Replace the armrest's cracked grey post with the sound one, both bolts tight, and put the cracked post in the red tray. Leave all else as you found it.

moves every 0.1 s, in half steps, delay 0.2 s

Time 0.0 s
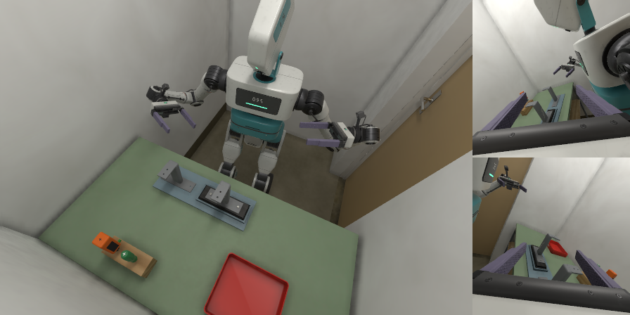C555 R452680413563507423430462440128e453717511 L581655393400507505507532594128e652713431

hold
B498500503
B494500512
B488500525
B481499537
B476499548
R502500501 L501500503 B471499557
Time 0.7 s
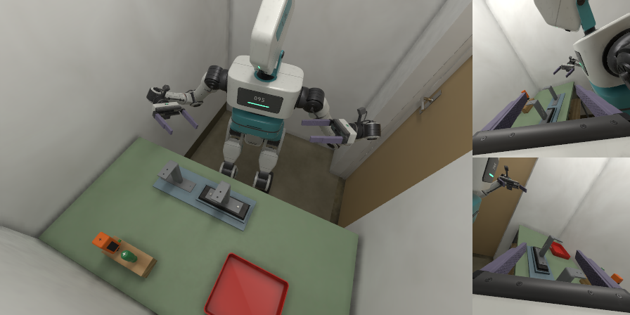C555 R457681412567507426433462436128e453717510 L586655398400507500502532595128e654713437

R501500498 L502500501 B468498564
B465498570
R500500500 B463497574
B462497575
B462497575
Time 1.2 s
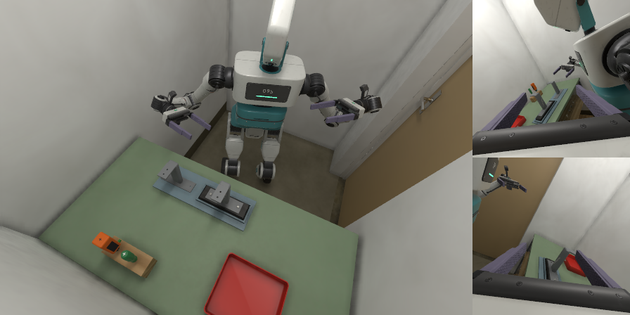C555 R477681409583507444450462422128e449717503 L605655427403507476480532593128e662713478

R498500499500500500500 L500500500 B464498573
B466498568
B469498561
B473498553
L498500499 B478499544
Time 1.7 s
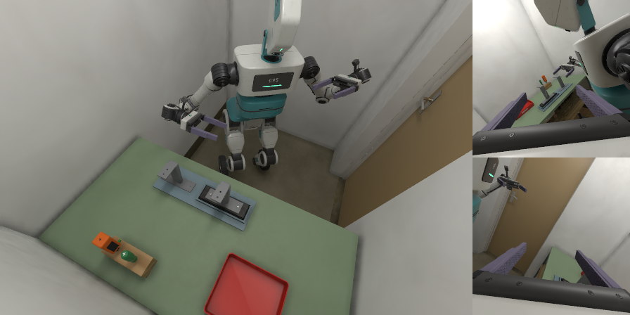C555 R500680411595507469474462411128e447717495 L619655464413507451455532583128e659713529

R498500499 B484500533
L499500497 B490500521
R498502499 B497500509
R497502501 B507500501
B522500499
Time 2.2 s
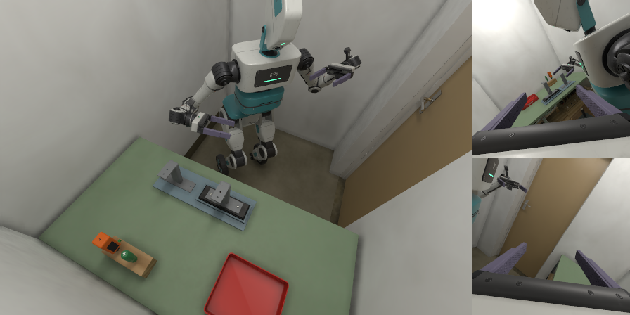C555 R510680415598507482486462409128e447717490 L621655483421507440444532577128e651713556

L500502496 B537500500
B548500501
B554500501
B554500500
B549500500
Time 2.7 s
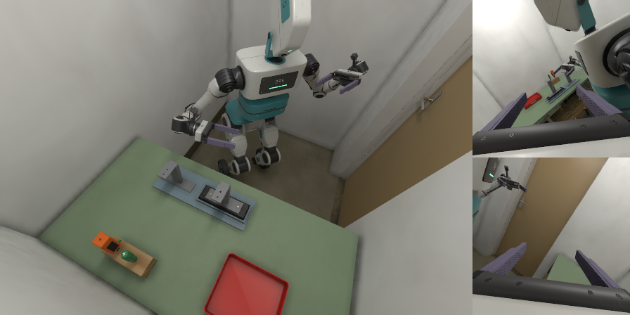C555 R516680399598507482486462409128e453717477 L627655466421507440444532577128e656713543

B538500501
B524500501
B509500499
B502500492
B503500481
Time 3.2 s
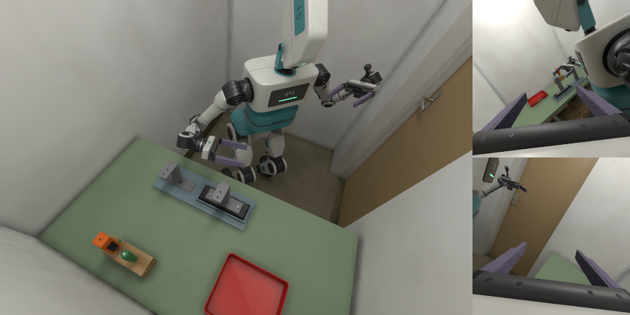C555 R525681379598507482486462409128e462717454 L636655446420507440445532577128e665713522

B508500468
R499502497 B512500456
B515499445
B517499437
R498500499 L499500497 B518499431
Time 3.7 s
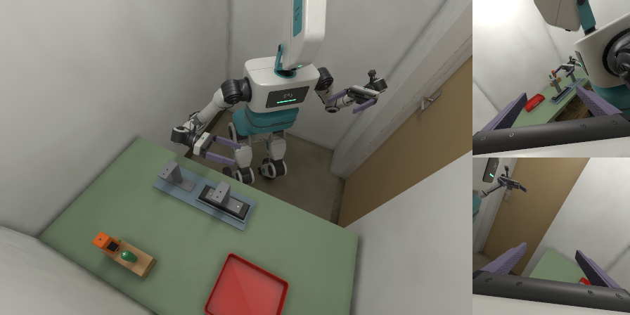C555 R514680381595507471476462411128e461717460 L632655435414507449453532582128e669713509

B519499427
B520499426
B520499427
B519498429
B517498434
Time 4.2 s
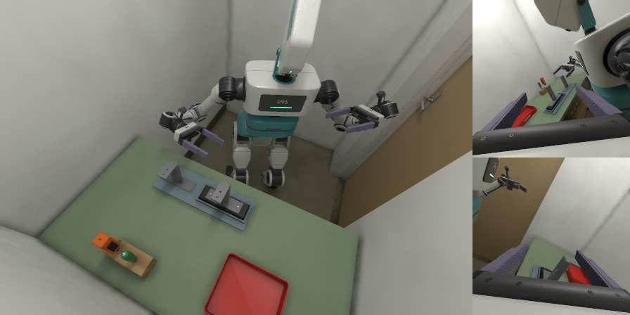C555 R490680387584507446452462421128e461717478 L619655407404507474478532592128e675713469

B515499442
B513500452
B510500462
B507500474
R502500501 L501500503 B503500487
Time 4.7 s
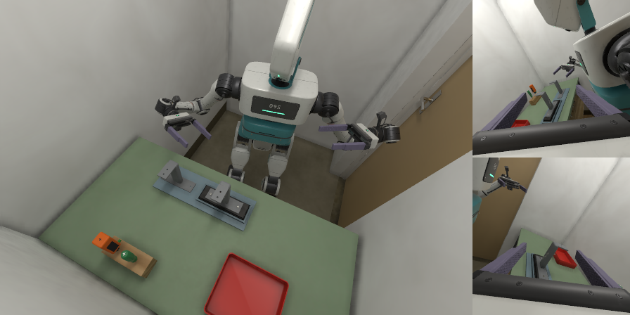C555 R472680396570507429436462433128e464717493 L602655388400507496499532595128e670713434

R503500499
hold
hold
hold
hold
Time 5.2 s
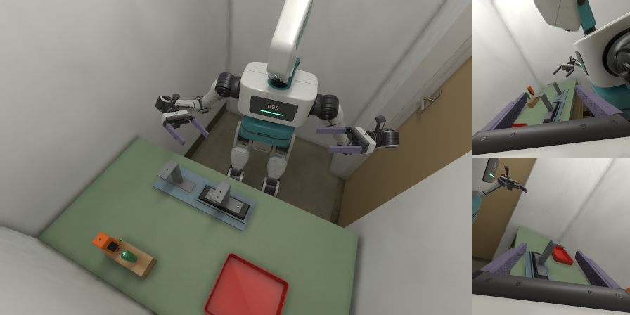C555 R470681398567507426434462436128e466717496 L599655385400507500502532595128e668713427

R486494477504508498491 L486516480503496495496
R472486450506518494476 L470534456505492491489
R459480428509524494500 L459548437507490488500
R452476417511530493463 L452556429509488485482
R446476411512532491500 L449560422510486483500
R445478410511532490473 L447562421511484481494
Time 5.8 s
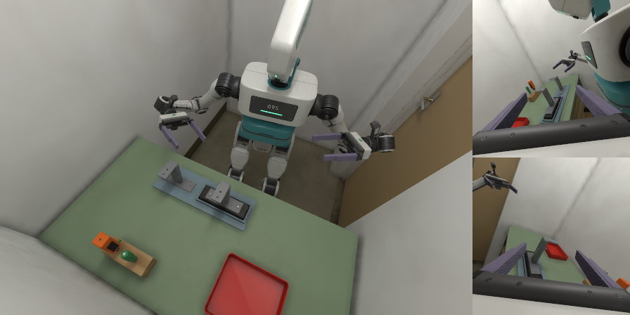C555 R465678389559508420426467442128e461716493 L594662377401513496499529596117e669712426

R444480412510534492500 L447558421515482479500
R444482412510534492496 L445550424516478477497
R444484412511534490500 L449538434516478474500
R444486412512534491500 L455526447516478474500
R446488416512532491500 L465512462515478476500
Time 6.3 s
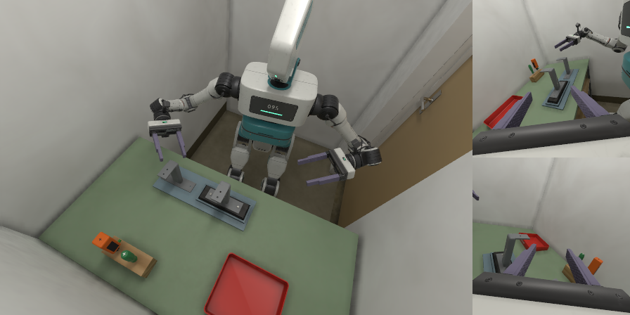C555 R450672364534514407409479463078e445706485 L579677356406532485490517598101e676702415

R450492420510530492500 L472502473514478478500e501436433
R451494423510530492500e461444446 L477496477514478478500e469472420
R448494424510530492500e473462429 L477492477515480476500e444492407
R444494423510532492500e489486411 L476488474516480477500e430484403
R443494421510532492500 L477482472516480477500
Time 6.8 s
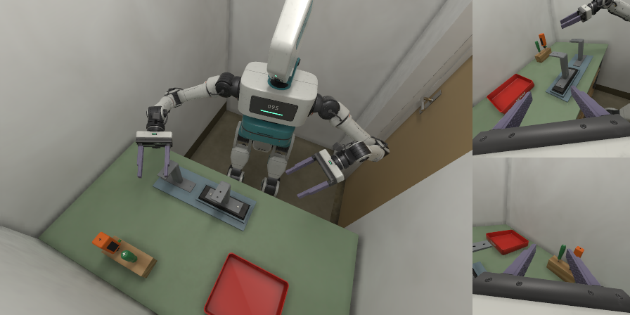C555 R437669341508523403401489489078e430688474 L569681346421555474473507596101e678685395

R444496419511532490500 L479476466515480476500
R445496417512532491500 L480470460515480476500
R447496418512532491500 L483468462514482478500
R447496421511532493500 L488472467510486483500
R454496430509530494500 L493480477506490490500e468458476
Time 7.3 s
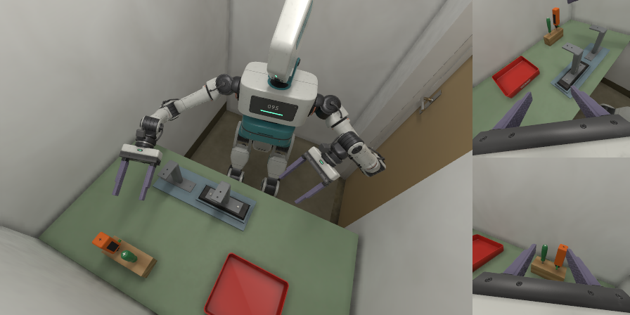C555 R421668319483533407402497517078e432687445 L563676337441575471457501590101e657676370

R465498446508522495500 L497490489503496495500
R479500466505514496500
R491500485
hold
R500500500500502500500
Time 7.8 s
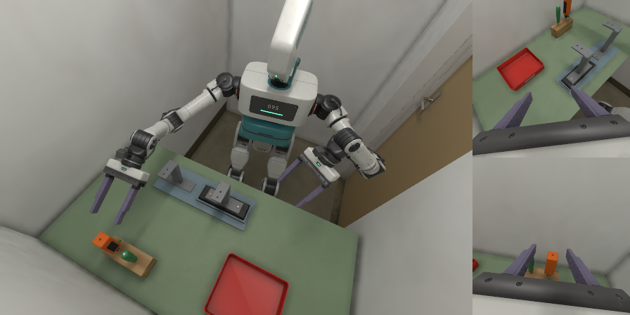C555 R411667304466541416407500538078e440680422 L561671332451582472450500587101e648667363

hold
hold
hold
hold
R491520488
R481540474500502500500
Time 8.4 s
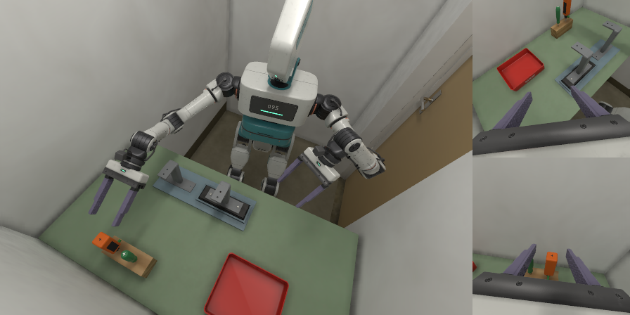C555 R410667303464542417408500540078e440680421 L561671332451582471450500587101e648667363

R474554463
R471558459499504502500
R474562463
R479564466
R482564468
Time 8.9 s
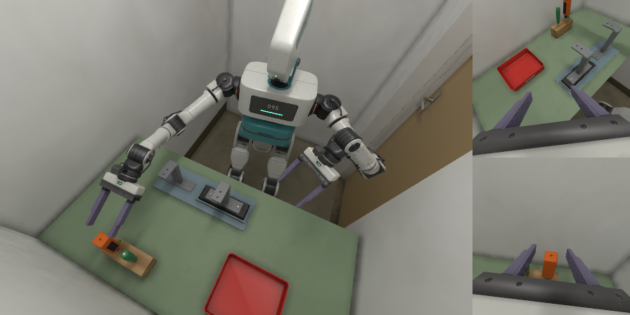C555 R405677295462542417409500542078e443681418 L561671332451582471450500587101e648667363

R485560470
R489550477
R492536483
R496520491
hold
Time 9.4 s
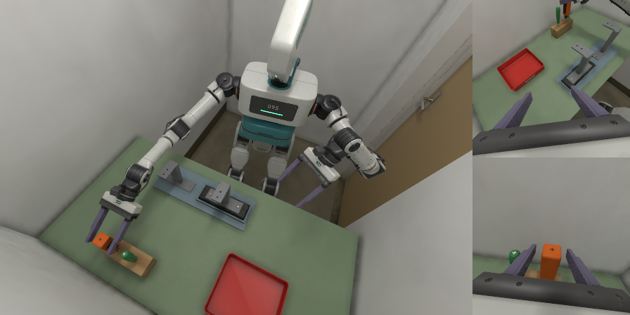C555 R400694287462542418409500542078e448682412 L561671332451582471450500587101e648667363

R500500500
R500500500500500500460
R500500500500500500460
R500500500500500500460
hold
R500500500500500500460
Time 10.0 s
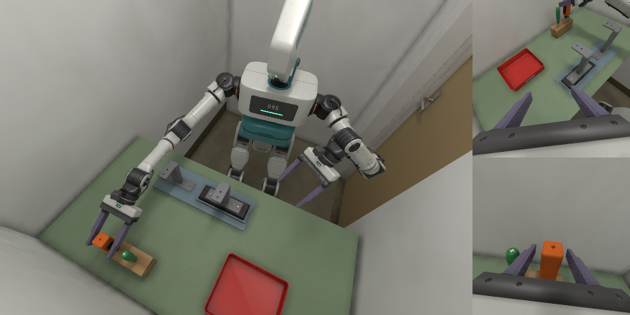C555 R399697285462541417409500542078e449682411 L561671332451582471450500587101e648667363

R500500500500500500460
R500500500500500500490
R500500500500500500490
R500500500500500500490
hold
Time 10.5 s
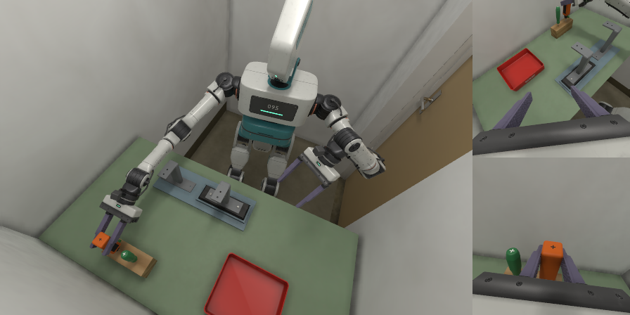C555 R399697285462541417409500542042e449682411 L561671332451582472450500587101e648667363

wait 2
R500474500
R500446500
R500420500
R503418502
R513420510500496500500
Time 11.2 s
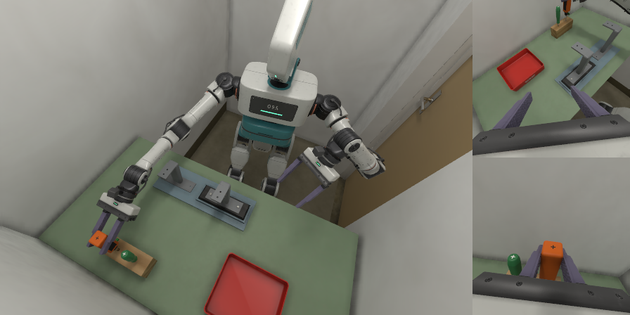C555 R399689285462542418409500542042e449680411 L561671332451582472450500587101e648667363

R526426523500490500500
R550446540498480499500
R574472555498472499500
R587492560500468500500e468544565
R592500561500466500500
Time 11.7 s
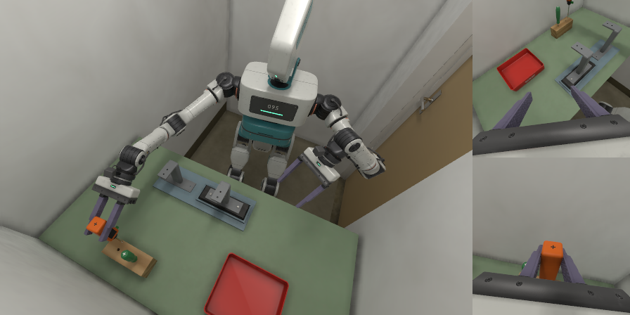C555 R408672292471542414405500532042e444676414 L561671332451582472450500587101e648667363

R594502562500464500500 L502500501
R593502563500464500500
R593504563502466501500
R593504563502466501500
R593502563501464498500
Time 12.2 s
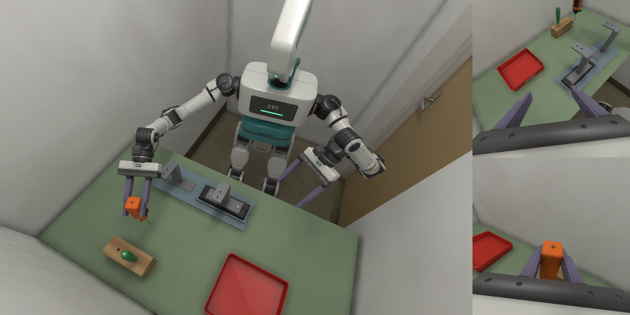C555 R432672309499542409400499501042e436685432 L561671332451582472450500587101e648667363

R591502565501464498500
R593502566500464500500
R593502566500466500500e495510535
R591502565501466498500
R590502567501464498500
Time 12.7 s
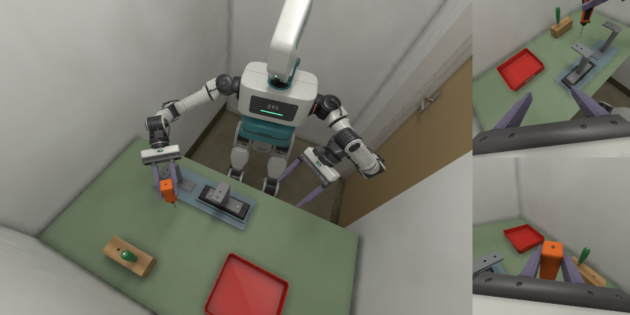C555 R458673327527542414405499469042e432687446 L561671332451582472450500587101e648667363

R590504567501464498500
R590506567500466500500
R586516562500468500500
R579530555501472498500
R553540537501482498500
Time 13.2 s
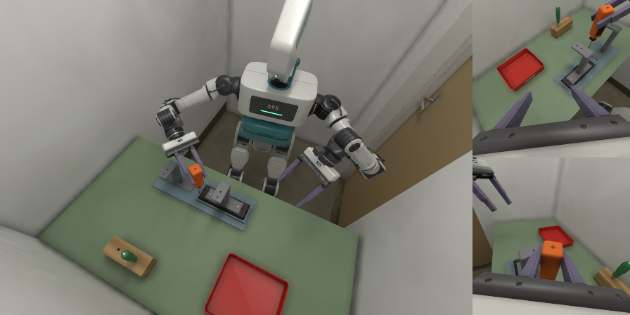C555 R482674345553543427419499441042e431689453 L561671332451582472450500587101e648667363

R525540517501490498500
R509526505
R502508501500500500500
hold
hold
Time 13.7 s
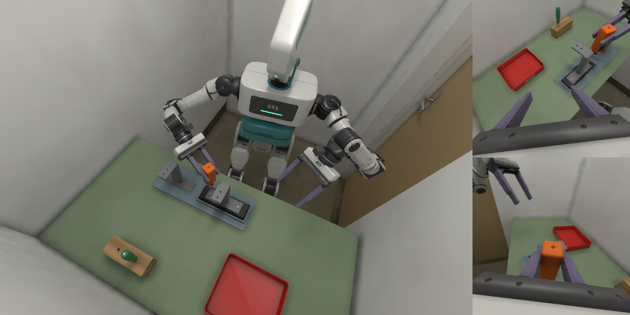C555 R492683352562543434427500432042e433694458 L561671332451582472450500587101e648667363

hold
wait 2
R501510498
R502520497
R502520497
R501516498
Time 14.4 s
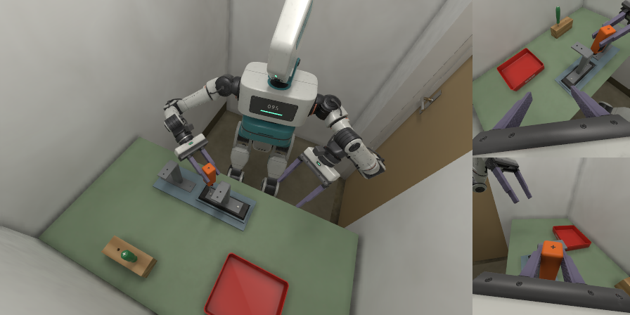C555 R492684352562543434427500432042e433694458 L561671332451582472450500587101e648667363

R500516500
R501518503
R500520500
hold
R501518498
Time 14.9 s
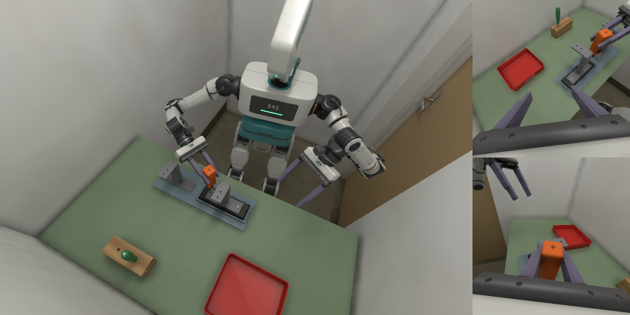C555 R492687352561542433426499432042e434696460 L562671333451582471450500587101e648667363

hold
hold
hold
R501518498
hold
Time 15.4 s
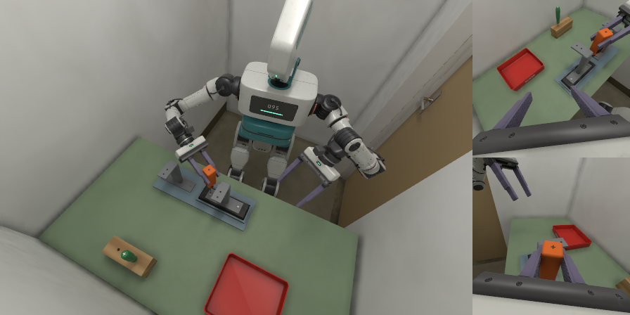C555 R492687352561542433427500432042e434696460 L562671333451582471450500587101e648667363

R501518498
hold
R501518498
hold
hold
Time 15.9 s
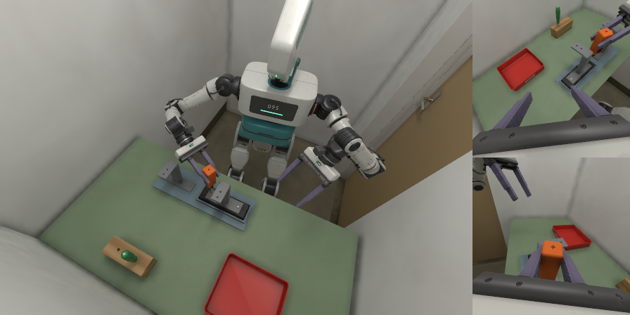C555 R492686352561542433427500432042e434695459 L562671333451582471450500587101e648667363

R501518498
hold
R501518498
hold
hold
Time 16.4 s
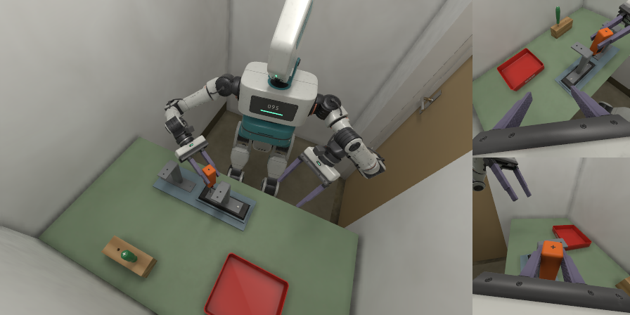C555 R492686352561542433427500432042e434695459 L562671333451582471450500587101e648667363

R500518500
Re506512501
R503518499
hold
hold
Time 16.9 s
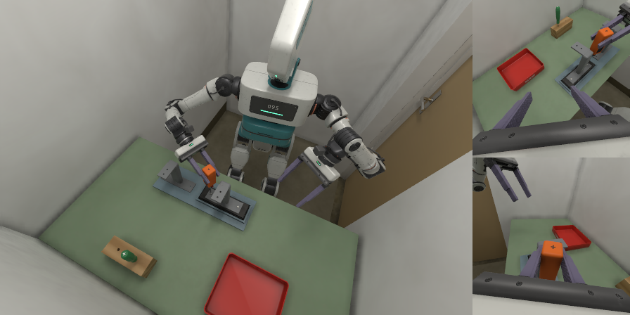C555 R492686352561542433427500432042e434696459 L562671333451582471450500587101e648667363

hold
hold
hold
hold
hold
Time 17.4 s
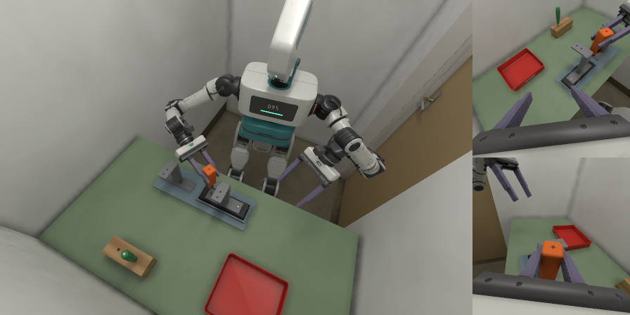C555 R492686352561542433427499432042e434696459 L562671333451582471450500587101e648667363

hold
hold
hold
hold
hold
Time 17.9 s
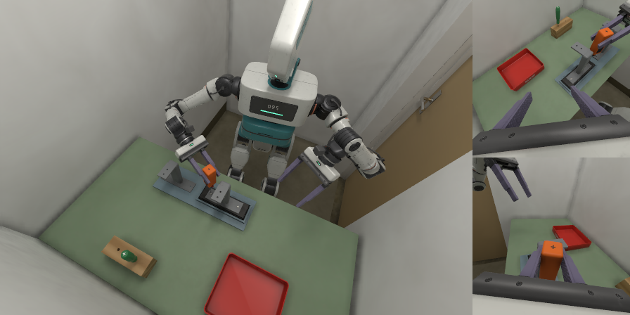C555 R492686352561542433427499432042e434696459 L562671333451582471450500587101e648667363

hold
hold
R501510498
R500502500
R500482500
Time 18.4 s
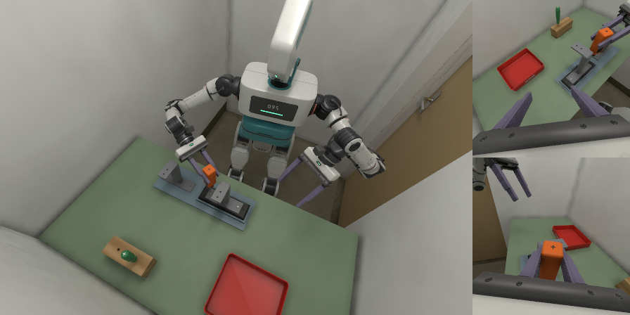C555 R492686352561542433427499432042e434696459 L562671333451582471450500587101e648667363

R503460507
R511446532
R525448555
R547456554
R567464536500502500500
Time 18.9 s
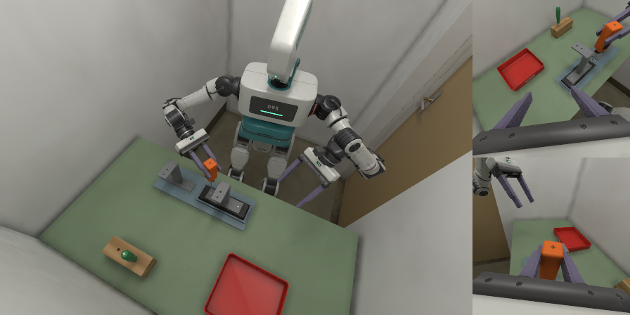C555 R494677356561543434427500432042e432692458 L561671332451582472450500587101e648667363

R580476500500504500500
R585486468498504499500e521510405
R588492455499504497500e538520387
R586496452499504497500
R573504442500504500500
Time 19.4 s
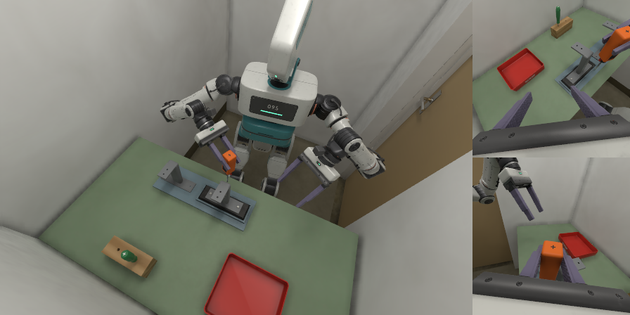C555 R514671358559543432424500434042e432689448 L561671332451582471450500587101e648667363

R552514431500504500500
R514532427
R483544431500502500500
R477550453
R486546477
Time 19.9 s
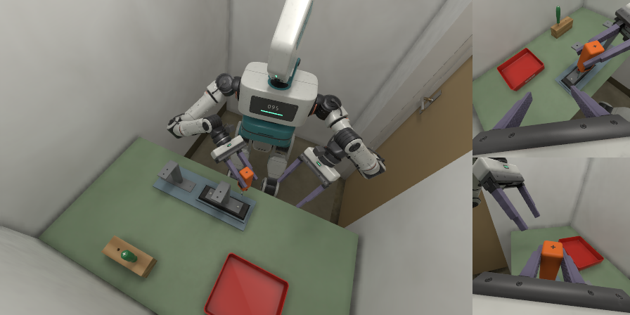C555 R527675341557543430423500437042e444693426 L562671332451582471450500587101e648667363

R493528493
R497510498
hold
hold
hold
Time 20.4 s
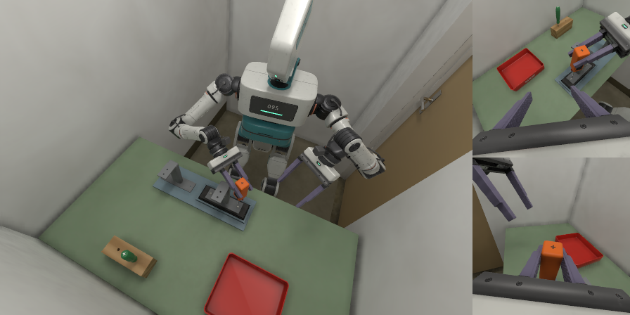C555 R524683336557543430422500437042e444697429 L561671332451582472450500587101e648667363

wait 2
R502508501
R502518501
R502520501
R500518500
R500518500
R500516500
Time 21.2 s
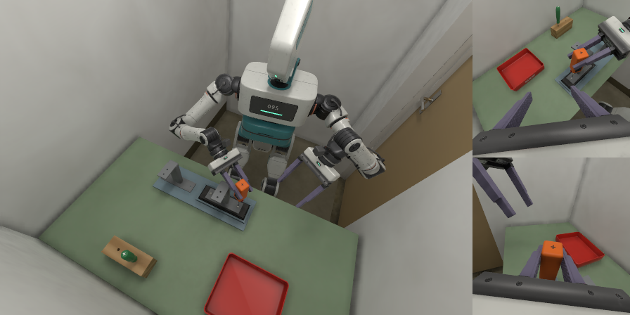C555 R525686336557543430422500437042e445698430 L561671332451582472450500587101e648667363

R500518500
hold
hold
hold
hold
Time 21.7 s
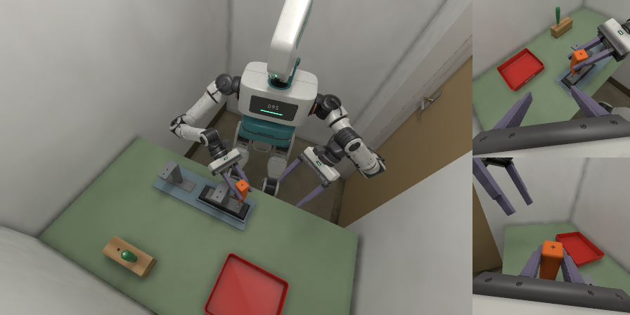C555 R525687336557542429422499437042e445699431 L562671333451582471450500587101e648667363

R499518497
hold
R501518498
R501518498
hold
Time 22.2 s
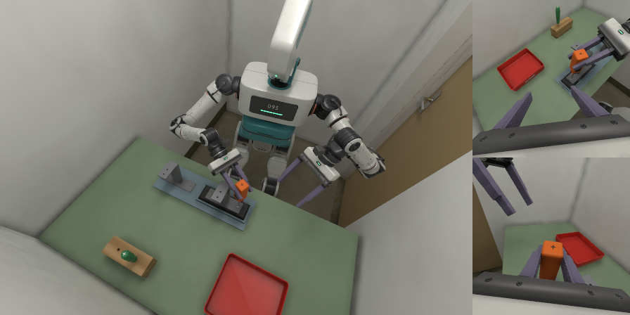C555 R525686336557542429422500437042e445699431 L562671333451582471450500587101e648667363

R499518497
hold
R501518498
R501518498
hold
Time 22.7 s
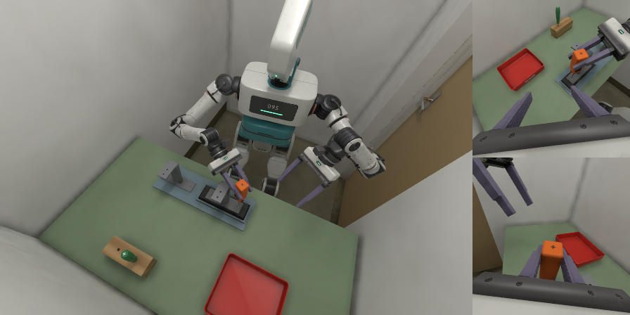C555 R525686336557542429422500437042e445699431 L562671333451582471450500587101e648667363

R499518497
hold
R501518498
R501518498
hold
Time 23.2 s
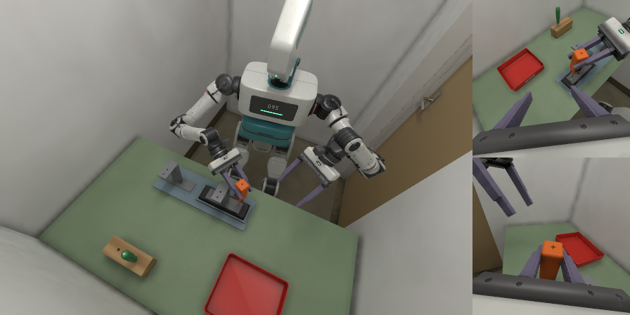C555 R525686336557542429422500437042e444699431 L562671333451582471450500587101e648667363

R501518498
hold
R499518497
hold
hold
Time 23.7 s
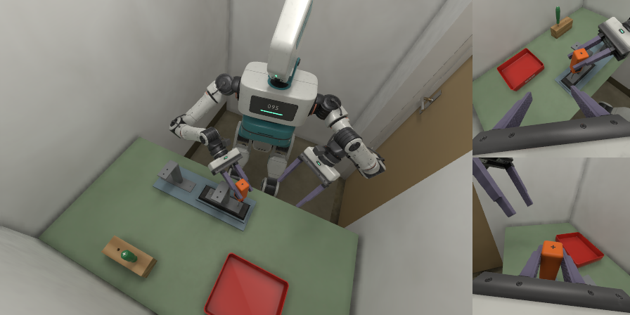C555 R525686336557542429422499437042e445699431 L562671333451582471450500587101e648667363

hold
hold
hold
hold
hold
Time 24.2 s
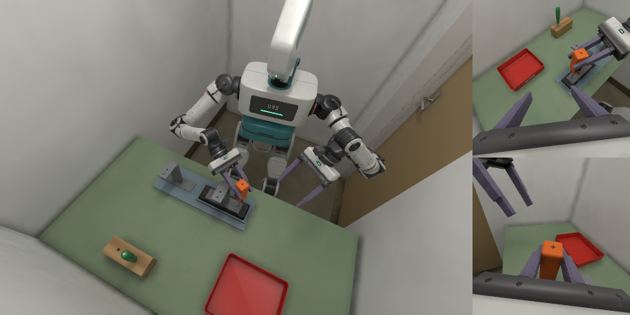C555 R525686336557542429422500437042e445699431 L562671333451582471450500587101e648667363

hold
hold
hold
hold
hold
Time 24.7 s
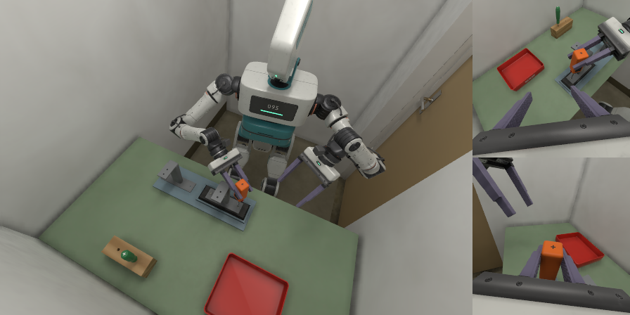C555 R525686336557542429422500437042e445699431 L562671333451582471450500587101e648667363

hold
R501510498 L492510502495500509500
R501502498 L482520506491502518500
R501484498 L478528510487504525500
R503466499500502500500 L475530515484506530500
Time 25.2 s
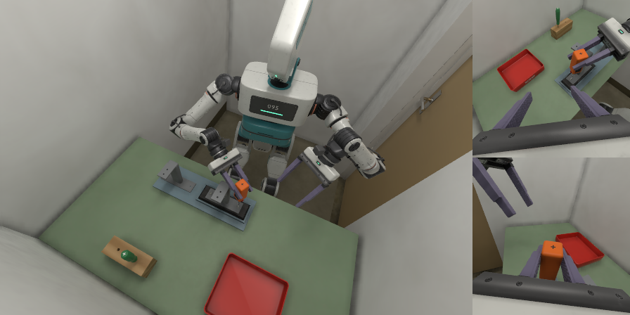C555 R525686336557542429422500437042e445699431 L561672333449580470450500587101e649669364

R514452492498510499500 L472534518485506533500
R530454481498518499500 L468538518485506533500
R545466472500524500500 L461542514483506532500
R551476470500526500500 L456542511484506530500
R543482475498522499500 L457536502489504522500
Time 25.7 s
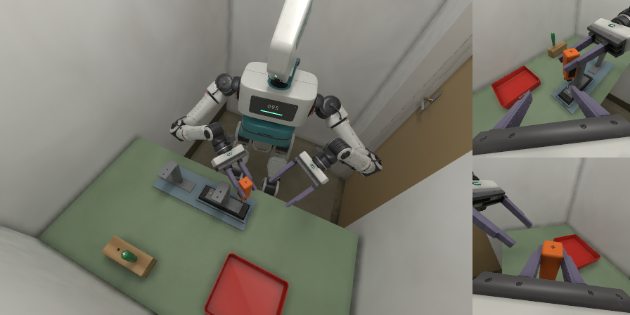C555 R528677334552542426418500443042e448696422 L553681337428559463454499589101e661685377

R532488482498516499500 L459528494494502513500
R515496491 L474516493
hold
hold
hold
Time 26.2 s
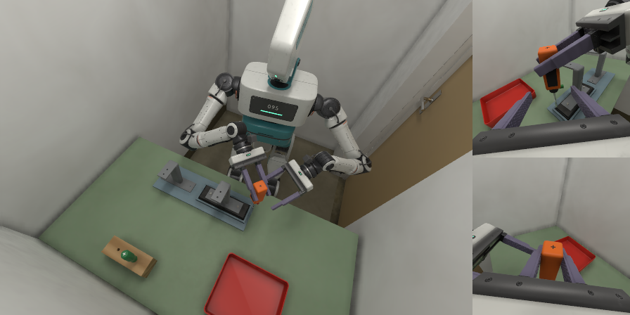C555 R538674328538542417409500458042e461694409 L543689337418542461457500590101e661697385

R500498500
hold
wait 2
L481510489
L464518478
L457522471
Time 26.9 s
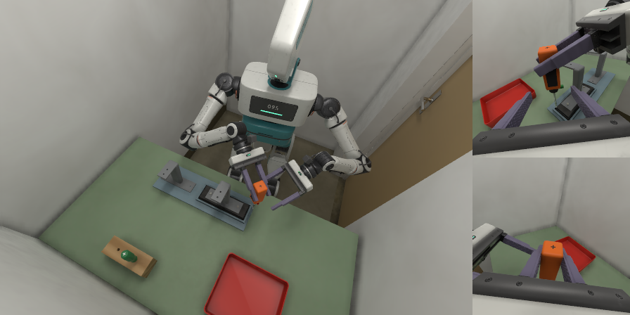C555 R538673328538542418409500458042e461694409 L543689336418542461457500590101e661697385

L462520470498500499500
L480512471
L501504472500500500500
L510500476
L513500475
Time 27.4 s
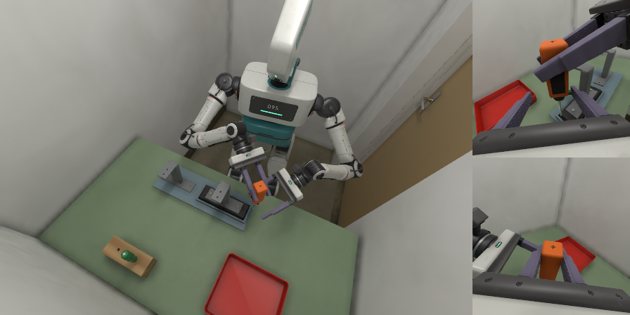C555 R538673328538542418409500458042e461694409 L534694329418542461458500591101e651701380

L506500487
L506500494498498499497
L509496512
L513490529500500500497
L525482539
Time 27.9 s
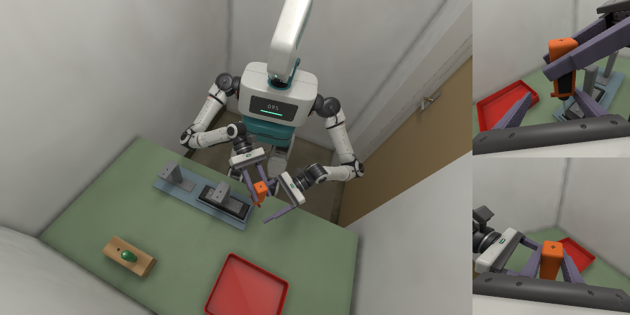C555 R538673327539541417409500458042e461695409 L535694326418542461458501591102e652700380

L538478537
L540476534
L533480527
L518490516
hold
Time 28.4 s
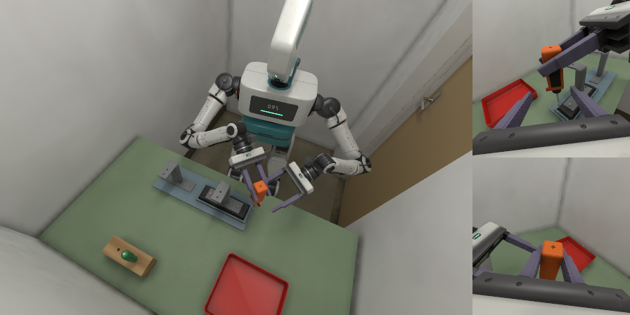C555 R538673328538542418409500458042e461694409 L543689334418542461458500591099e660697384

hold
hold
R476492490500506500500 L508496498505498491500
R449484476500514500500 L518494494508496484500
R425478466500518500500 L522494490512496477500
R412476460500522500500 L528494489515496472500
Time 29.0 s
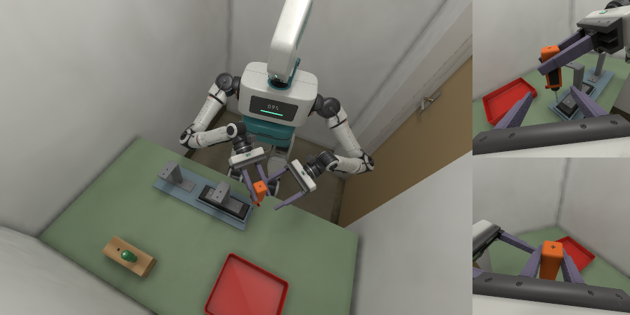C555 R536673327537542417409500460042e461694409 L546688336419545462457500590099e662694384

R404476458500524500500 L531490491516496470500
R403476460500524500500 L533490492516496470500
R402480461500524500500 L531490491514496469500
R401480463499522502500 L530490493513494471500
R401484466499522502500 L525492494512496477500
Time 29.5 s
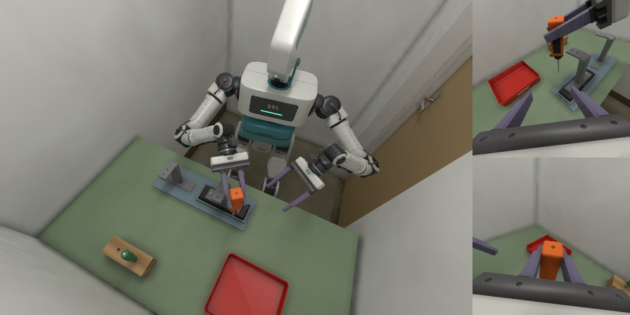C555 R512667316520542412402500479042e455689410 L554686333435568467454499589099e657683373

R400486467500520500500 L519494495508498484500
R399488469500520500500 L510498499505498491500
R398490471498520499500 L503498499
R399494474498520499500
R398498475499518502500
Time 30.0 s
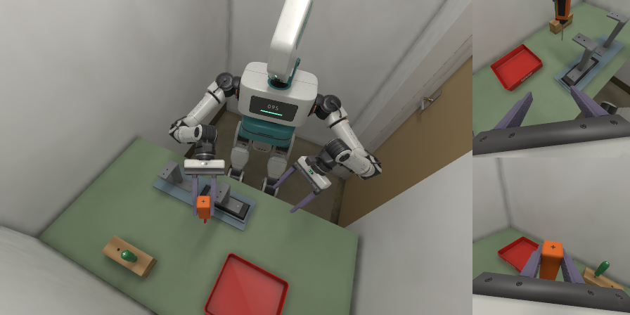C555 R485663306501542409400500498042e450684412 L560684332450582472451500587099e650675366

R397498477499516502500
R397500477500516500500
R398504480500516500500
R398506482500516500500
R398506482500516500500
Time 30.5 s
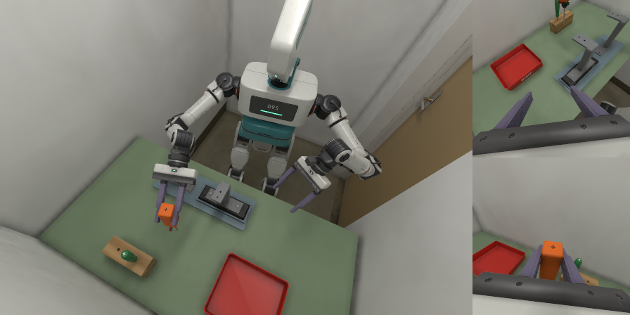C555 R456663299486542410401500515042e445681415 L560684332450582472451500587099e650675366

R399506481500516500500
R399506481499514502500
R398508482499514502500
R399510481500516500500
R404516477500516500500
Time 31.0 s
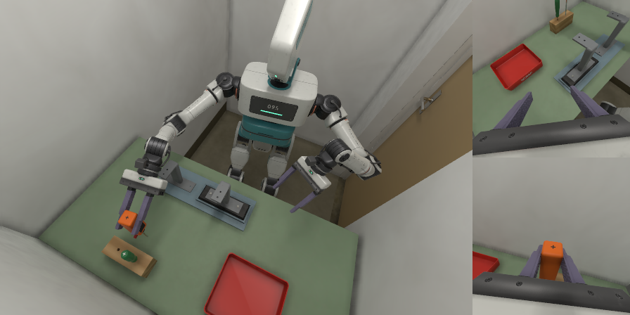C555 R428666293474542413404500529042e444678415 L560684332450582472451500587099e650675366

R413526473500514500500
R423538472499512502500
R450542481499508502500
R479540492
R495522497
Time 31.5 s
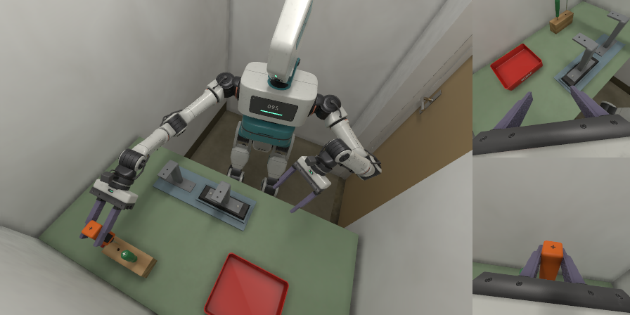C555 R402672286462542417409500541042e447671409 L560684332450582472451500587099e650675366

R501506498
hold
hold
hold
hold
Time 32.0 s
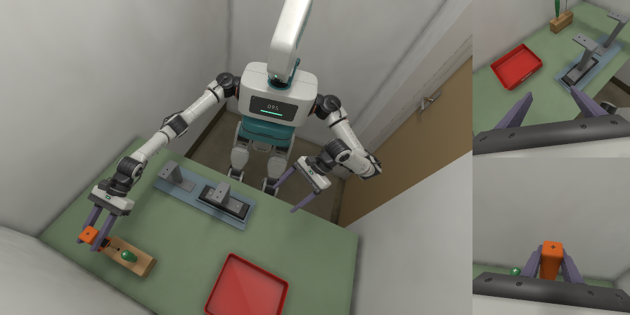C555 R399678285461542418410500543042e448672409 L560684332450582472451500587099e650675366

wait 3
R503498499
hold
R502496501
hold
hold
R499508502
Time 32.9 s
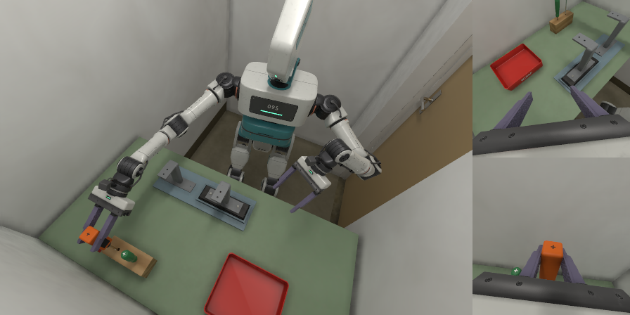C555 R399678285461542418409500543042e448672409 L560684332450582472451500587099e650675366

R501516503
R501522503
R502524501
R500536500
R500546500
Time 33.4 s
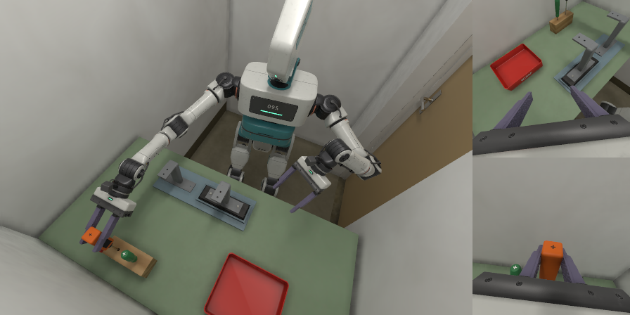C555 R399682285461542418410500543042e447674410 L560684332450582472451500587099e650675366

R500546500
R502542501
R502532501
R502524501
hold
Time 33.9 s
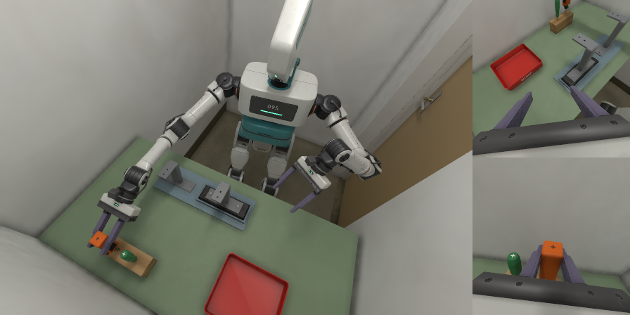C555 R399694285461542418409500543042e448679411 L560684332450582472451500587099e650675366

R500502500500500500536
hold
hold
hold
hold
R499504502
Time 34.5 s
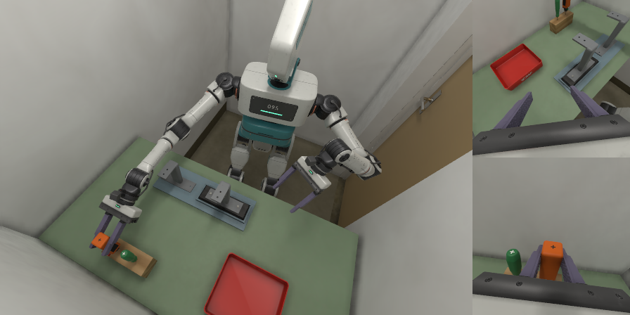C555 R399696285461542418409500543042e448680411 L560684332450582472451500587099e650675366

hold
hold
hold
hold
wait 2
R500502500
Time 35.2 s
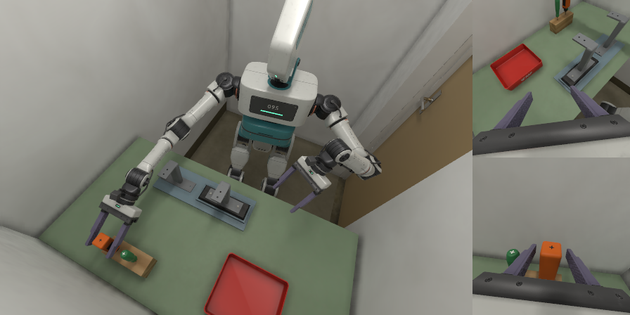C555 R399696285461542418409500543078e448680411 L560684332450582472451500587099e650675366

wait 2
R500500500
hold
R501496503
R505478510
R509458520
R512446526
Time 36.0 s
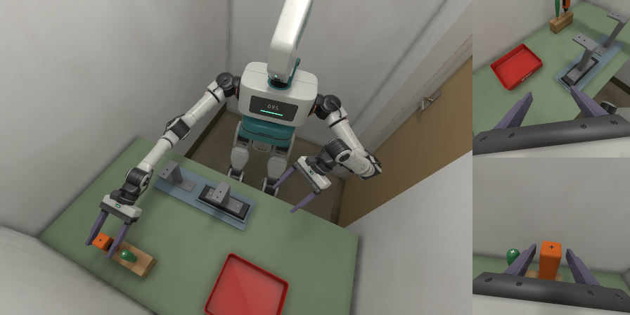C555 R399696286461542418409500543078e448680412 L560684332450582472451500587099e650675366

R515442530501500498473
R526440534e485502517
R542442539504502498460e488504516
R560462548508504495460
R572484555511504493460
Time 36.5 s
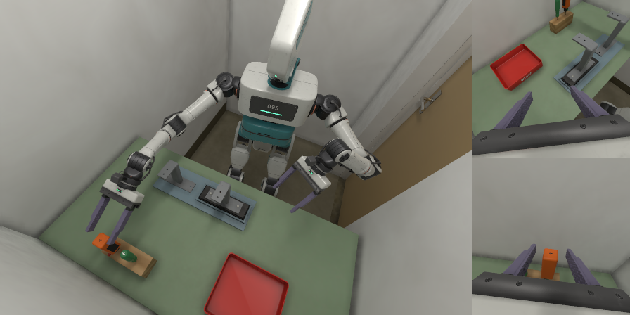C555 R405680294461543418410500543078e443681417 L560684332450582472451500587099e650675366

R577506561515504491476
R579522562518504490500
R579528562521506489500
R578530564521506489500
R581528563519506488500e492490505
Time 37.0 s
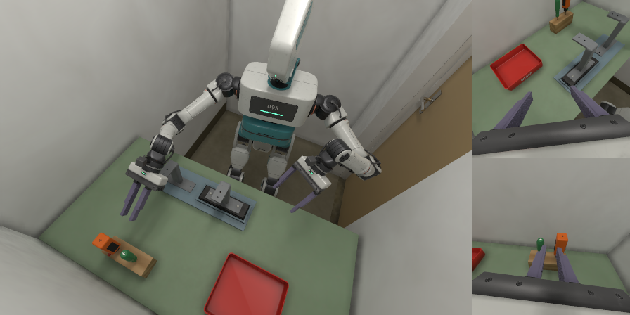C555 R425679310461555426412501547026e441683422 L560684332450582472451500587099e650675366

R581528563519506488500e480468509
R580526565519506488500e480460506
R580528565520506486500e482458503
R581530563520506486500e488458497
R579532562519504488500e491460495
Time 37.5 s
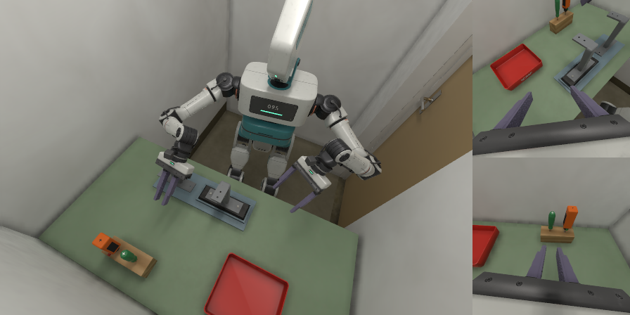C555 R446686328464570439415501552026e438679424 L560684332450582472451500587099e650675366

R577540561518504490500e495462492
R575550557517504492500e499468490
R570560550514504492500e502474489
R566570545512504491500e503488490
R560576539510502492500e505498491
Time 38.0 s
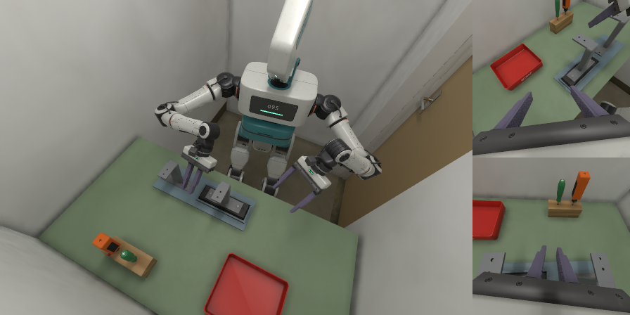C555 R467697345467581451417500556026e435669423 L560684332450582472451500587099e650675366

R559578534508502495500
R554580531507502497500
R546578528505500496500
R529566518
R514550508501500498500
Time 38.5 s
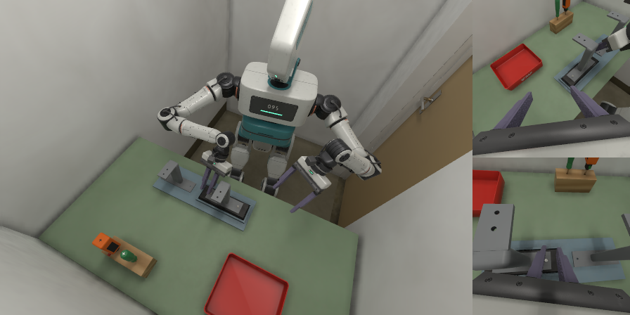C555 R483718355470586458419500558026e438672419 L560684332450582472451500587099e650675366

R505528503
hold
hold
hold
hold
hold
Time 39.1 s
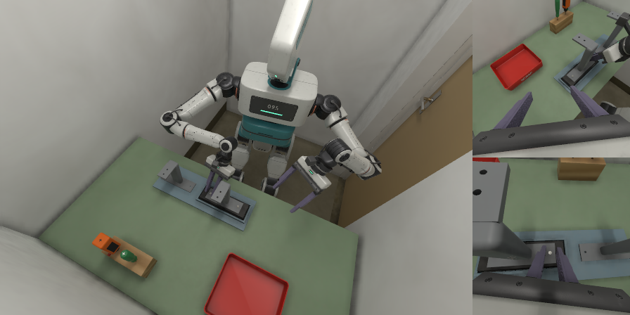C555 R486727356471586459419500558026e440678420 L560684332450582472451500587099e650675366

hold
R499506497503500499500
R500512496
R502514497
R501510498
R500506500
hold
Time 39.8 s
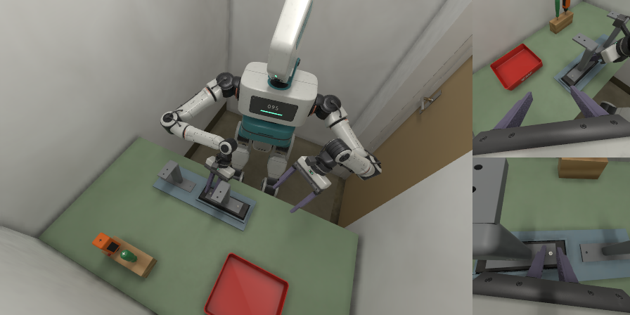C555 R486729356471587460419500558026e440678420 L560684332450582472451500587099e650675366

hold
R500500500500500500473
hold
hold
hold
hold
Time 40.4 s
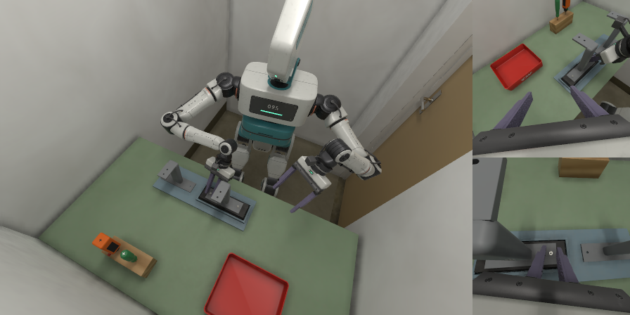C555 R486730356471587460419500558021e440679420 L560684332450582472451500587099e650675366

hold
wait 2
R500482500
R496466502500498500500
R476466516500494500500
R452476529500488500500
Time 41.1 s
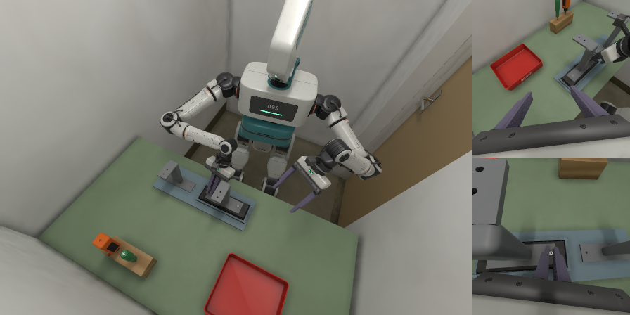C555 R486727356471587460418500558009e440678419 L560684332450582472451500587099e650675366

R435496542500482500500
R426514549500480500500
R424526547500484500500
R432532543500490500500
R453536530
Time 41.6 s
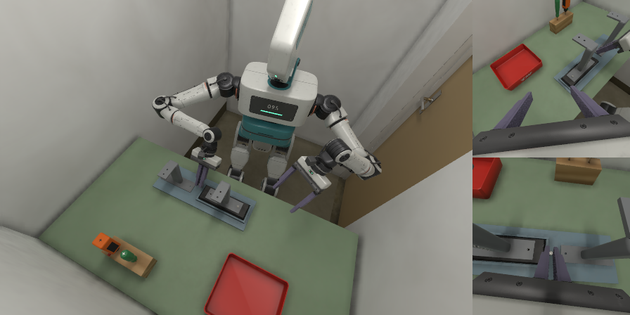C555 R470725366477587456411500546009e428672439 L560684332450582472451500587099e650675366

R476536516
R490524505
hold
hold
hold
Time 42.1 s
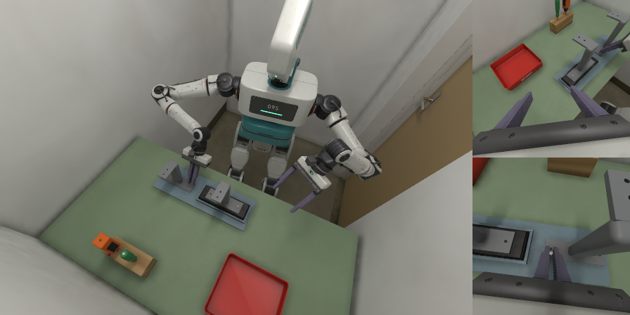C555 R461733371478587455410500543009e424670456 L560684332450582472451500587099e650675366

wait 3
R496502491
R493504481
R493506481
R496510488
R498512496
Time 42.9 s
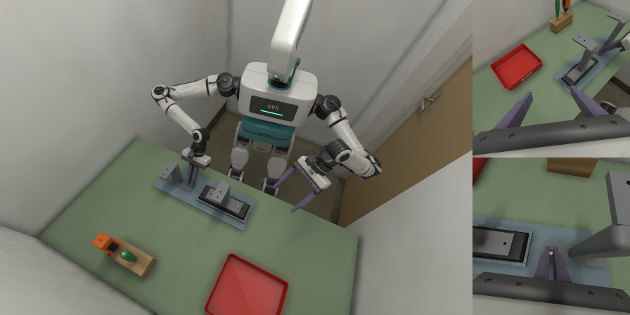C555 R461734369478587455410500543009e424670454 L560684332450582472451500587099e650675366

R500510500
hold
hold
hold
R500500500500498500517
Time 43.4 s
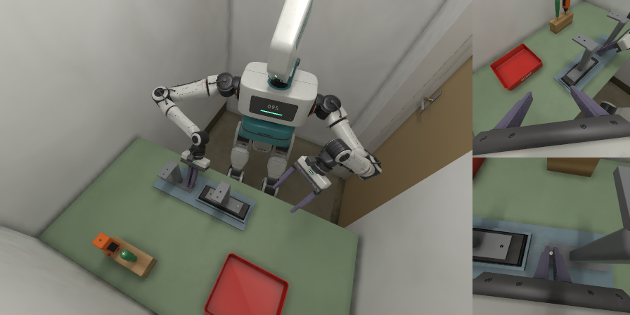C555 R460736368478587455410500543009e425671454 L560684332450582472451500587099e650675366

hold
hold
hold
hold
hold
R502488501
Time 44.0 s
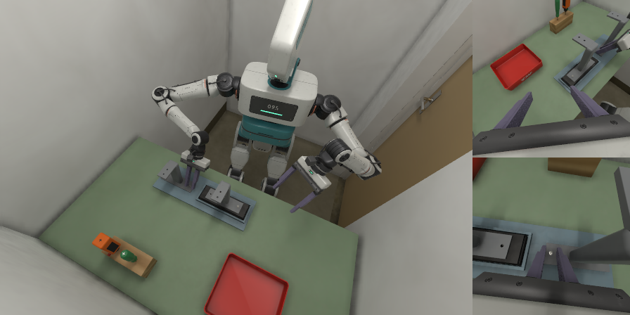C555 R460736368479587455410500543026e425671454 L560684332450582472451500587099e650675366

R510464503e497482493
R531452510e500484481
R562456517
R589468512
R599480495
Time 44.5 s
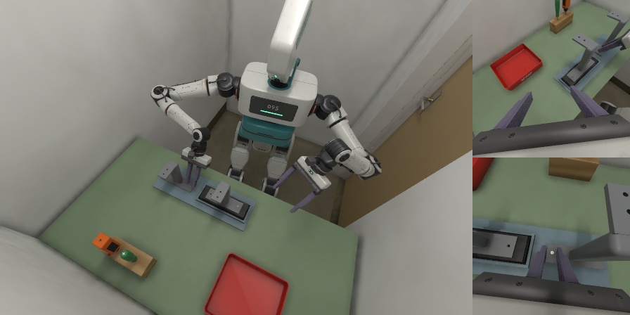C555 R463730369479587455410500543026e424669452 L560684332450582472451500587099e650675366

R601488480
R602490475
R603490476e569506387
R602492478e570474393
R602492475e576452399
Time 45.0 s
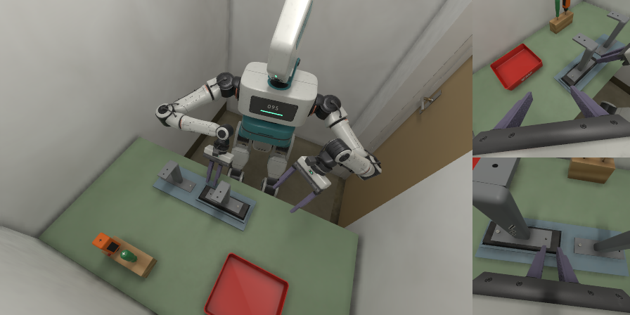C555 R490724367479587455410500543026e435676426 L560684332450582472451500587099e650675366

R602492475e582440407
R592492467501500498500e580452427
R574494447e572472448
R542500427
R500506416
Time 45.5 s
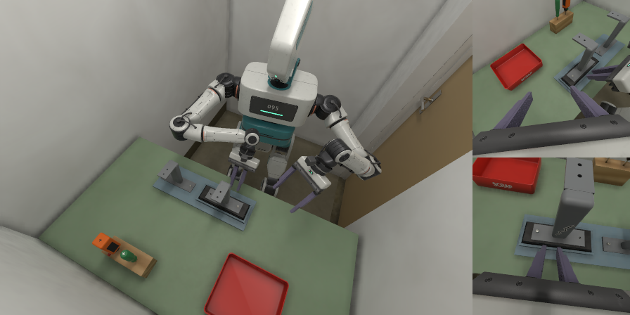C555 R517721360478587455410499543026e457665399 L560684332450582472451500587099e650675366

R478516425
R478530451498498499500
R487530478
R494516494
R498504499
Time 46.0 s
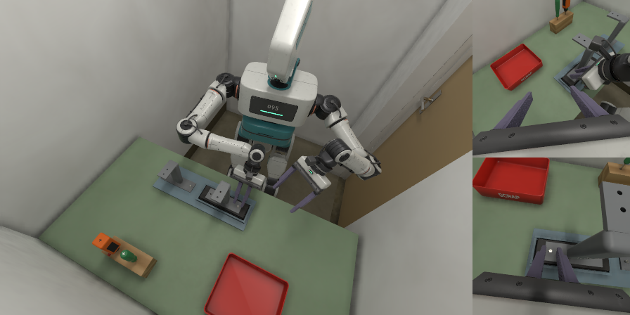C555 R520724342478587456410499543026e463665396 L560684332450582472451500587099e650675366

hold
hold
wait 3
R501506498498500499500
R503512499
R503514499
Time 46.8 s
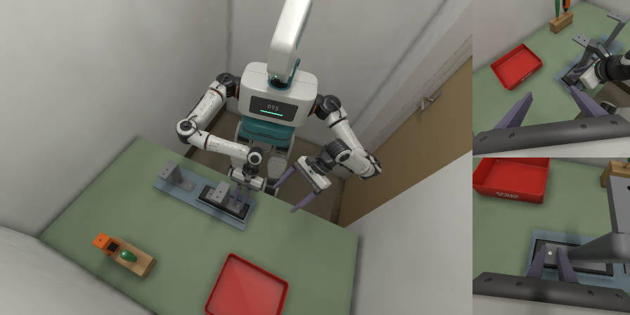C555 R519727341479587455410500543026e462666396 L560684332450582472451500587099e650675366

R501512498
hold
hold
R500500500500500500473
hold
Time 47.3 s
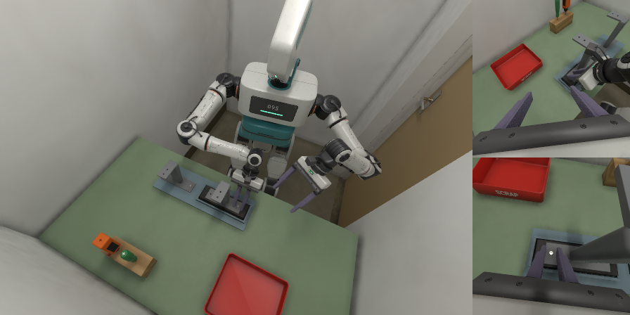C555 R519730340479587455410501543026e463668397 L560684332450582472451500587099e650675366

hold
hold
hold
hold
hold
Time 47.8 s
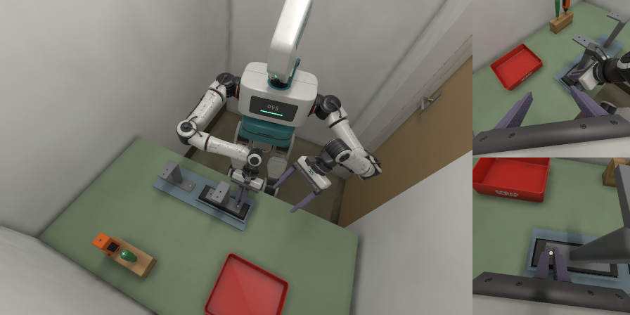C555 R519730340479587455410501543009e463668397 L560684332450582472451500587099e650675366

hold
hold
R500482500
R500460500
R501436503
R501420503
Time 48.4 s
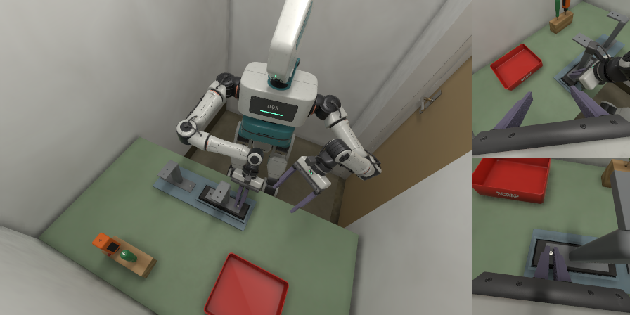C555 R519727340479587454409501543009e463667397 L560684332450582472451500587099e650675366

R501408503
R501400505e505440496 Le502500501
R500396507e502420501
R495398509e495404511
R478404517e483412525
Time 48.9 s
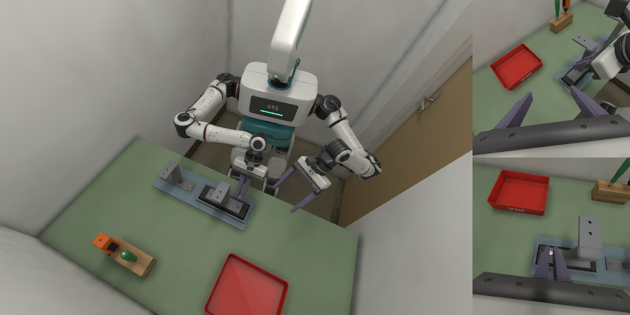C555 R519703342479587454409501542009e462655396 L560684332450582472451500587099e650675366

R459416529500498500500e464432539 L496500502498500499495
R440440541500496500500e443460552 L478500510497494501500
R423468549502496501500 L456500518495486504488
R414492553502496501500 L436500524494480506500
R413510555500496500500 L423502530494476506494
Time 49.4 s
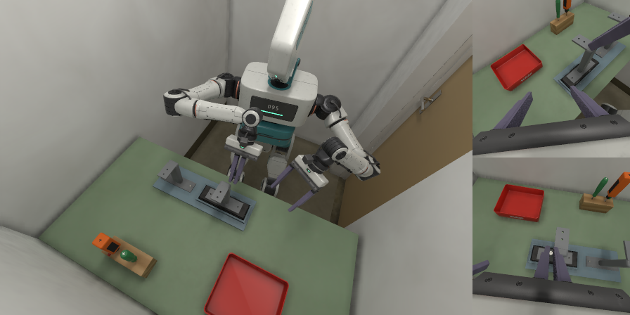C555 R509681349480586453409501541009e454635404 L556684333451581469448501585099e649675365

R413518555500496500500 L416502533493474507500
R412518552502496501500 L416500533493472507500
R415518551502496501500 L418502534493472507500e409472480
R414520553502494501500 L417502536493474507500e412452484
R414518553 L417502536493474507500e412436486
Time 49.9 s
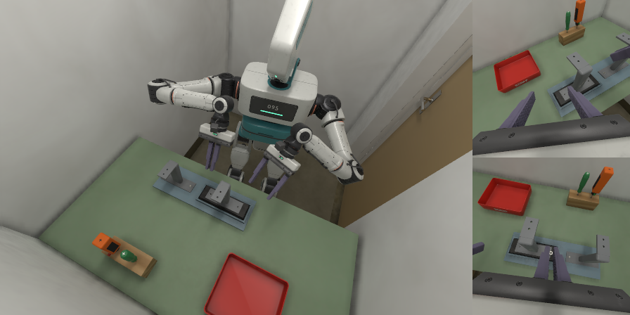C555 R485684364482586453407501536009e433641427 L535684342455576453429502570085e629674359

R414518553501496498500 L418502534493474507500e407422495
R414518553500496500500 L422502532493476507500e405420506
R411518554500496500500 L426504530493478507500e407424518
R411520554502496501500 L442508518494482506500e426442521
R412520552500494500500 L458510507497486505500e450474516
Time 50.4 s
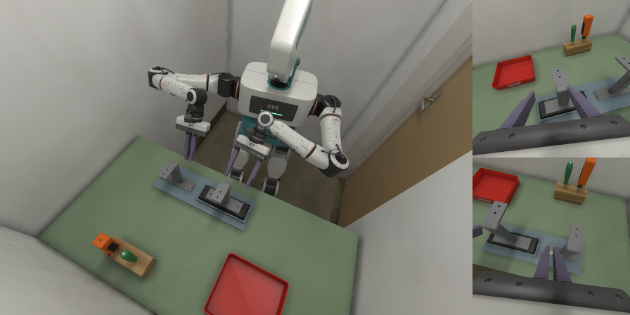C555 R461689379485586452405501532009e423650461 L512685351464569437414502551085e603656357

R417526548 L477508503
R420540543502496501500
R429560527502496501500
R443578512
R460590497e508502517 Le500500500
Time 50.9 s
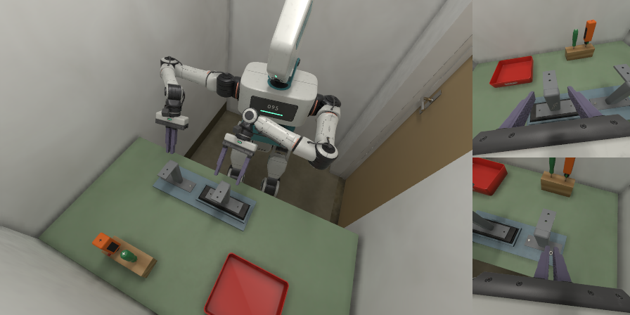C555 R438698391487587452404501527009e428656493 L505687353468567433410500543085e591649361

R475596483499500502500e497500493
R487596476e487496476
R490594478e484498469
R493576484e487500471
R498554492e491500480
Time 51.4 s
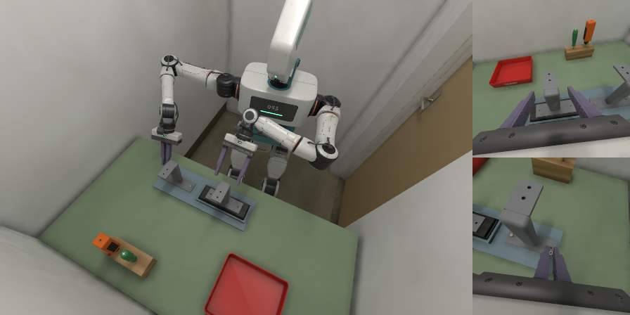C555 R429723388487587452404501527009e429656496 L505687353468567433410500543085e591649360

R500528496e495500490
R501508498e498500496
Re498500499
hold
hold
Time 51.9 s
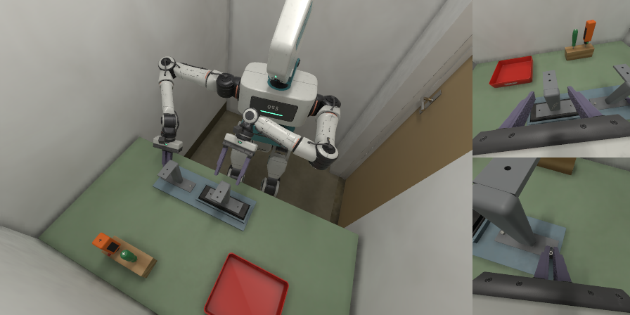C555 R429733387487586452404500527009e428656491 L505687353468567433410500543085e591649360

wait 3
R497500489 L496524488500498500500
R495502478 L490550478
R494506480 L487566471500498500500
R496510488 L487566468
R499510495 L488556474
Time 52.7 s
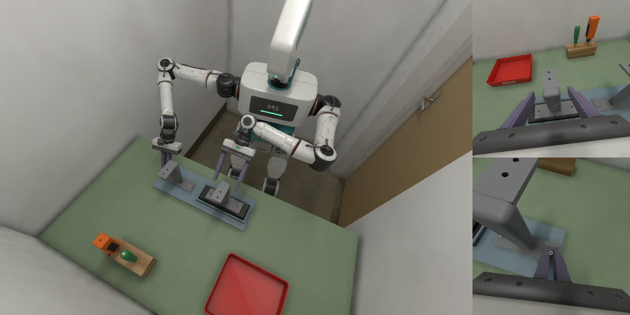C555 R428734384487587452404501526009e427656489 L503694349469567433409500542085e591652360

R501510498 L491544480
L495524490
hold
hold
L500498500500500500460
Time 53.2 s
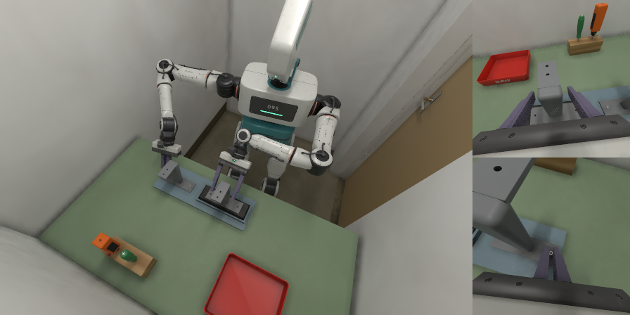C555 R428736383487586451404500527009e426656487 L501706344469567432409500542085e591659360

L500500500500500500460
L500500500500500500460
hold
L500500500500500500460
L500500500500500500460
L500500500500500500490
L500500500500500500490
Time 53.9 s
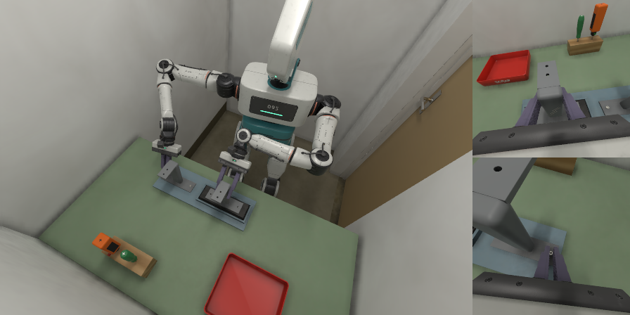C555 R428736383487586452404500527009e426656487 L501705344469567432409500542048e591659360

L500500500500500500490
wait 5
R500500500500500500517
hold
hold
hold
hold
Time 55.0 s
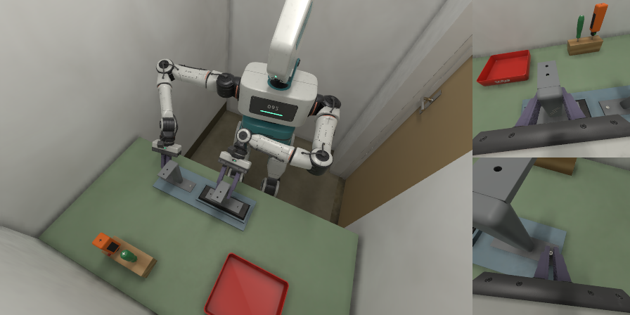C555 R428736383487586451404500527019e426656487 L501705344469567432409500542048e591659360

hold
R499486502 L501488498
R496462502 L501466494
R493434507500504500500 L508454475
R490414517499510502500 L521460443
R484402523497512501500e514506534 L529468417e527492491
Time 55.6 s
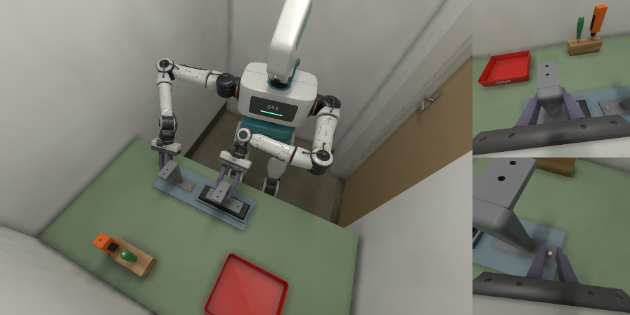C555 R427732383487586451404500527026e426656488 L501702343469567433409500542048e591657360

R481398524497512501500e509506520 L531474407e552486487
R484398523497512501500e509506515 L531480407
R494398522499512502500e501504505 L534482406
R519412511499512502500 L531486407
R558436493500508500500 L529490406
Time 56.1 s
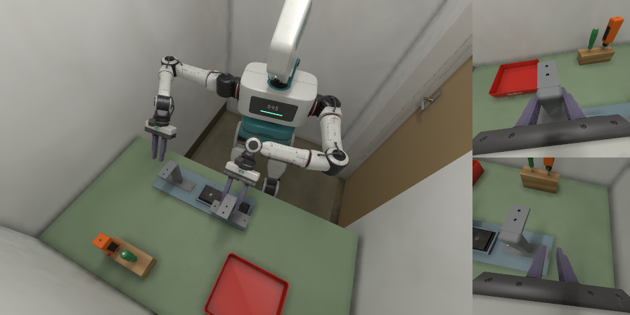C555 R423705389481585451407500537026e429657496 L508694322469567433409500542048e604653357

R584464478500504500520 L532496405500502500500
R591490469 L534500406
R579512466500500500540 L532502405
R554526470500500500540 L531506407
R529526480501500498540 L531508407
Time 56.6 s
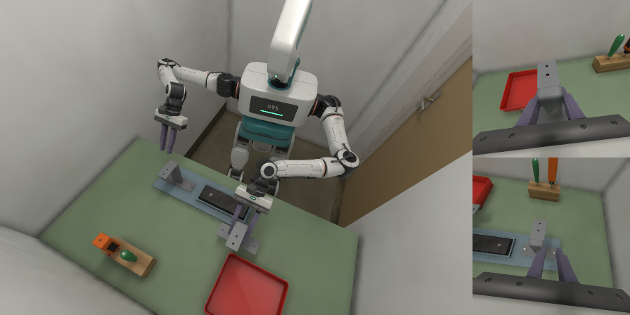C555 R439690386477585452410500543026e425655485 L517693296469568433410500543048e612654356

R512512491501500498535 L533510408
R501502498498500499500 L532512409
L530512413
L525512424
L519510441
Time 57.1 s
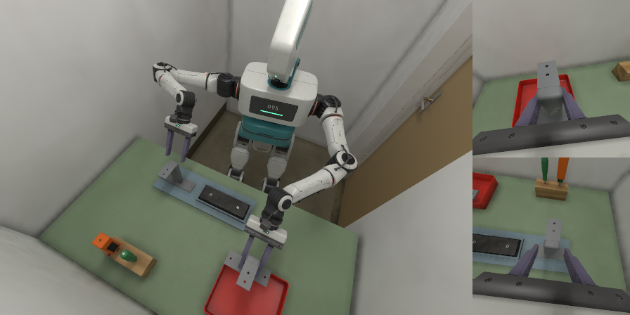C555 R447695382477585452410500543066e424654477 L526696269468568433410500543048e610656356

L512506465
L503500488
hold
hold
hold
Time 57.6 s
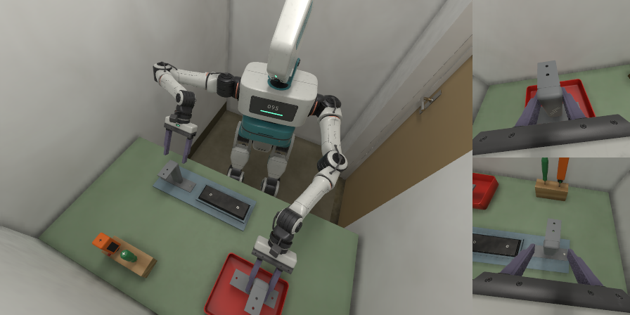C555 R447695382478585452410500543084e424654477 L532699256468567433410500543048e603657357

hold
hold
hold
L499496502
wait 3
R495524490500498500500 L498516511500502500500
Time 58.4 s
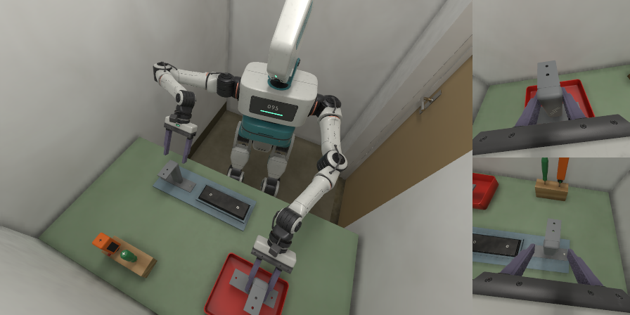C555 R447695382478585452410500543084e424654477 L531698256468567433410500543048e603657357

R489550477502496501500 L497534520
R485566470 L499546513
R487566468 L500548504
R488556474 L502546501
R491542480 L500538500
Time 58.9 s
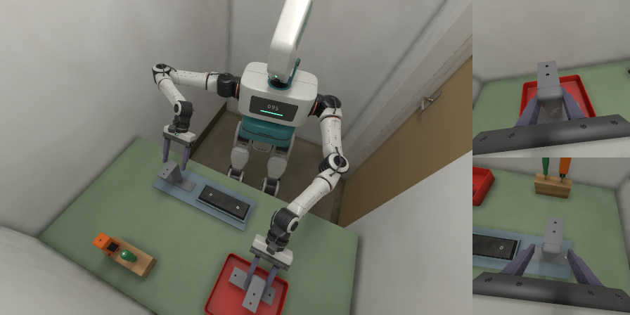C555 R444706377478585453409500541084e423655475 L531706258468567433410500544048e606661357

R495522490 L499524502
L499514502
L501506503
hold
R500500500 L500500500500500500500
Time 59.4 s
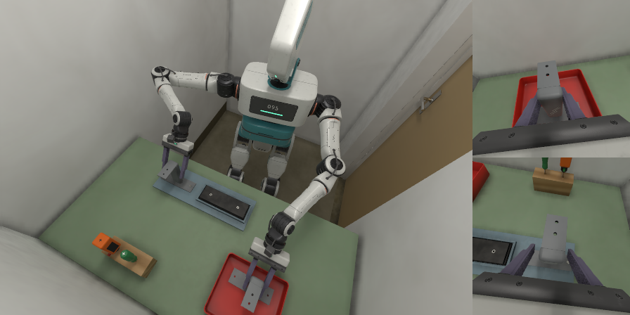C555 R442714373478585452409500541084e423656472 L531714258468567433410500543048e605665357

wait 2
R500500500500500500460 L500502500500500500537
R500500500500500500460
R500500500500500500460
hold
R500500500500500500460
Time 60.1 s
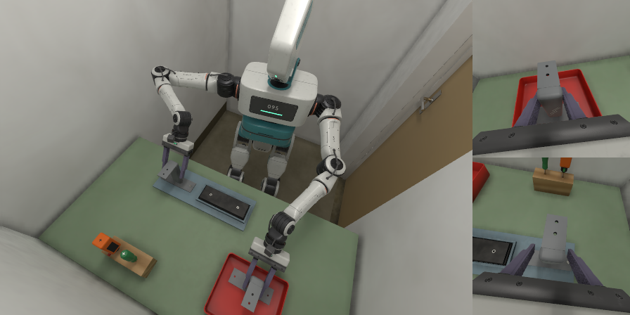C555 R443714373478585452409500541084e423656472 L531714259468567433410500543060e605665357

R500500500500500500460
R500500500500500500490
R500500500500500500490
R500500500500500500490
hold
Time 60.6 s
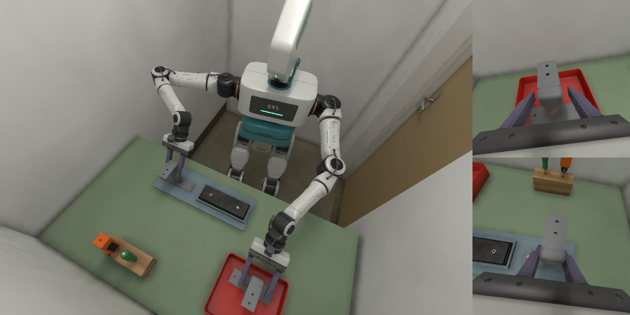C555 R443714373478585452409500541048e423656472 L531714259468567433410500543085e605665357

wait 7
L501500498
hold
hold
hold
R503478499 L505478510
R509456496 L510456522
R534446483 L516442528
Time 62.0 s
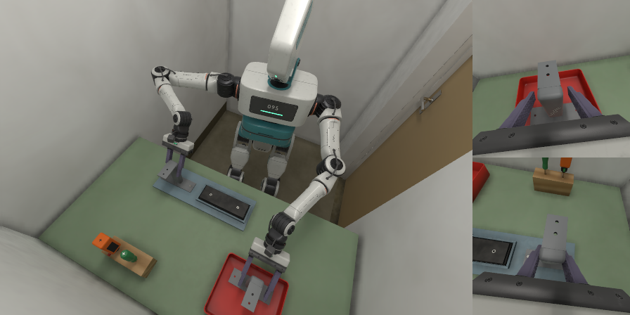C555 R443714373478585452409500541048e423656472 L531714258468567433410500544085e605665357

R560450471 L519442535
R578464461 L524446550501504498500
R586478459e509478400 L529456567503508499500e574474501
R589486458e517474396 L534466582504512498500e584476504
R589488458e528478393 L538474591505516496500
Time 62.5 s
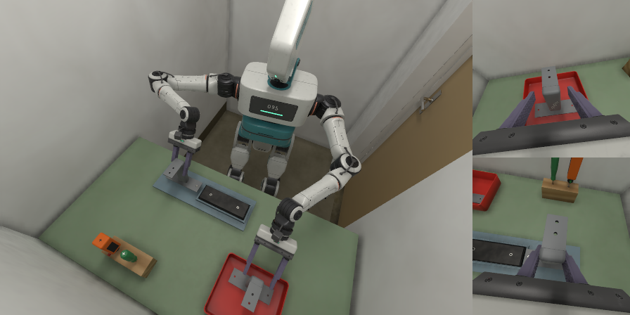C555 R454702368478585453409499541048e423655458 L535700268467567433410501544085e619659356

R591492459 L538478596508520495500
R591490459 L537480597509524494500
R589488458498500499500 L538480598510526492500
R589490458 L538480598510528492505
R585496460 L537480600510530492500
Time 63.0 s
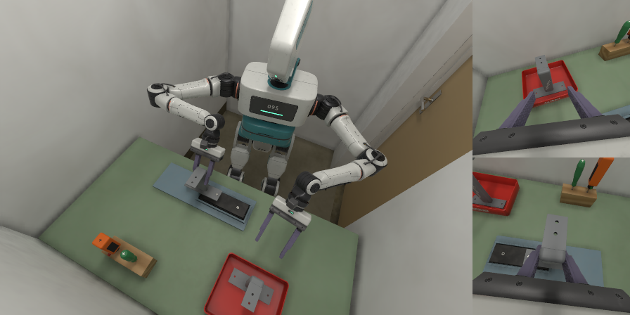C555 R479700356478585452409499541048e431649429 L545692292460571442419502558085e641654360

R580506465e559494430 L537482600511532490512
R555520475e541500455 L536480599511532490500
R530528485 L536482595511532493503
R510520495 L528484578509526494500
R504506500 L521488555508520495500e520486517
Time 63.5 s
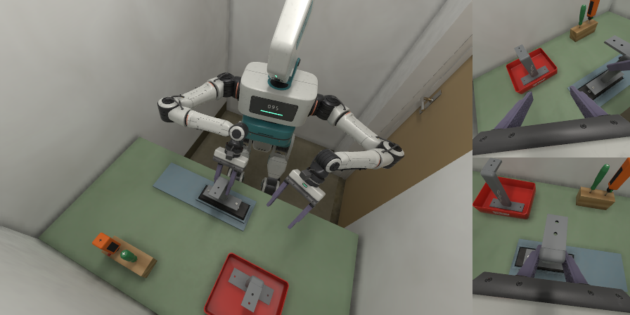C555 R500701346478585452409500542048e446648408 L556686319452578460438502578097e658651367

L510494530505512496500e509488508
L503498511
hold
hold
hold
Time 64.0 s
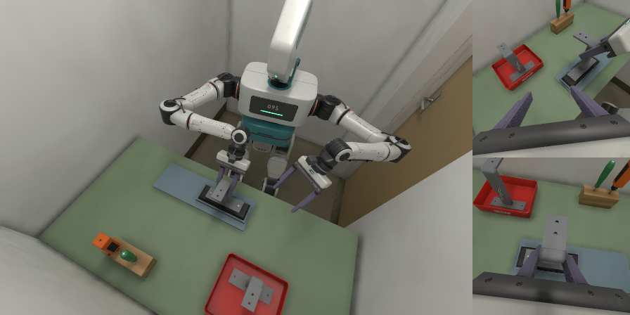C555 R502703345478585452409500541048e447649407 L560684332450582471450501587100e663649372

hold
hold
R499504502
R498510503
R499512502
R500510500
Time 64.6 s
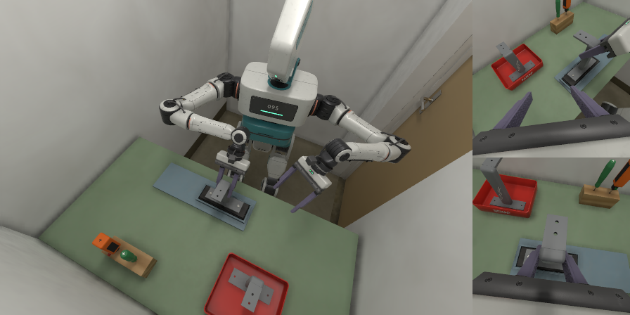C555 R502705346478585452409500541048e447650407 L560684332450582471450500587100e663649372

R498510499
R502508501
hold
R500502500
hold
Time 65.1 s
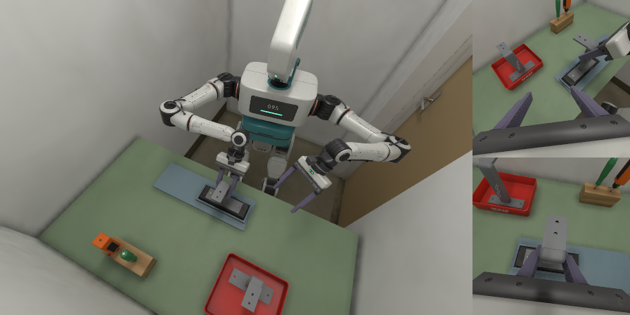C555 R502707346478585452409500541048e447651407 L560684332450582471450500587100e663649372

hold
R500504500501500498537
hold
hold
hold
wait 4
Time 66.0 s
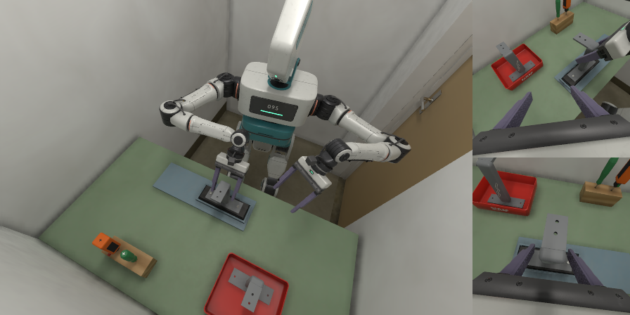C555 R502708346478585452409500541085e447652407 L560684332450582471450500587100e663649372

R503488507
R507468516
R511450523
R514444527
R511434523499502502496
R507422516496500502500e509442505
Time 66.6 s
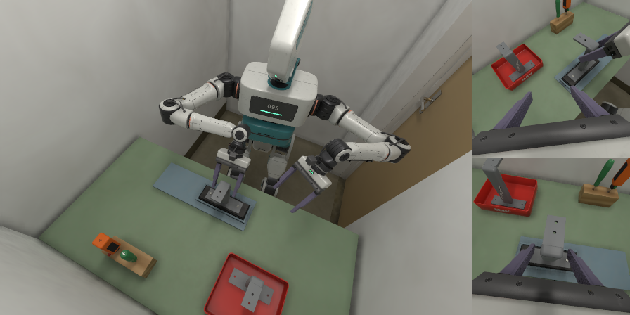C555 R503701349478585452409500541085e447649407 L560684332450582471450500587100e663649372

R487426499491500504493e496434521
R455442475487502506500e480460532
R430464457487500506500
R415484451487500506500
R409494449487500506500
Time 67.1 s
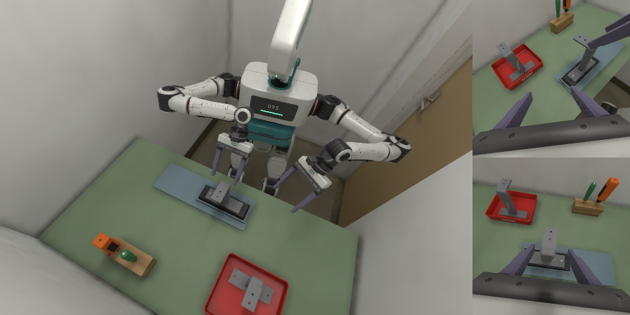C555 R500683350475581447409500542085e446636411 L560684332450582471450500587100e663649372

R410498448487500506500
R410498448487500506500
R409498449487500506500
R409496449487502506500e476514535
R410496448487502506500e482510529
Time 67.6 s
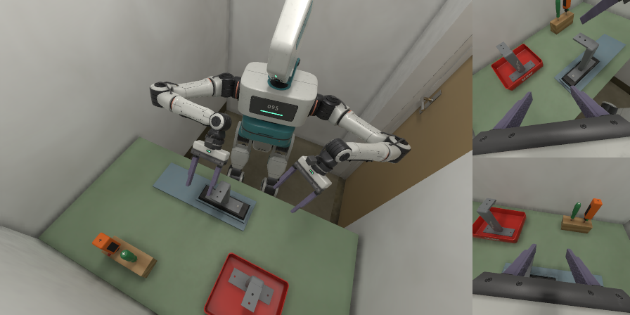C555 R476680336471573438409500542078e436641422 L560684332450582471450500587100e663649372

R412494449487500506500
R411496450487500506500
R411496450487500506500
R412496449487500506500
R411496450487500506500
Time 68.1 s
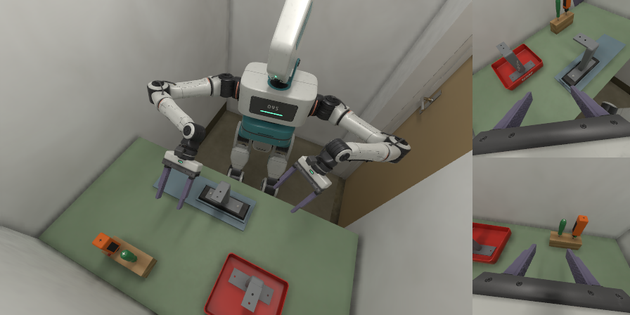C555 R451679321467564430409500542078e431646430 L560684332450582471450500587100e663650372

R411496450485500505500
R412496449485500505500e500510496
R412494449487500506500e505502489
R414496450487500506500
R416496449487500506500
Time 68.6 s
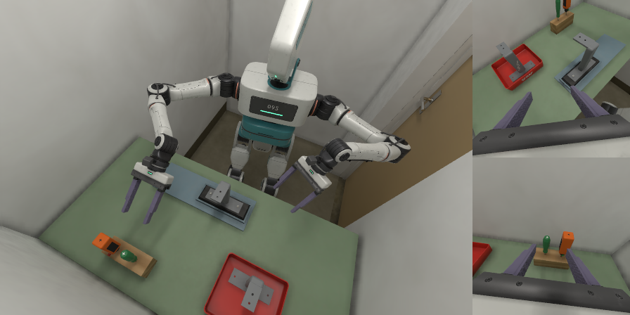C555 R426678307464553423410500543078e430649431 L560684332450582471450501587100e663649372

R428498456488500504500
R445500467491500504500
R466498479
R487498490
hold
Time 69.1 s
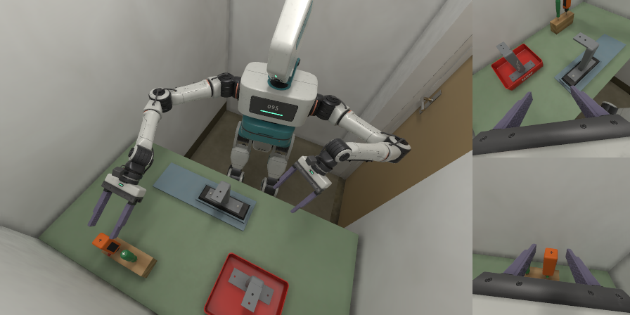C555 R405678296462544419409500542078e432652426 L560684332450582471450501587100e663649372

hold
hold
hold
R501518491499502502500
R497536482
R494548475499500502500
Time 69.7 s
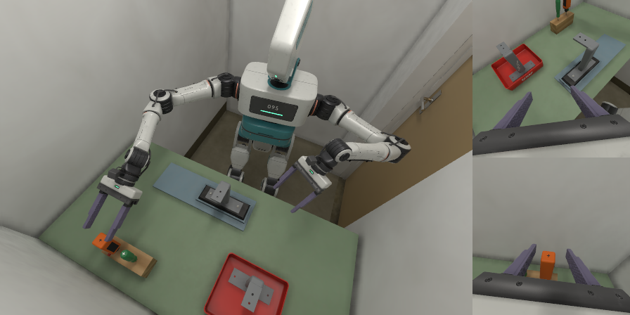C555 R403678294461543418410500543078e433652425 L560684332450582471450500587100e663649372

R491552473
R491552473499500502500
R490548478
R490538482
R492528486
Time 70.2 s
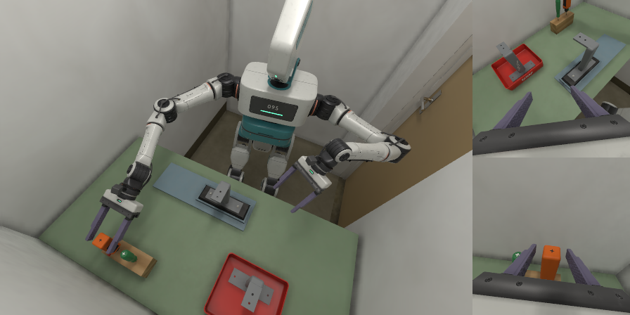C555 R401692287460542418410499543078e438658418 L560684332450582471450501587100e663649372

R497514493
R501504498
hold
hold
R500500500500500500460
R500500500500500500460
R500500500500500500460
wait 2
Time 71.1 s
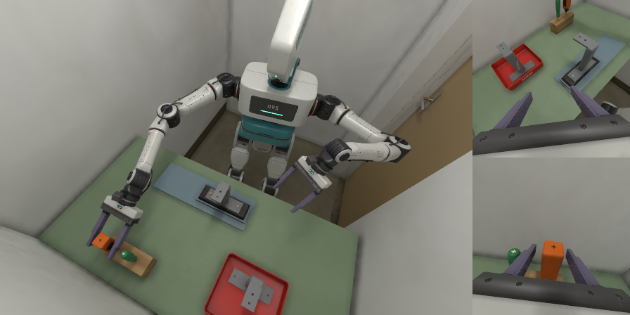C555 R400697285460541418410499543078e441661414 L560684332450582471450500587100e663649372

R500500500500500500460
R500500500500500500460
R500500500500500500490
R500500500500500500490
R500500500500500500490
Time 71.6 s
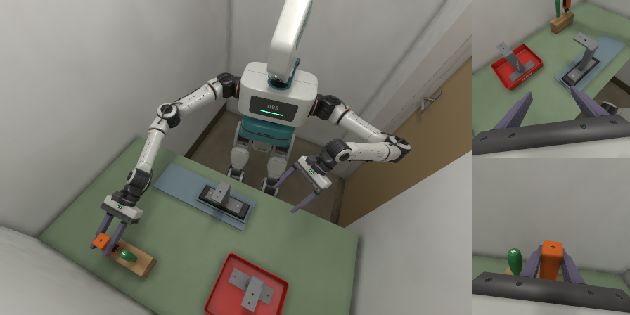C555 R400697285460541418410499543042e441661414 L560684332450582471450500587100e663649372

hold
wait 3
R500474500
R500446500
R500422500e495460504
R503418502e496460502
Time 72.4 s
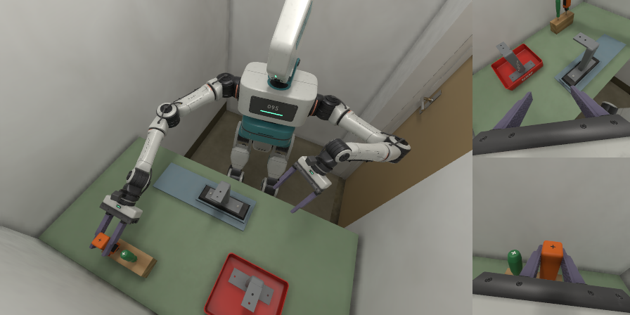C555 R400694285460542418410499543042e441661414 L560684332450582471450500587100e663649372

R514422508500496500500e489464514
R528428519500490500500e477466533
R552446538500482500500
R575468553498474499500
R588488559498468499500
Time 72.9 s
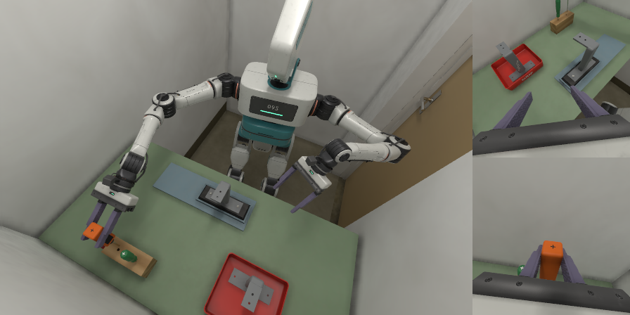C555 R404674288464542416408499538042e438651418 L560684332450582471450500587100e663649372

R592496561500466500500
R594500562501464498500
R595500563501464498500
R594500562498464499500
R594502562498464499500
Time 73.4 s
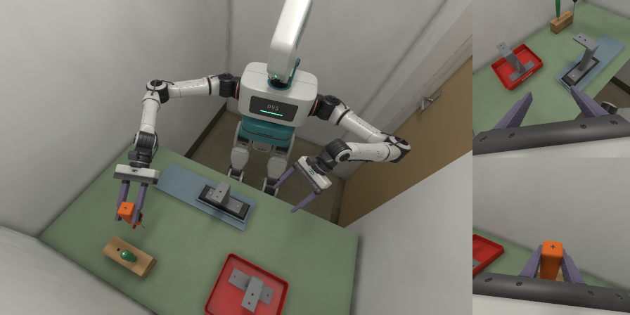C555 R428671305491542410400499510042e427650438 L560684332450582471450500587100e663649372

R594502564501464498500
R594500564501464498500e494498545
R594500564501464498500
R593500566500464500500
R593502566500464500500
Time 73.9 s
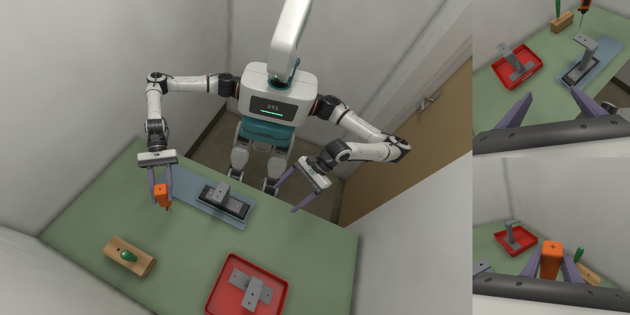C555 R453672322521542412403500477042e423652454 L560684332450582471450500587100e663649372

R593500566499464497500
R592502568501464498500
R590504567501464498500
R585514564499468497500
R577528559498474499500
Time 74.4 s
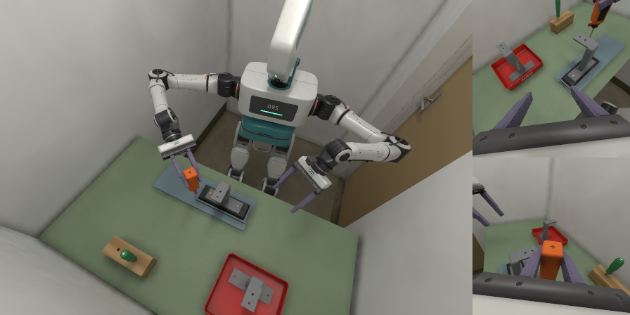C555 R478673341549542424416501446042e422654463 L560684332450582471450500587100e663649372

R552538538500482500500
R524540519
R507526507
R503508502500498500500
hold
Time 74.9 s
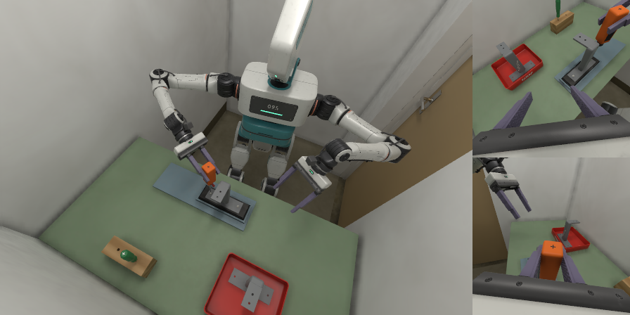C555 R492682352562542433426501433042e422656466 L560684332450582471450500587100e663649372

R498498499
hold
hold
hold
R501508503
R501518503
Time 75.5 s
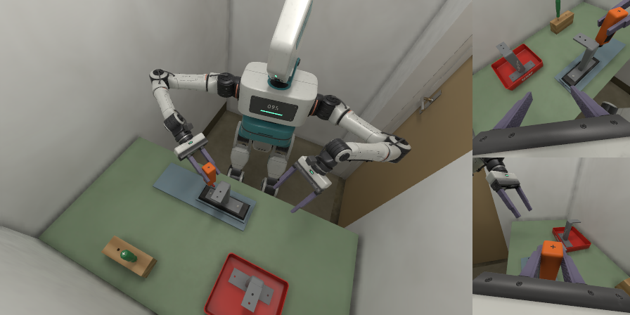C555 R492682352562542434427501432042e422656466 L560684332450582471450500587100e663649372

R499520502
R499518502
R500516500
R502518501
hold
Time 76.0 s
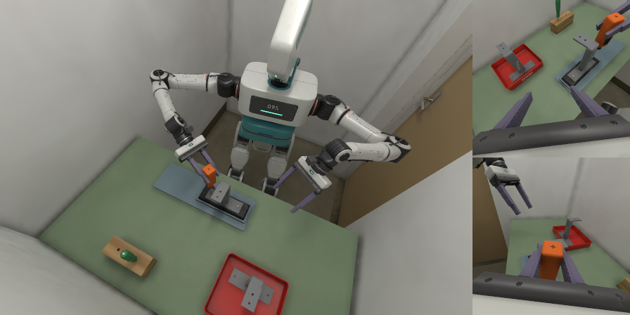C555 R492686352562541433426501432042e422657467 L560684332450582471450500587100e663649372

R500520500
hold
hold
hold
R502520501
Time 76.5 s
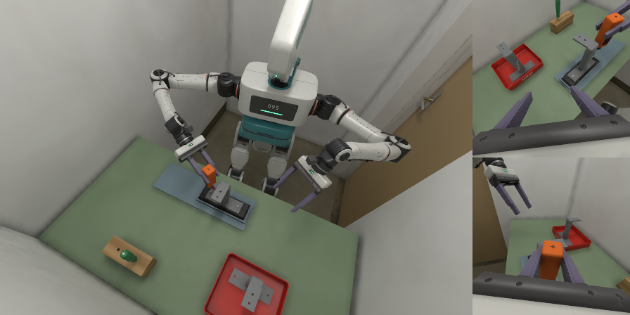C555 R492686352562541433426501432042e422657467 L560684332450582471450501587100e663649372

hold
R502520501
hold
R502520501
hold
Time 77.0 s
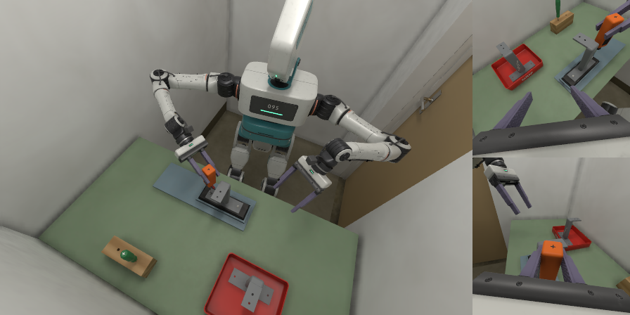C555 R492686352562541433426501432042e422657467 L560684332450582471450501587100e663649372

R502520501
hold
R502520501
hold
R502522501
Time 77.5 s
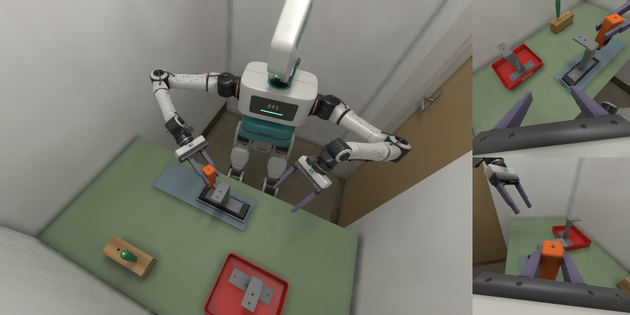C555 R492686352562541433426501432042e422657467 L560684332450582471450501587100e663649372

hold
hold
R502522501503500499500
hold
hold
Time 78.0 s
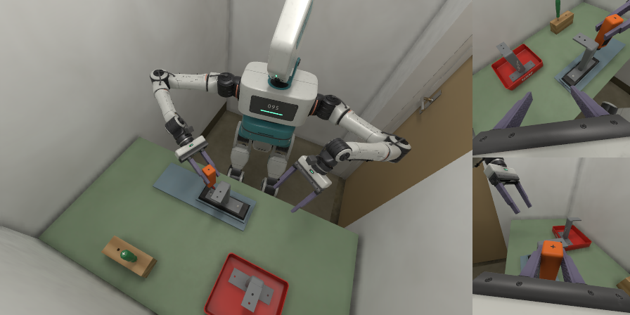C555 R492686352562541433426501432042e422657467 L560684332450582471450501587100e663649372

hold
hold
hold
hold
R502516501
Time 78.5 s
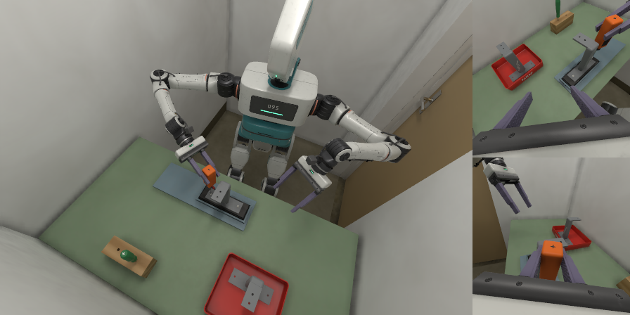C555 R492687352562541433426501433042e422657467 L560684332450582471450501587100e663649372

hold
hold
hold
hold
hold
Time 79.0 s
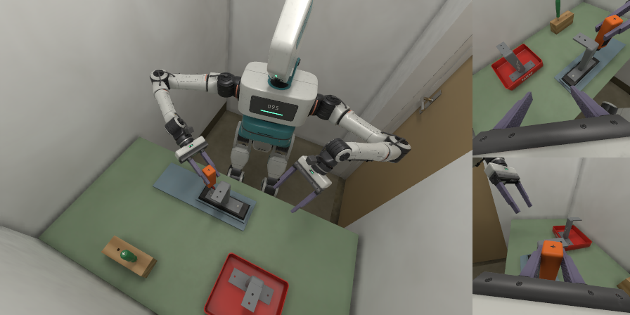C555 R492687352562541433427500432042e422657467 L560684332450582471450501587100e663649372

hold
hold
R500508500
R500502500
R502498501503500499500
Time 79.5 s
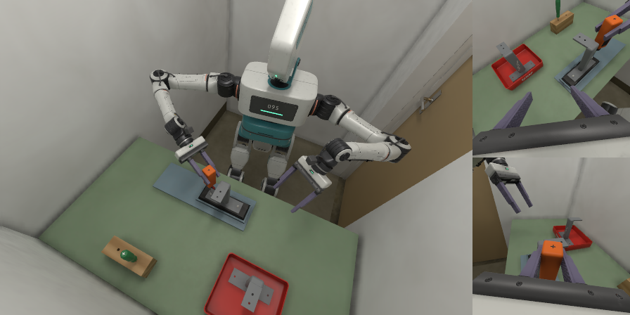C555 R492687352562541434427500432042e422657466 L560684332450582471450501587100e663649372

R501496503503496499500
R501494503503494499500
R502490504501494498500
R502488504501494498500
R500486500500496500500
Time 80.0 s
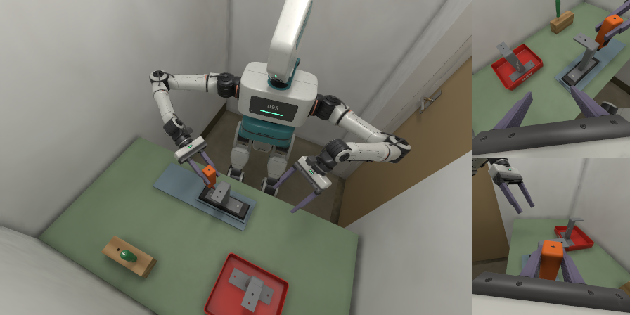C555 R493687352565542436429501429042e422657466 L560684332450582471450500587100e663649372

R499472502
R501456505
R509446527
R521442546
R543448545
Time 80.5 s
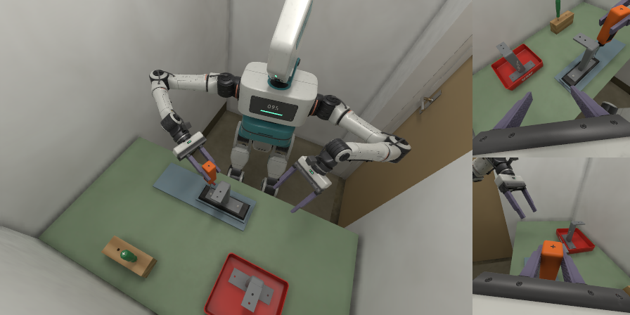C555 R493679353566542438431501428042e422656465 L560684332450582471450500587100e663649372

R564460530500502500500
R577476497e498486457 Le500502500
R584490469498504499500e500480423
R588498455
R586500454500504500500
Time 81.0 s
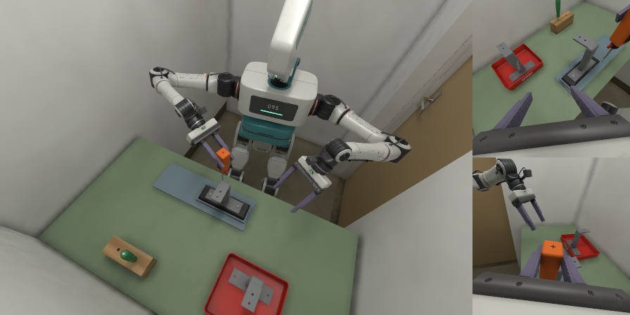C555 R508668359565542436430501429042e422653466 L560684332450582471450501587100e663649371

R574506447500508500500
R556518436500510500500
R519534430501512498500
R486548435501512498500
R478552456498508499500
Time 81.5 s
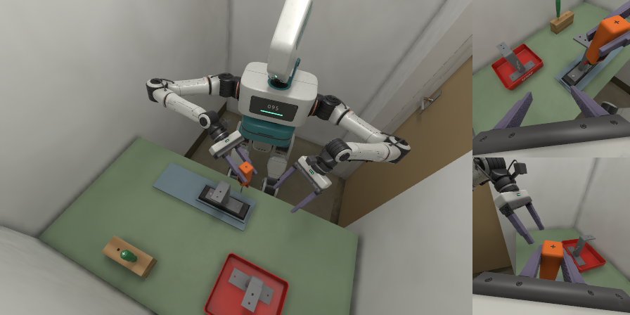C555 R528671344561542432425500433042e427649438 L560684332450582471450501587100e663650371

R485546479
R493528493500502500500
R497508498502502501500
hold
hold
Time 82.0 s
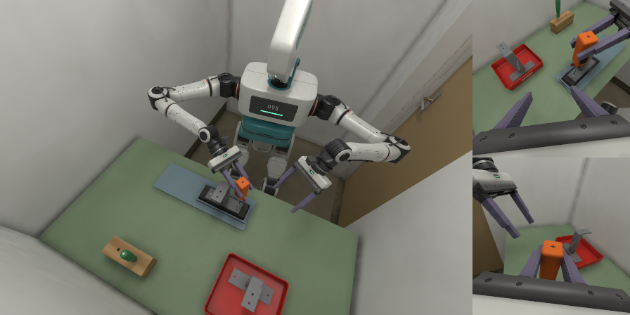C555 R525682336557541429422501437042e429655433 L560684332450582471450500587100e663650371

hold
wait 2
R498510499
R498520499e500506500
R500522500e498504499
R500520500
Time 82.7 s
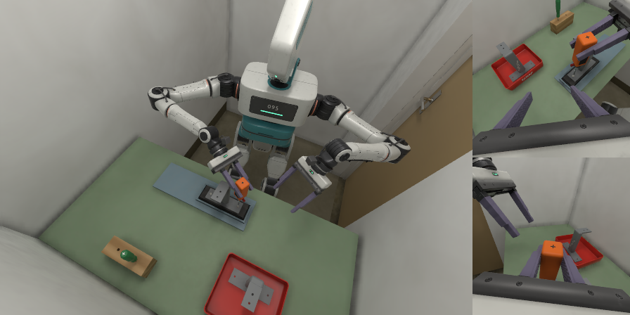C555 R525683336557541429422501438042e429655433 L560684332450582471450500587100e663650371

R500518500
R500518500
R498520499
hold
R498522499
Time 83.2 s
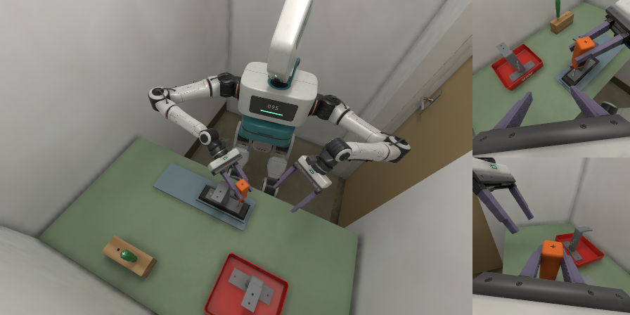C555 R525686336557541429422500437042e429656433 L560684332450582471450501587100e663650371

hold
hold
R498522496
hold
hold
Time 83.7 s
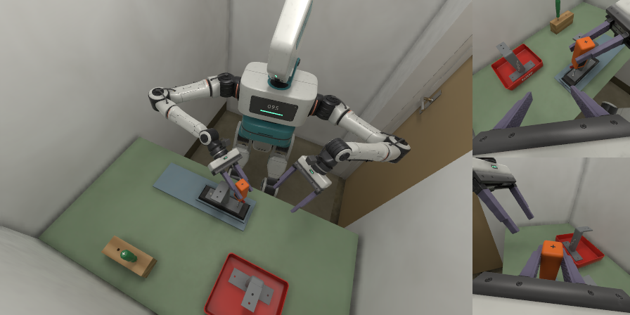C555 R525686336557541429422500437042e429656433 L560684332450582471450501587100e663650371

R498522499
R498522499
hold
R499522497
hold
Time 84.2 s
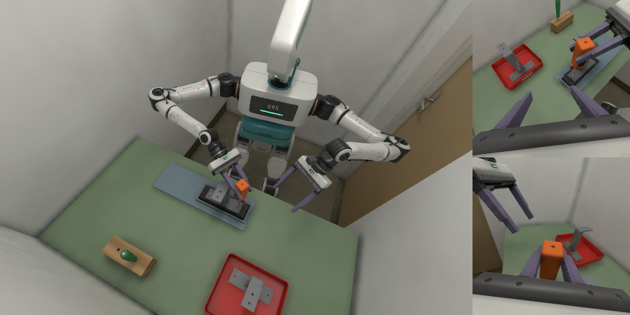C555 R525686336557541429422500437042e429657433 L560684332450582471450501587100e663650371

hold
R497522498
hold
hold
R499522497
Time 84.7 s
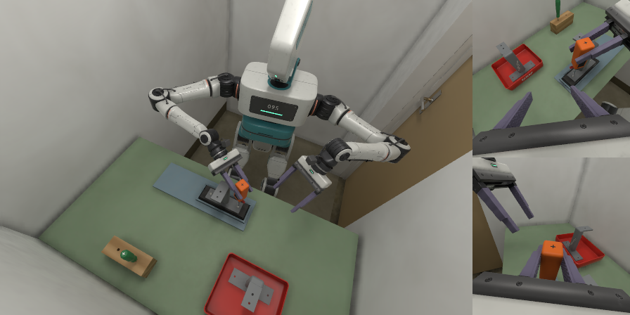C555 R525686336557541429422500437042e429657433 L560684332450582471450501587100e663650371

R499522497
hold
hold
hold
hold
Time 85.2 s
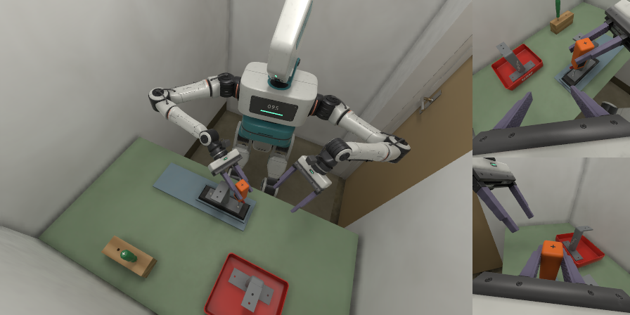C555 R525687336557541429422500437042e429657433 L560684332450582471450501587100e663650371

hold
hold
hold
hold
hold
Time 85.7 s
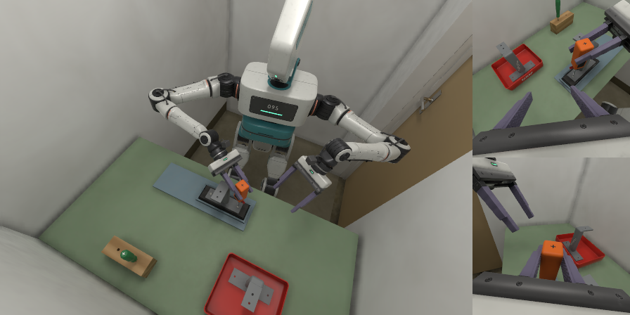C555 R525687336557541429422500437042e429657433 L560684332450582471450501587100e663650371

hold
hold
hold
hold
hold
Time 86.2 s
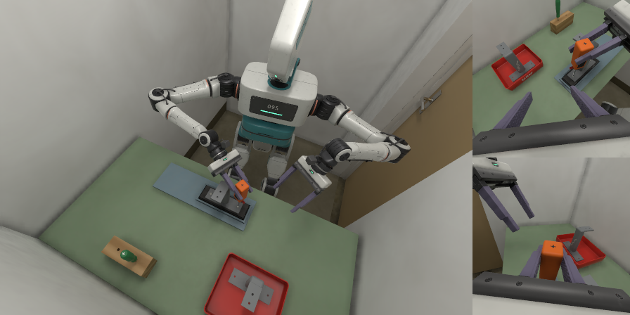C555 R525687336558541430423500436042e429657433 L560684332450582471450501587100e663650371

R496510500 L493502503497502510500
R496504500 L486502508491502518500
R498500499503502499500 L480504514487504525500
R499498502503498499500 L475504518484506530500
R499496502502496501500 L473504521483506532500
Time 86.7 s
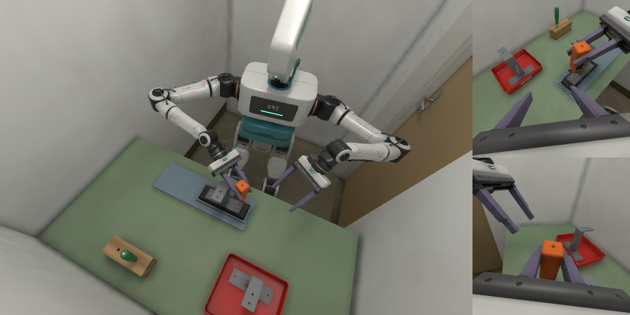C555 R525687336558541430423500436042e429657433 L558684333443575468451500587100e666652373

R501494503502494501500 L471504524483506532500
R501488503502494501500 L462510524485506533500
R502482501 L454514521486506531500
R503470499e501478498 L453518511489504522500
R505458499e501474498 L456518499494502510500
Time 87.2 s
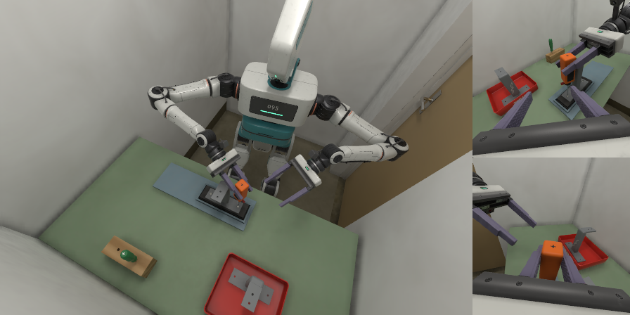C555 R525685336561541433426501433042e429655433 L549686339422550462456500590100e674660382

R518454490499512502500 L473512495
R535460477499524502500
R547470470498532499500
R547484470497532498500
R537490474497526498500
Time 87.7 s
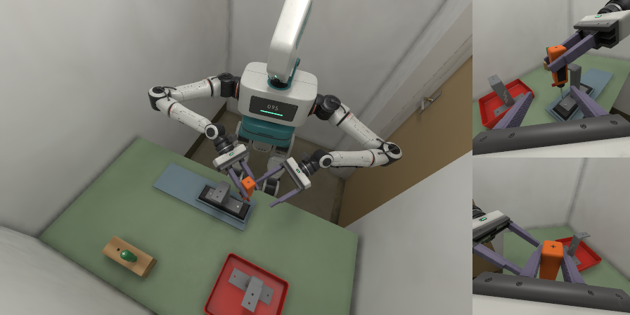C555 R530675333552542426418499442042e432650427 L542689339418542461457501590100e671667379

R528494482498520499500
R514496492 L500500500
hold
hold
hold
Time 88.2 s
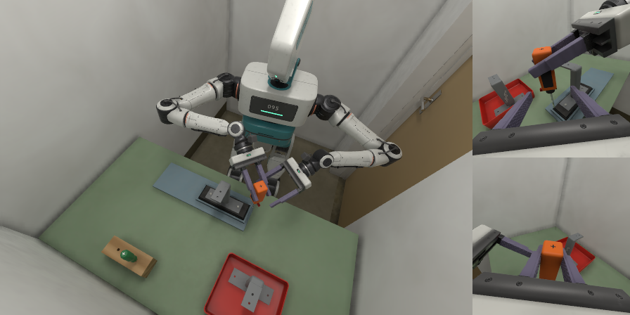C555 R538674328538540417409499459042e443653411 L542689339418542461457500590100e671666379

hold
L481510493
L459518487e465514469
L450522486
L453520488502500501500
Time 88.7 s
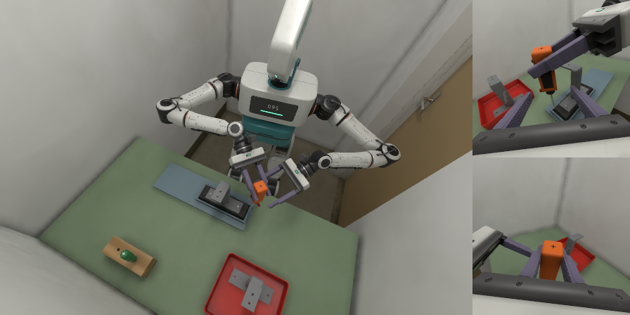C555 R538674328538540417409499458042e443653411 L539691338418542461457500591100e669667378

L466514503
L478506517
L485500524
R500498500 L491500523
L492498516
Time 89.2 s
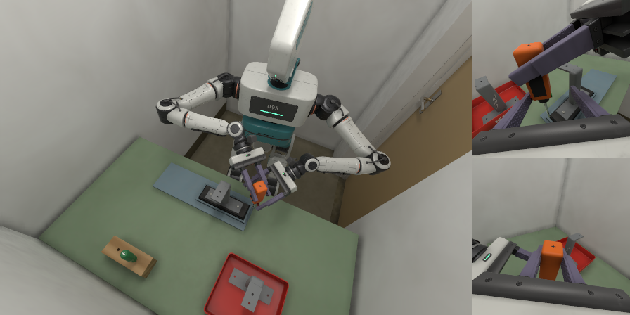C555 R538674328538541417409500458042e443653411 L529695338418542461457499590100e660672371

L500498504
L514494497
L531488488
L546482493
L553476504e550464533
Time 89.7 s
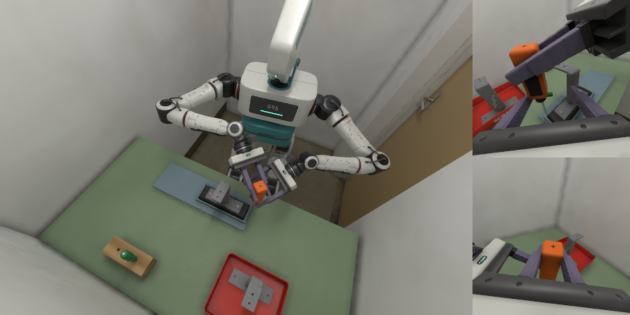C555 R538674328538540417409499458042e443653411 L530694340418542462458499591100e660673371

L550476510
L540480511
L524490507
hold
hold
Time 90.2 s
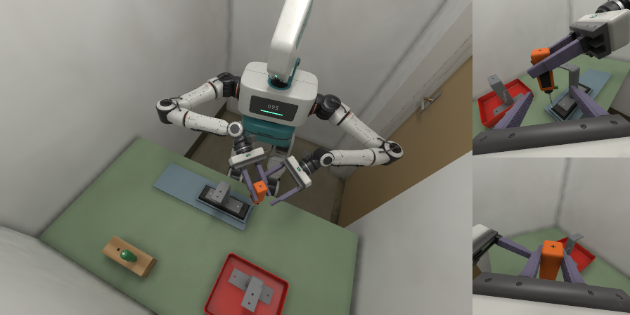C555 R538674328538540417409499458042e443653411 L543688341418542462457499590100e672666379

hold
R475492487500508500500 L509498494502500492500
R447484475500516500500 L520496486508498484500
R425478466500520500500e483488520 L528494482512496477500
R412474460500524500500e486484519 L533492480515494472500
R404474458500528500500e487486518 L538490481516494470500
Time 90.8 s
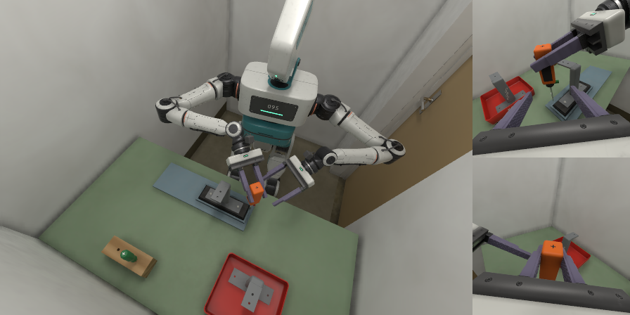C555 R532672325533541415407500464042e442652413 L545688340421548462457500590100e672662379

R402474461498528499500e486490519 L538490481514496469500
R400474465498526499500e484488523 L536490482514496469500
R398478468500524500500 L535490484515496472500
R397480470500524500500 L530492485512496477500
R397478473499526502500 L521494489508496484500
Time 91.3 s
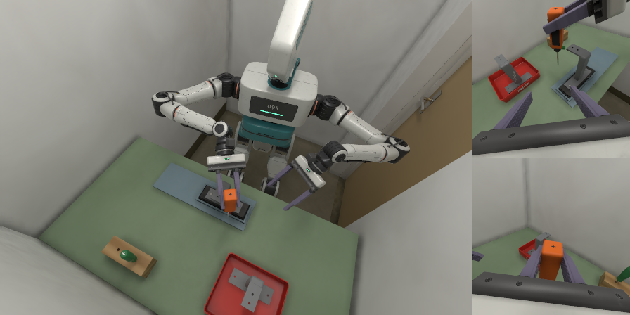C555 R506666314512540409401500487042e437649418 L555685334439573468453500588100e667654374

R397480477499524502500e490492517 L510498495503498490500
R397482481500522500500e488492520
R394484485500522500500e489496519
R394484485500522500500e491498515
R396488483500522500500e495494511
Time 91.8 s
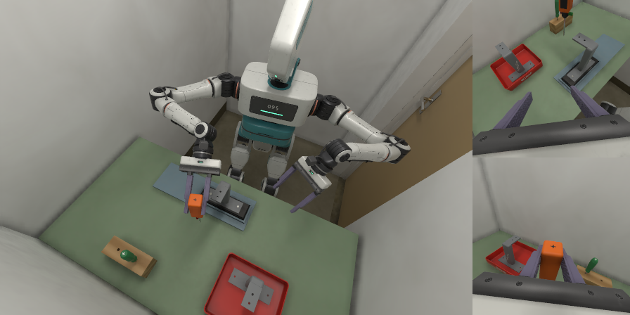C555 R478661307491540409400500509042e434647423 L560684332450582472451500587100e663649371

R396492483500520500500 Le503498502
R397496481499518502500 L500498500
R398502480500518500500
R400512476500514500500
R402516473499512502500
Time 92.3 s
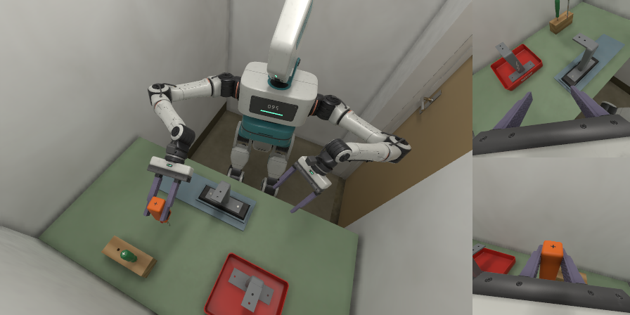C555 R448658302474540412404500528042e433646426 L560684332450582472451500587100e663649371

R403522471499510502500
R408528467500508500500
R410532466500506500500
R415534467500506500500
R417536468498506499500
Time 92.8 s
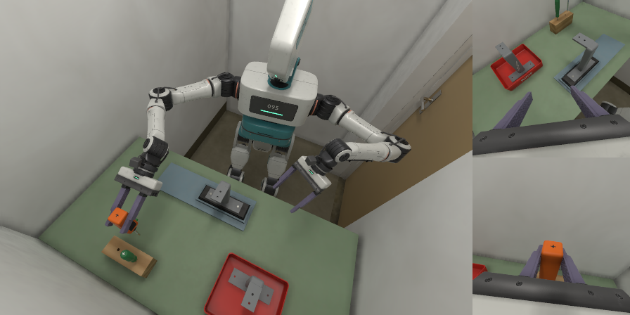C555 R421664294464541416408500539042e434650424 L560684332450582472451500587100e663649371

R424538470497504501500
R450540479499502502500
R477538488
R496522495500502500500
hold
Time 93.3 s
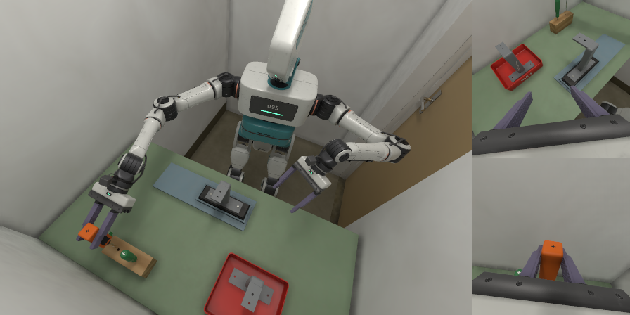C555 R399675286461540417410500543042e439654415 L560684332450582472451500587100e663649371

hold
hold
hold
hold
hold
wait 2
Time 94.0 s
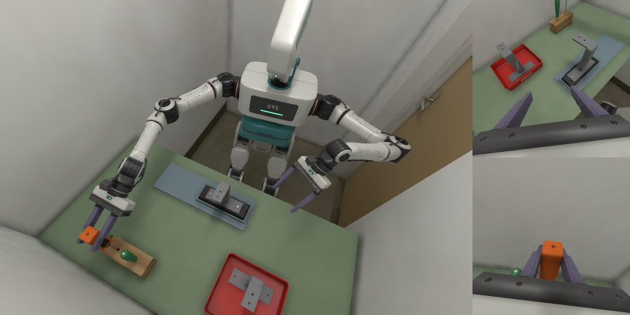C555 R399678285460540418410500544042e440655414 L560684332450582472451500587100e663649371

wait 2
R502506501
R502514501
R502522501
R502526501
R499536502
R499546502
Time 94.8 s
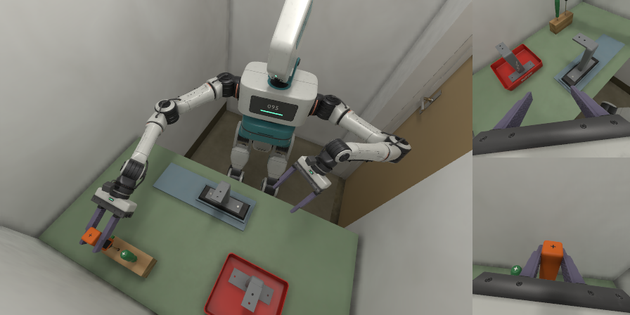C555 R399682285460540418410500544042e440657414 L560684332450582472451500587100e663649371

R502548501
R502540501
R502530501
R500522500
R500510500
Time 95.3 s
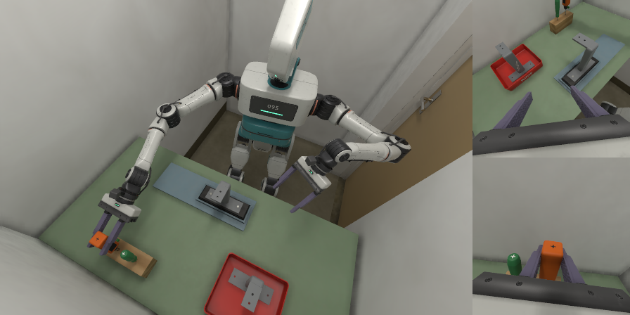C555 R399694285460540418410500544042e440662414 L560684332450582472451500587100e663649371

R500502500500500500536
hold
hold
hold
hold
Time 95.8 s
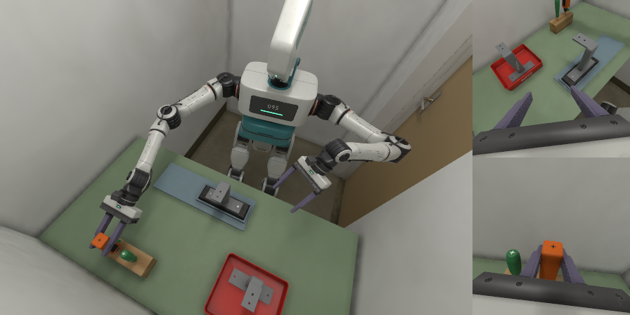C555 R399696285460540418410500544043e441664414 L560684332450582472451500587100e663649371

hold
hold
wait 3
R499502502
hold
hold
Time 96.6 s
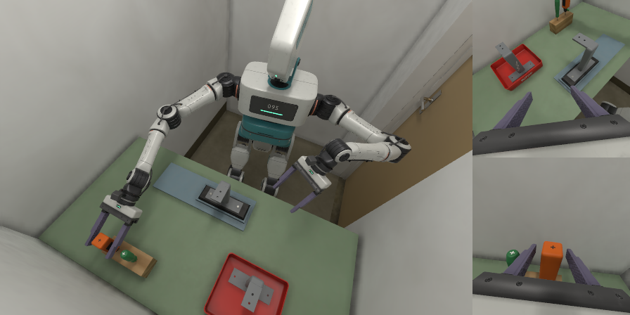C555 R399696285460540418410500544078e441664414 L560684332450582472451500587100e663649371

hold
R505478510e486482515
R511456521500500500503
R513438529
R515432530500498500513
R516428531
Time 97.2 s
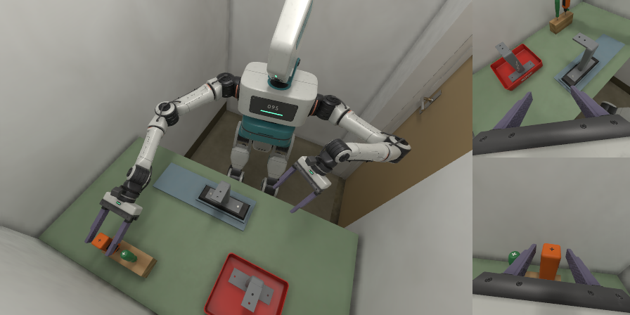C555 R400691287460540418410500544078e438661417 L560684332450582472451500587100e663649371

R516428531500500500521
R512438526
R508454517
R505474508
hold
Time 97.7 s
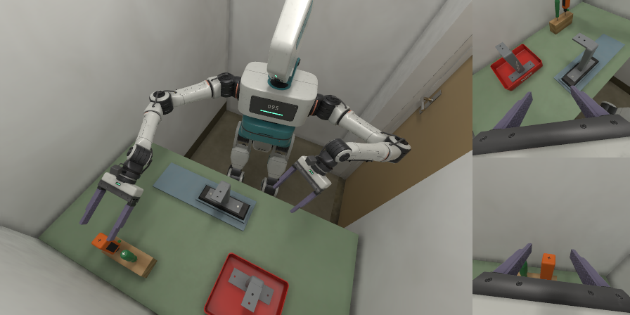C555 R404673296460540417410499543100e432654426 L560684332450582472451500587100e663649371

hold
hold
hold
hold
hold
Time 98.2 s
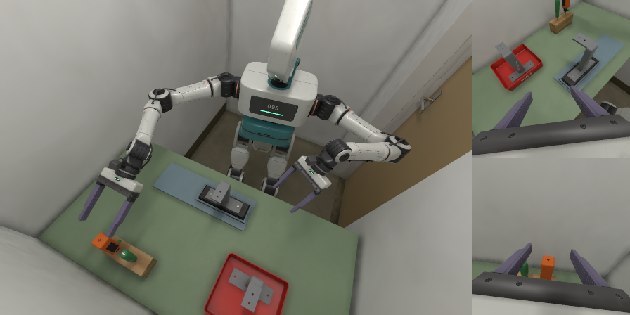C555 R405669297460540417410500543100e432653427 L560684332450582472451500587100e663649371

hold
hold
hold
hold
hold
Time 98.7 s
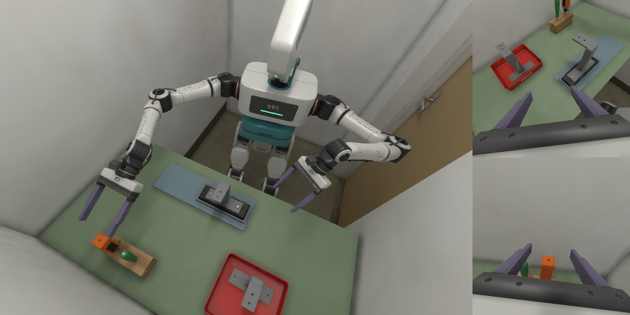C555 R405669297460540417410500543100e432653427 L560684332450582472451500587100e663649371

done
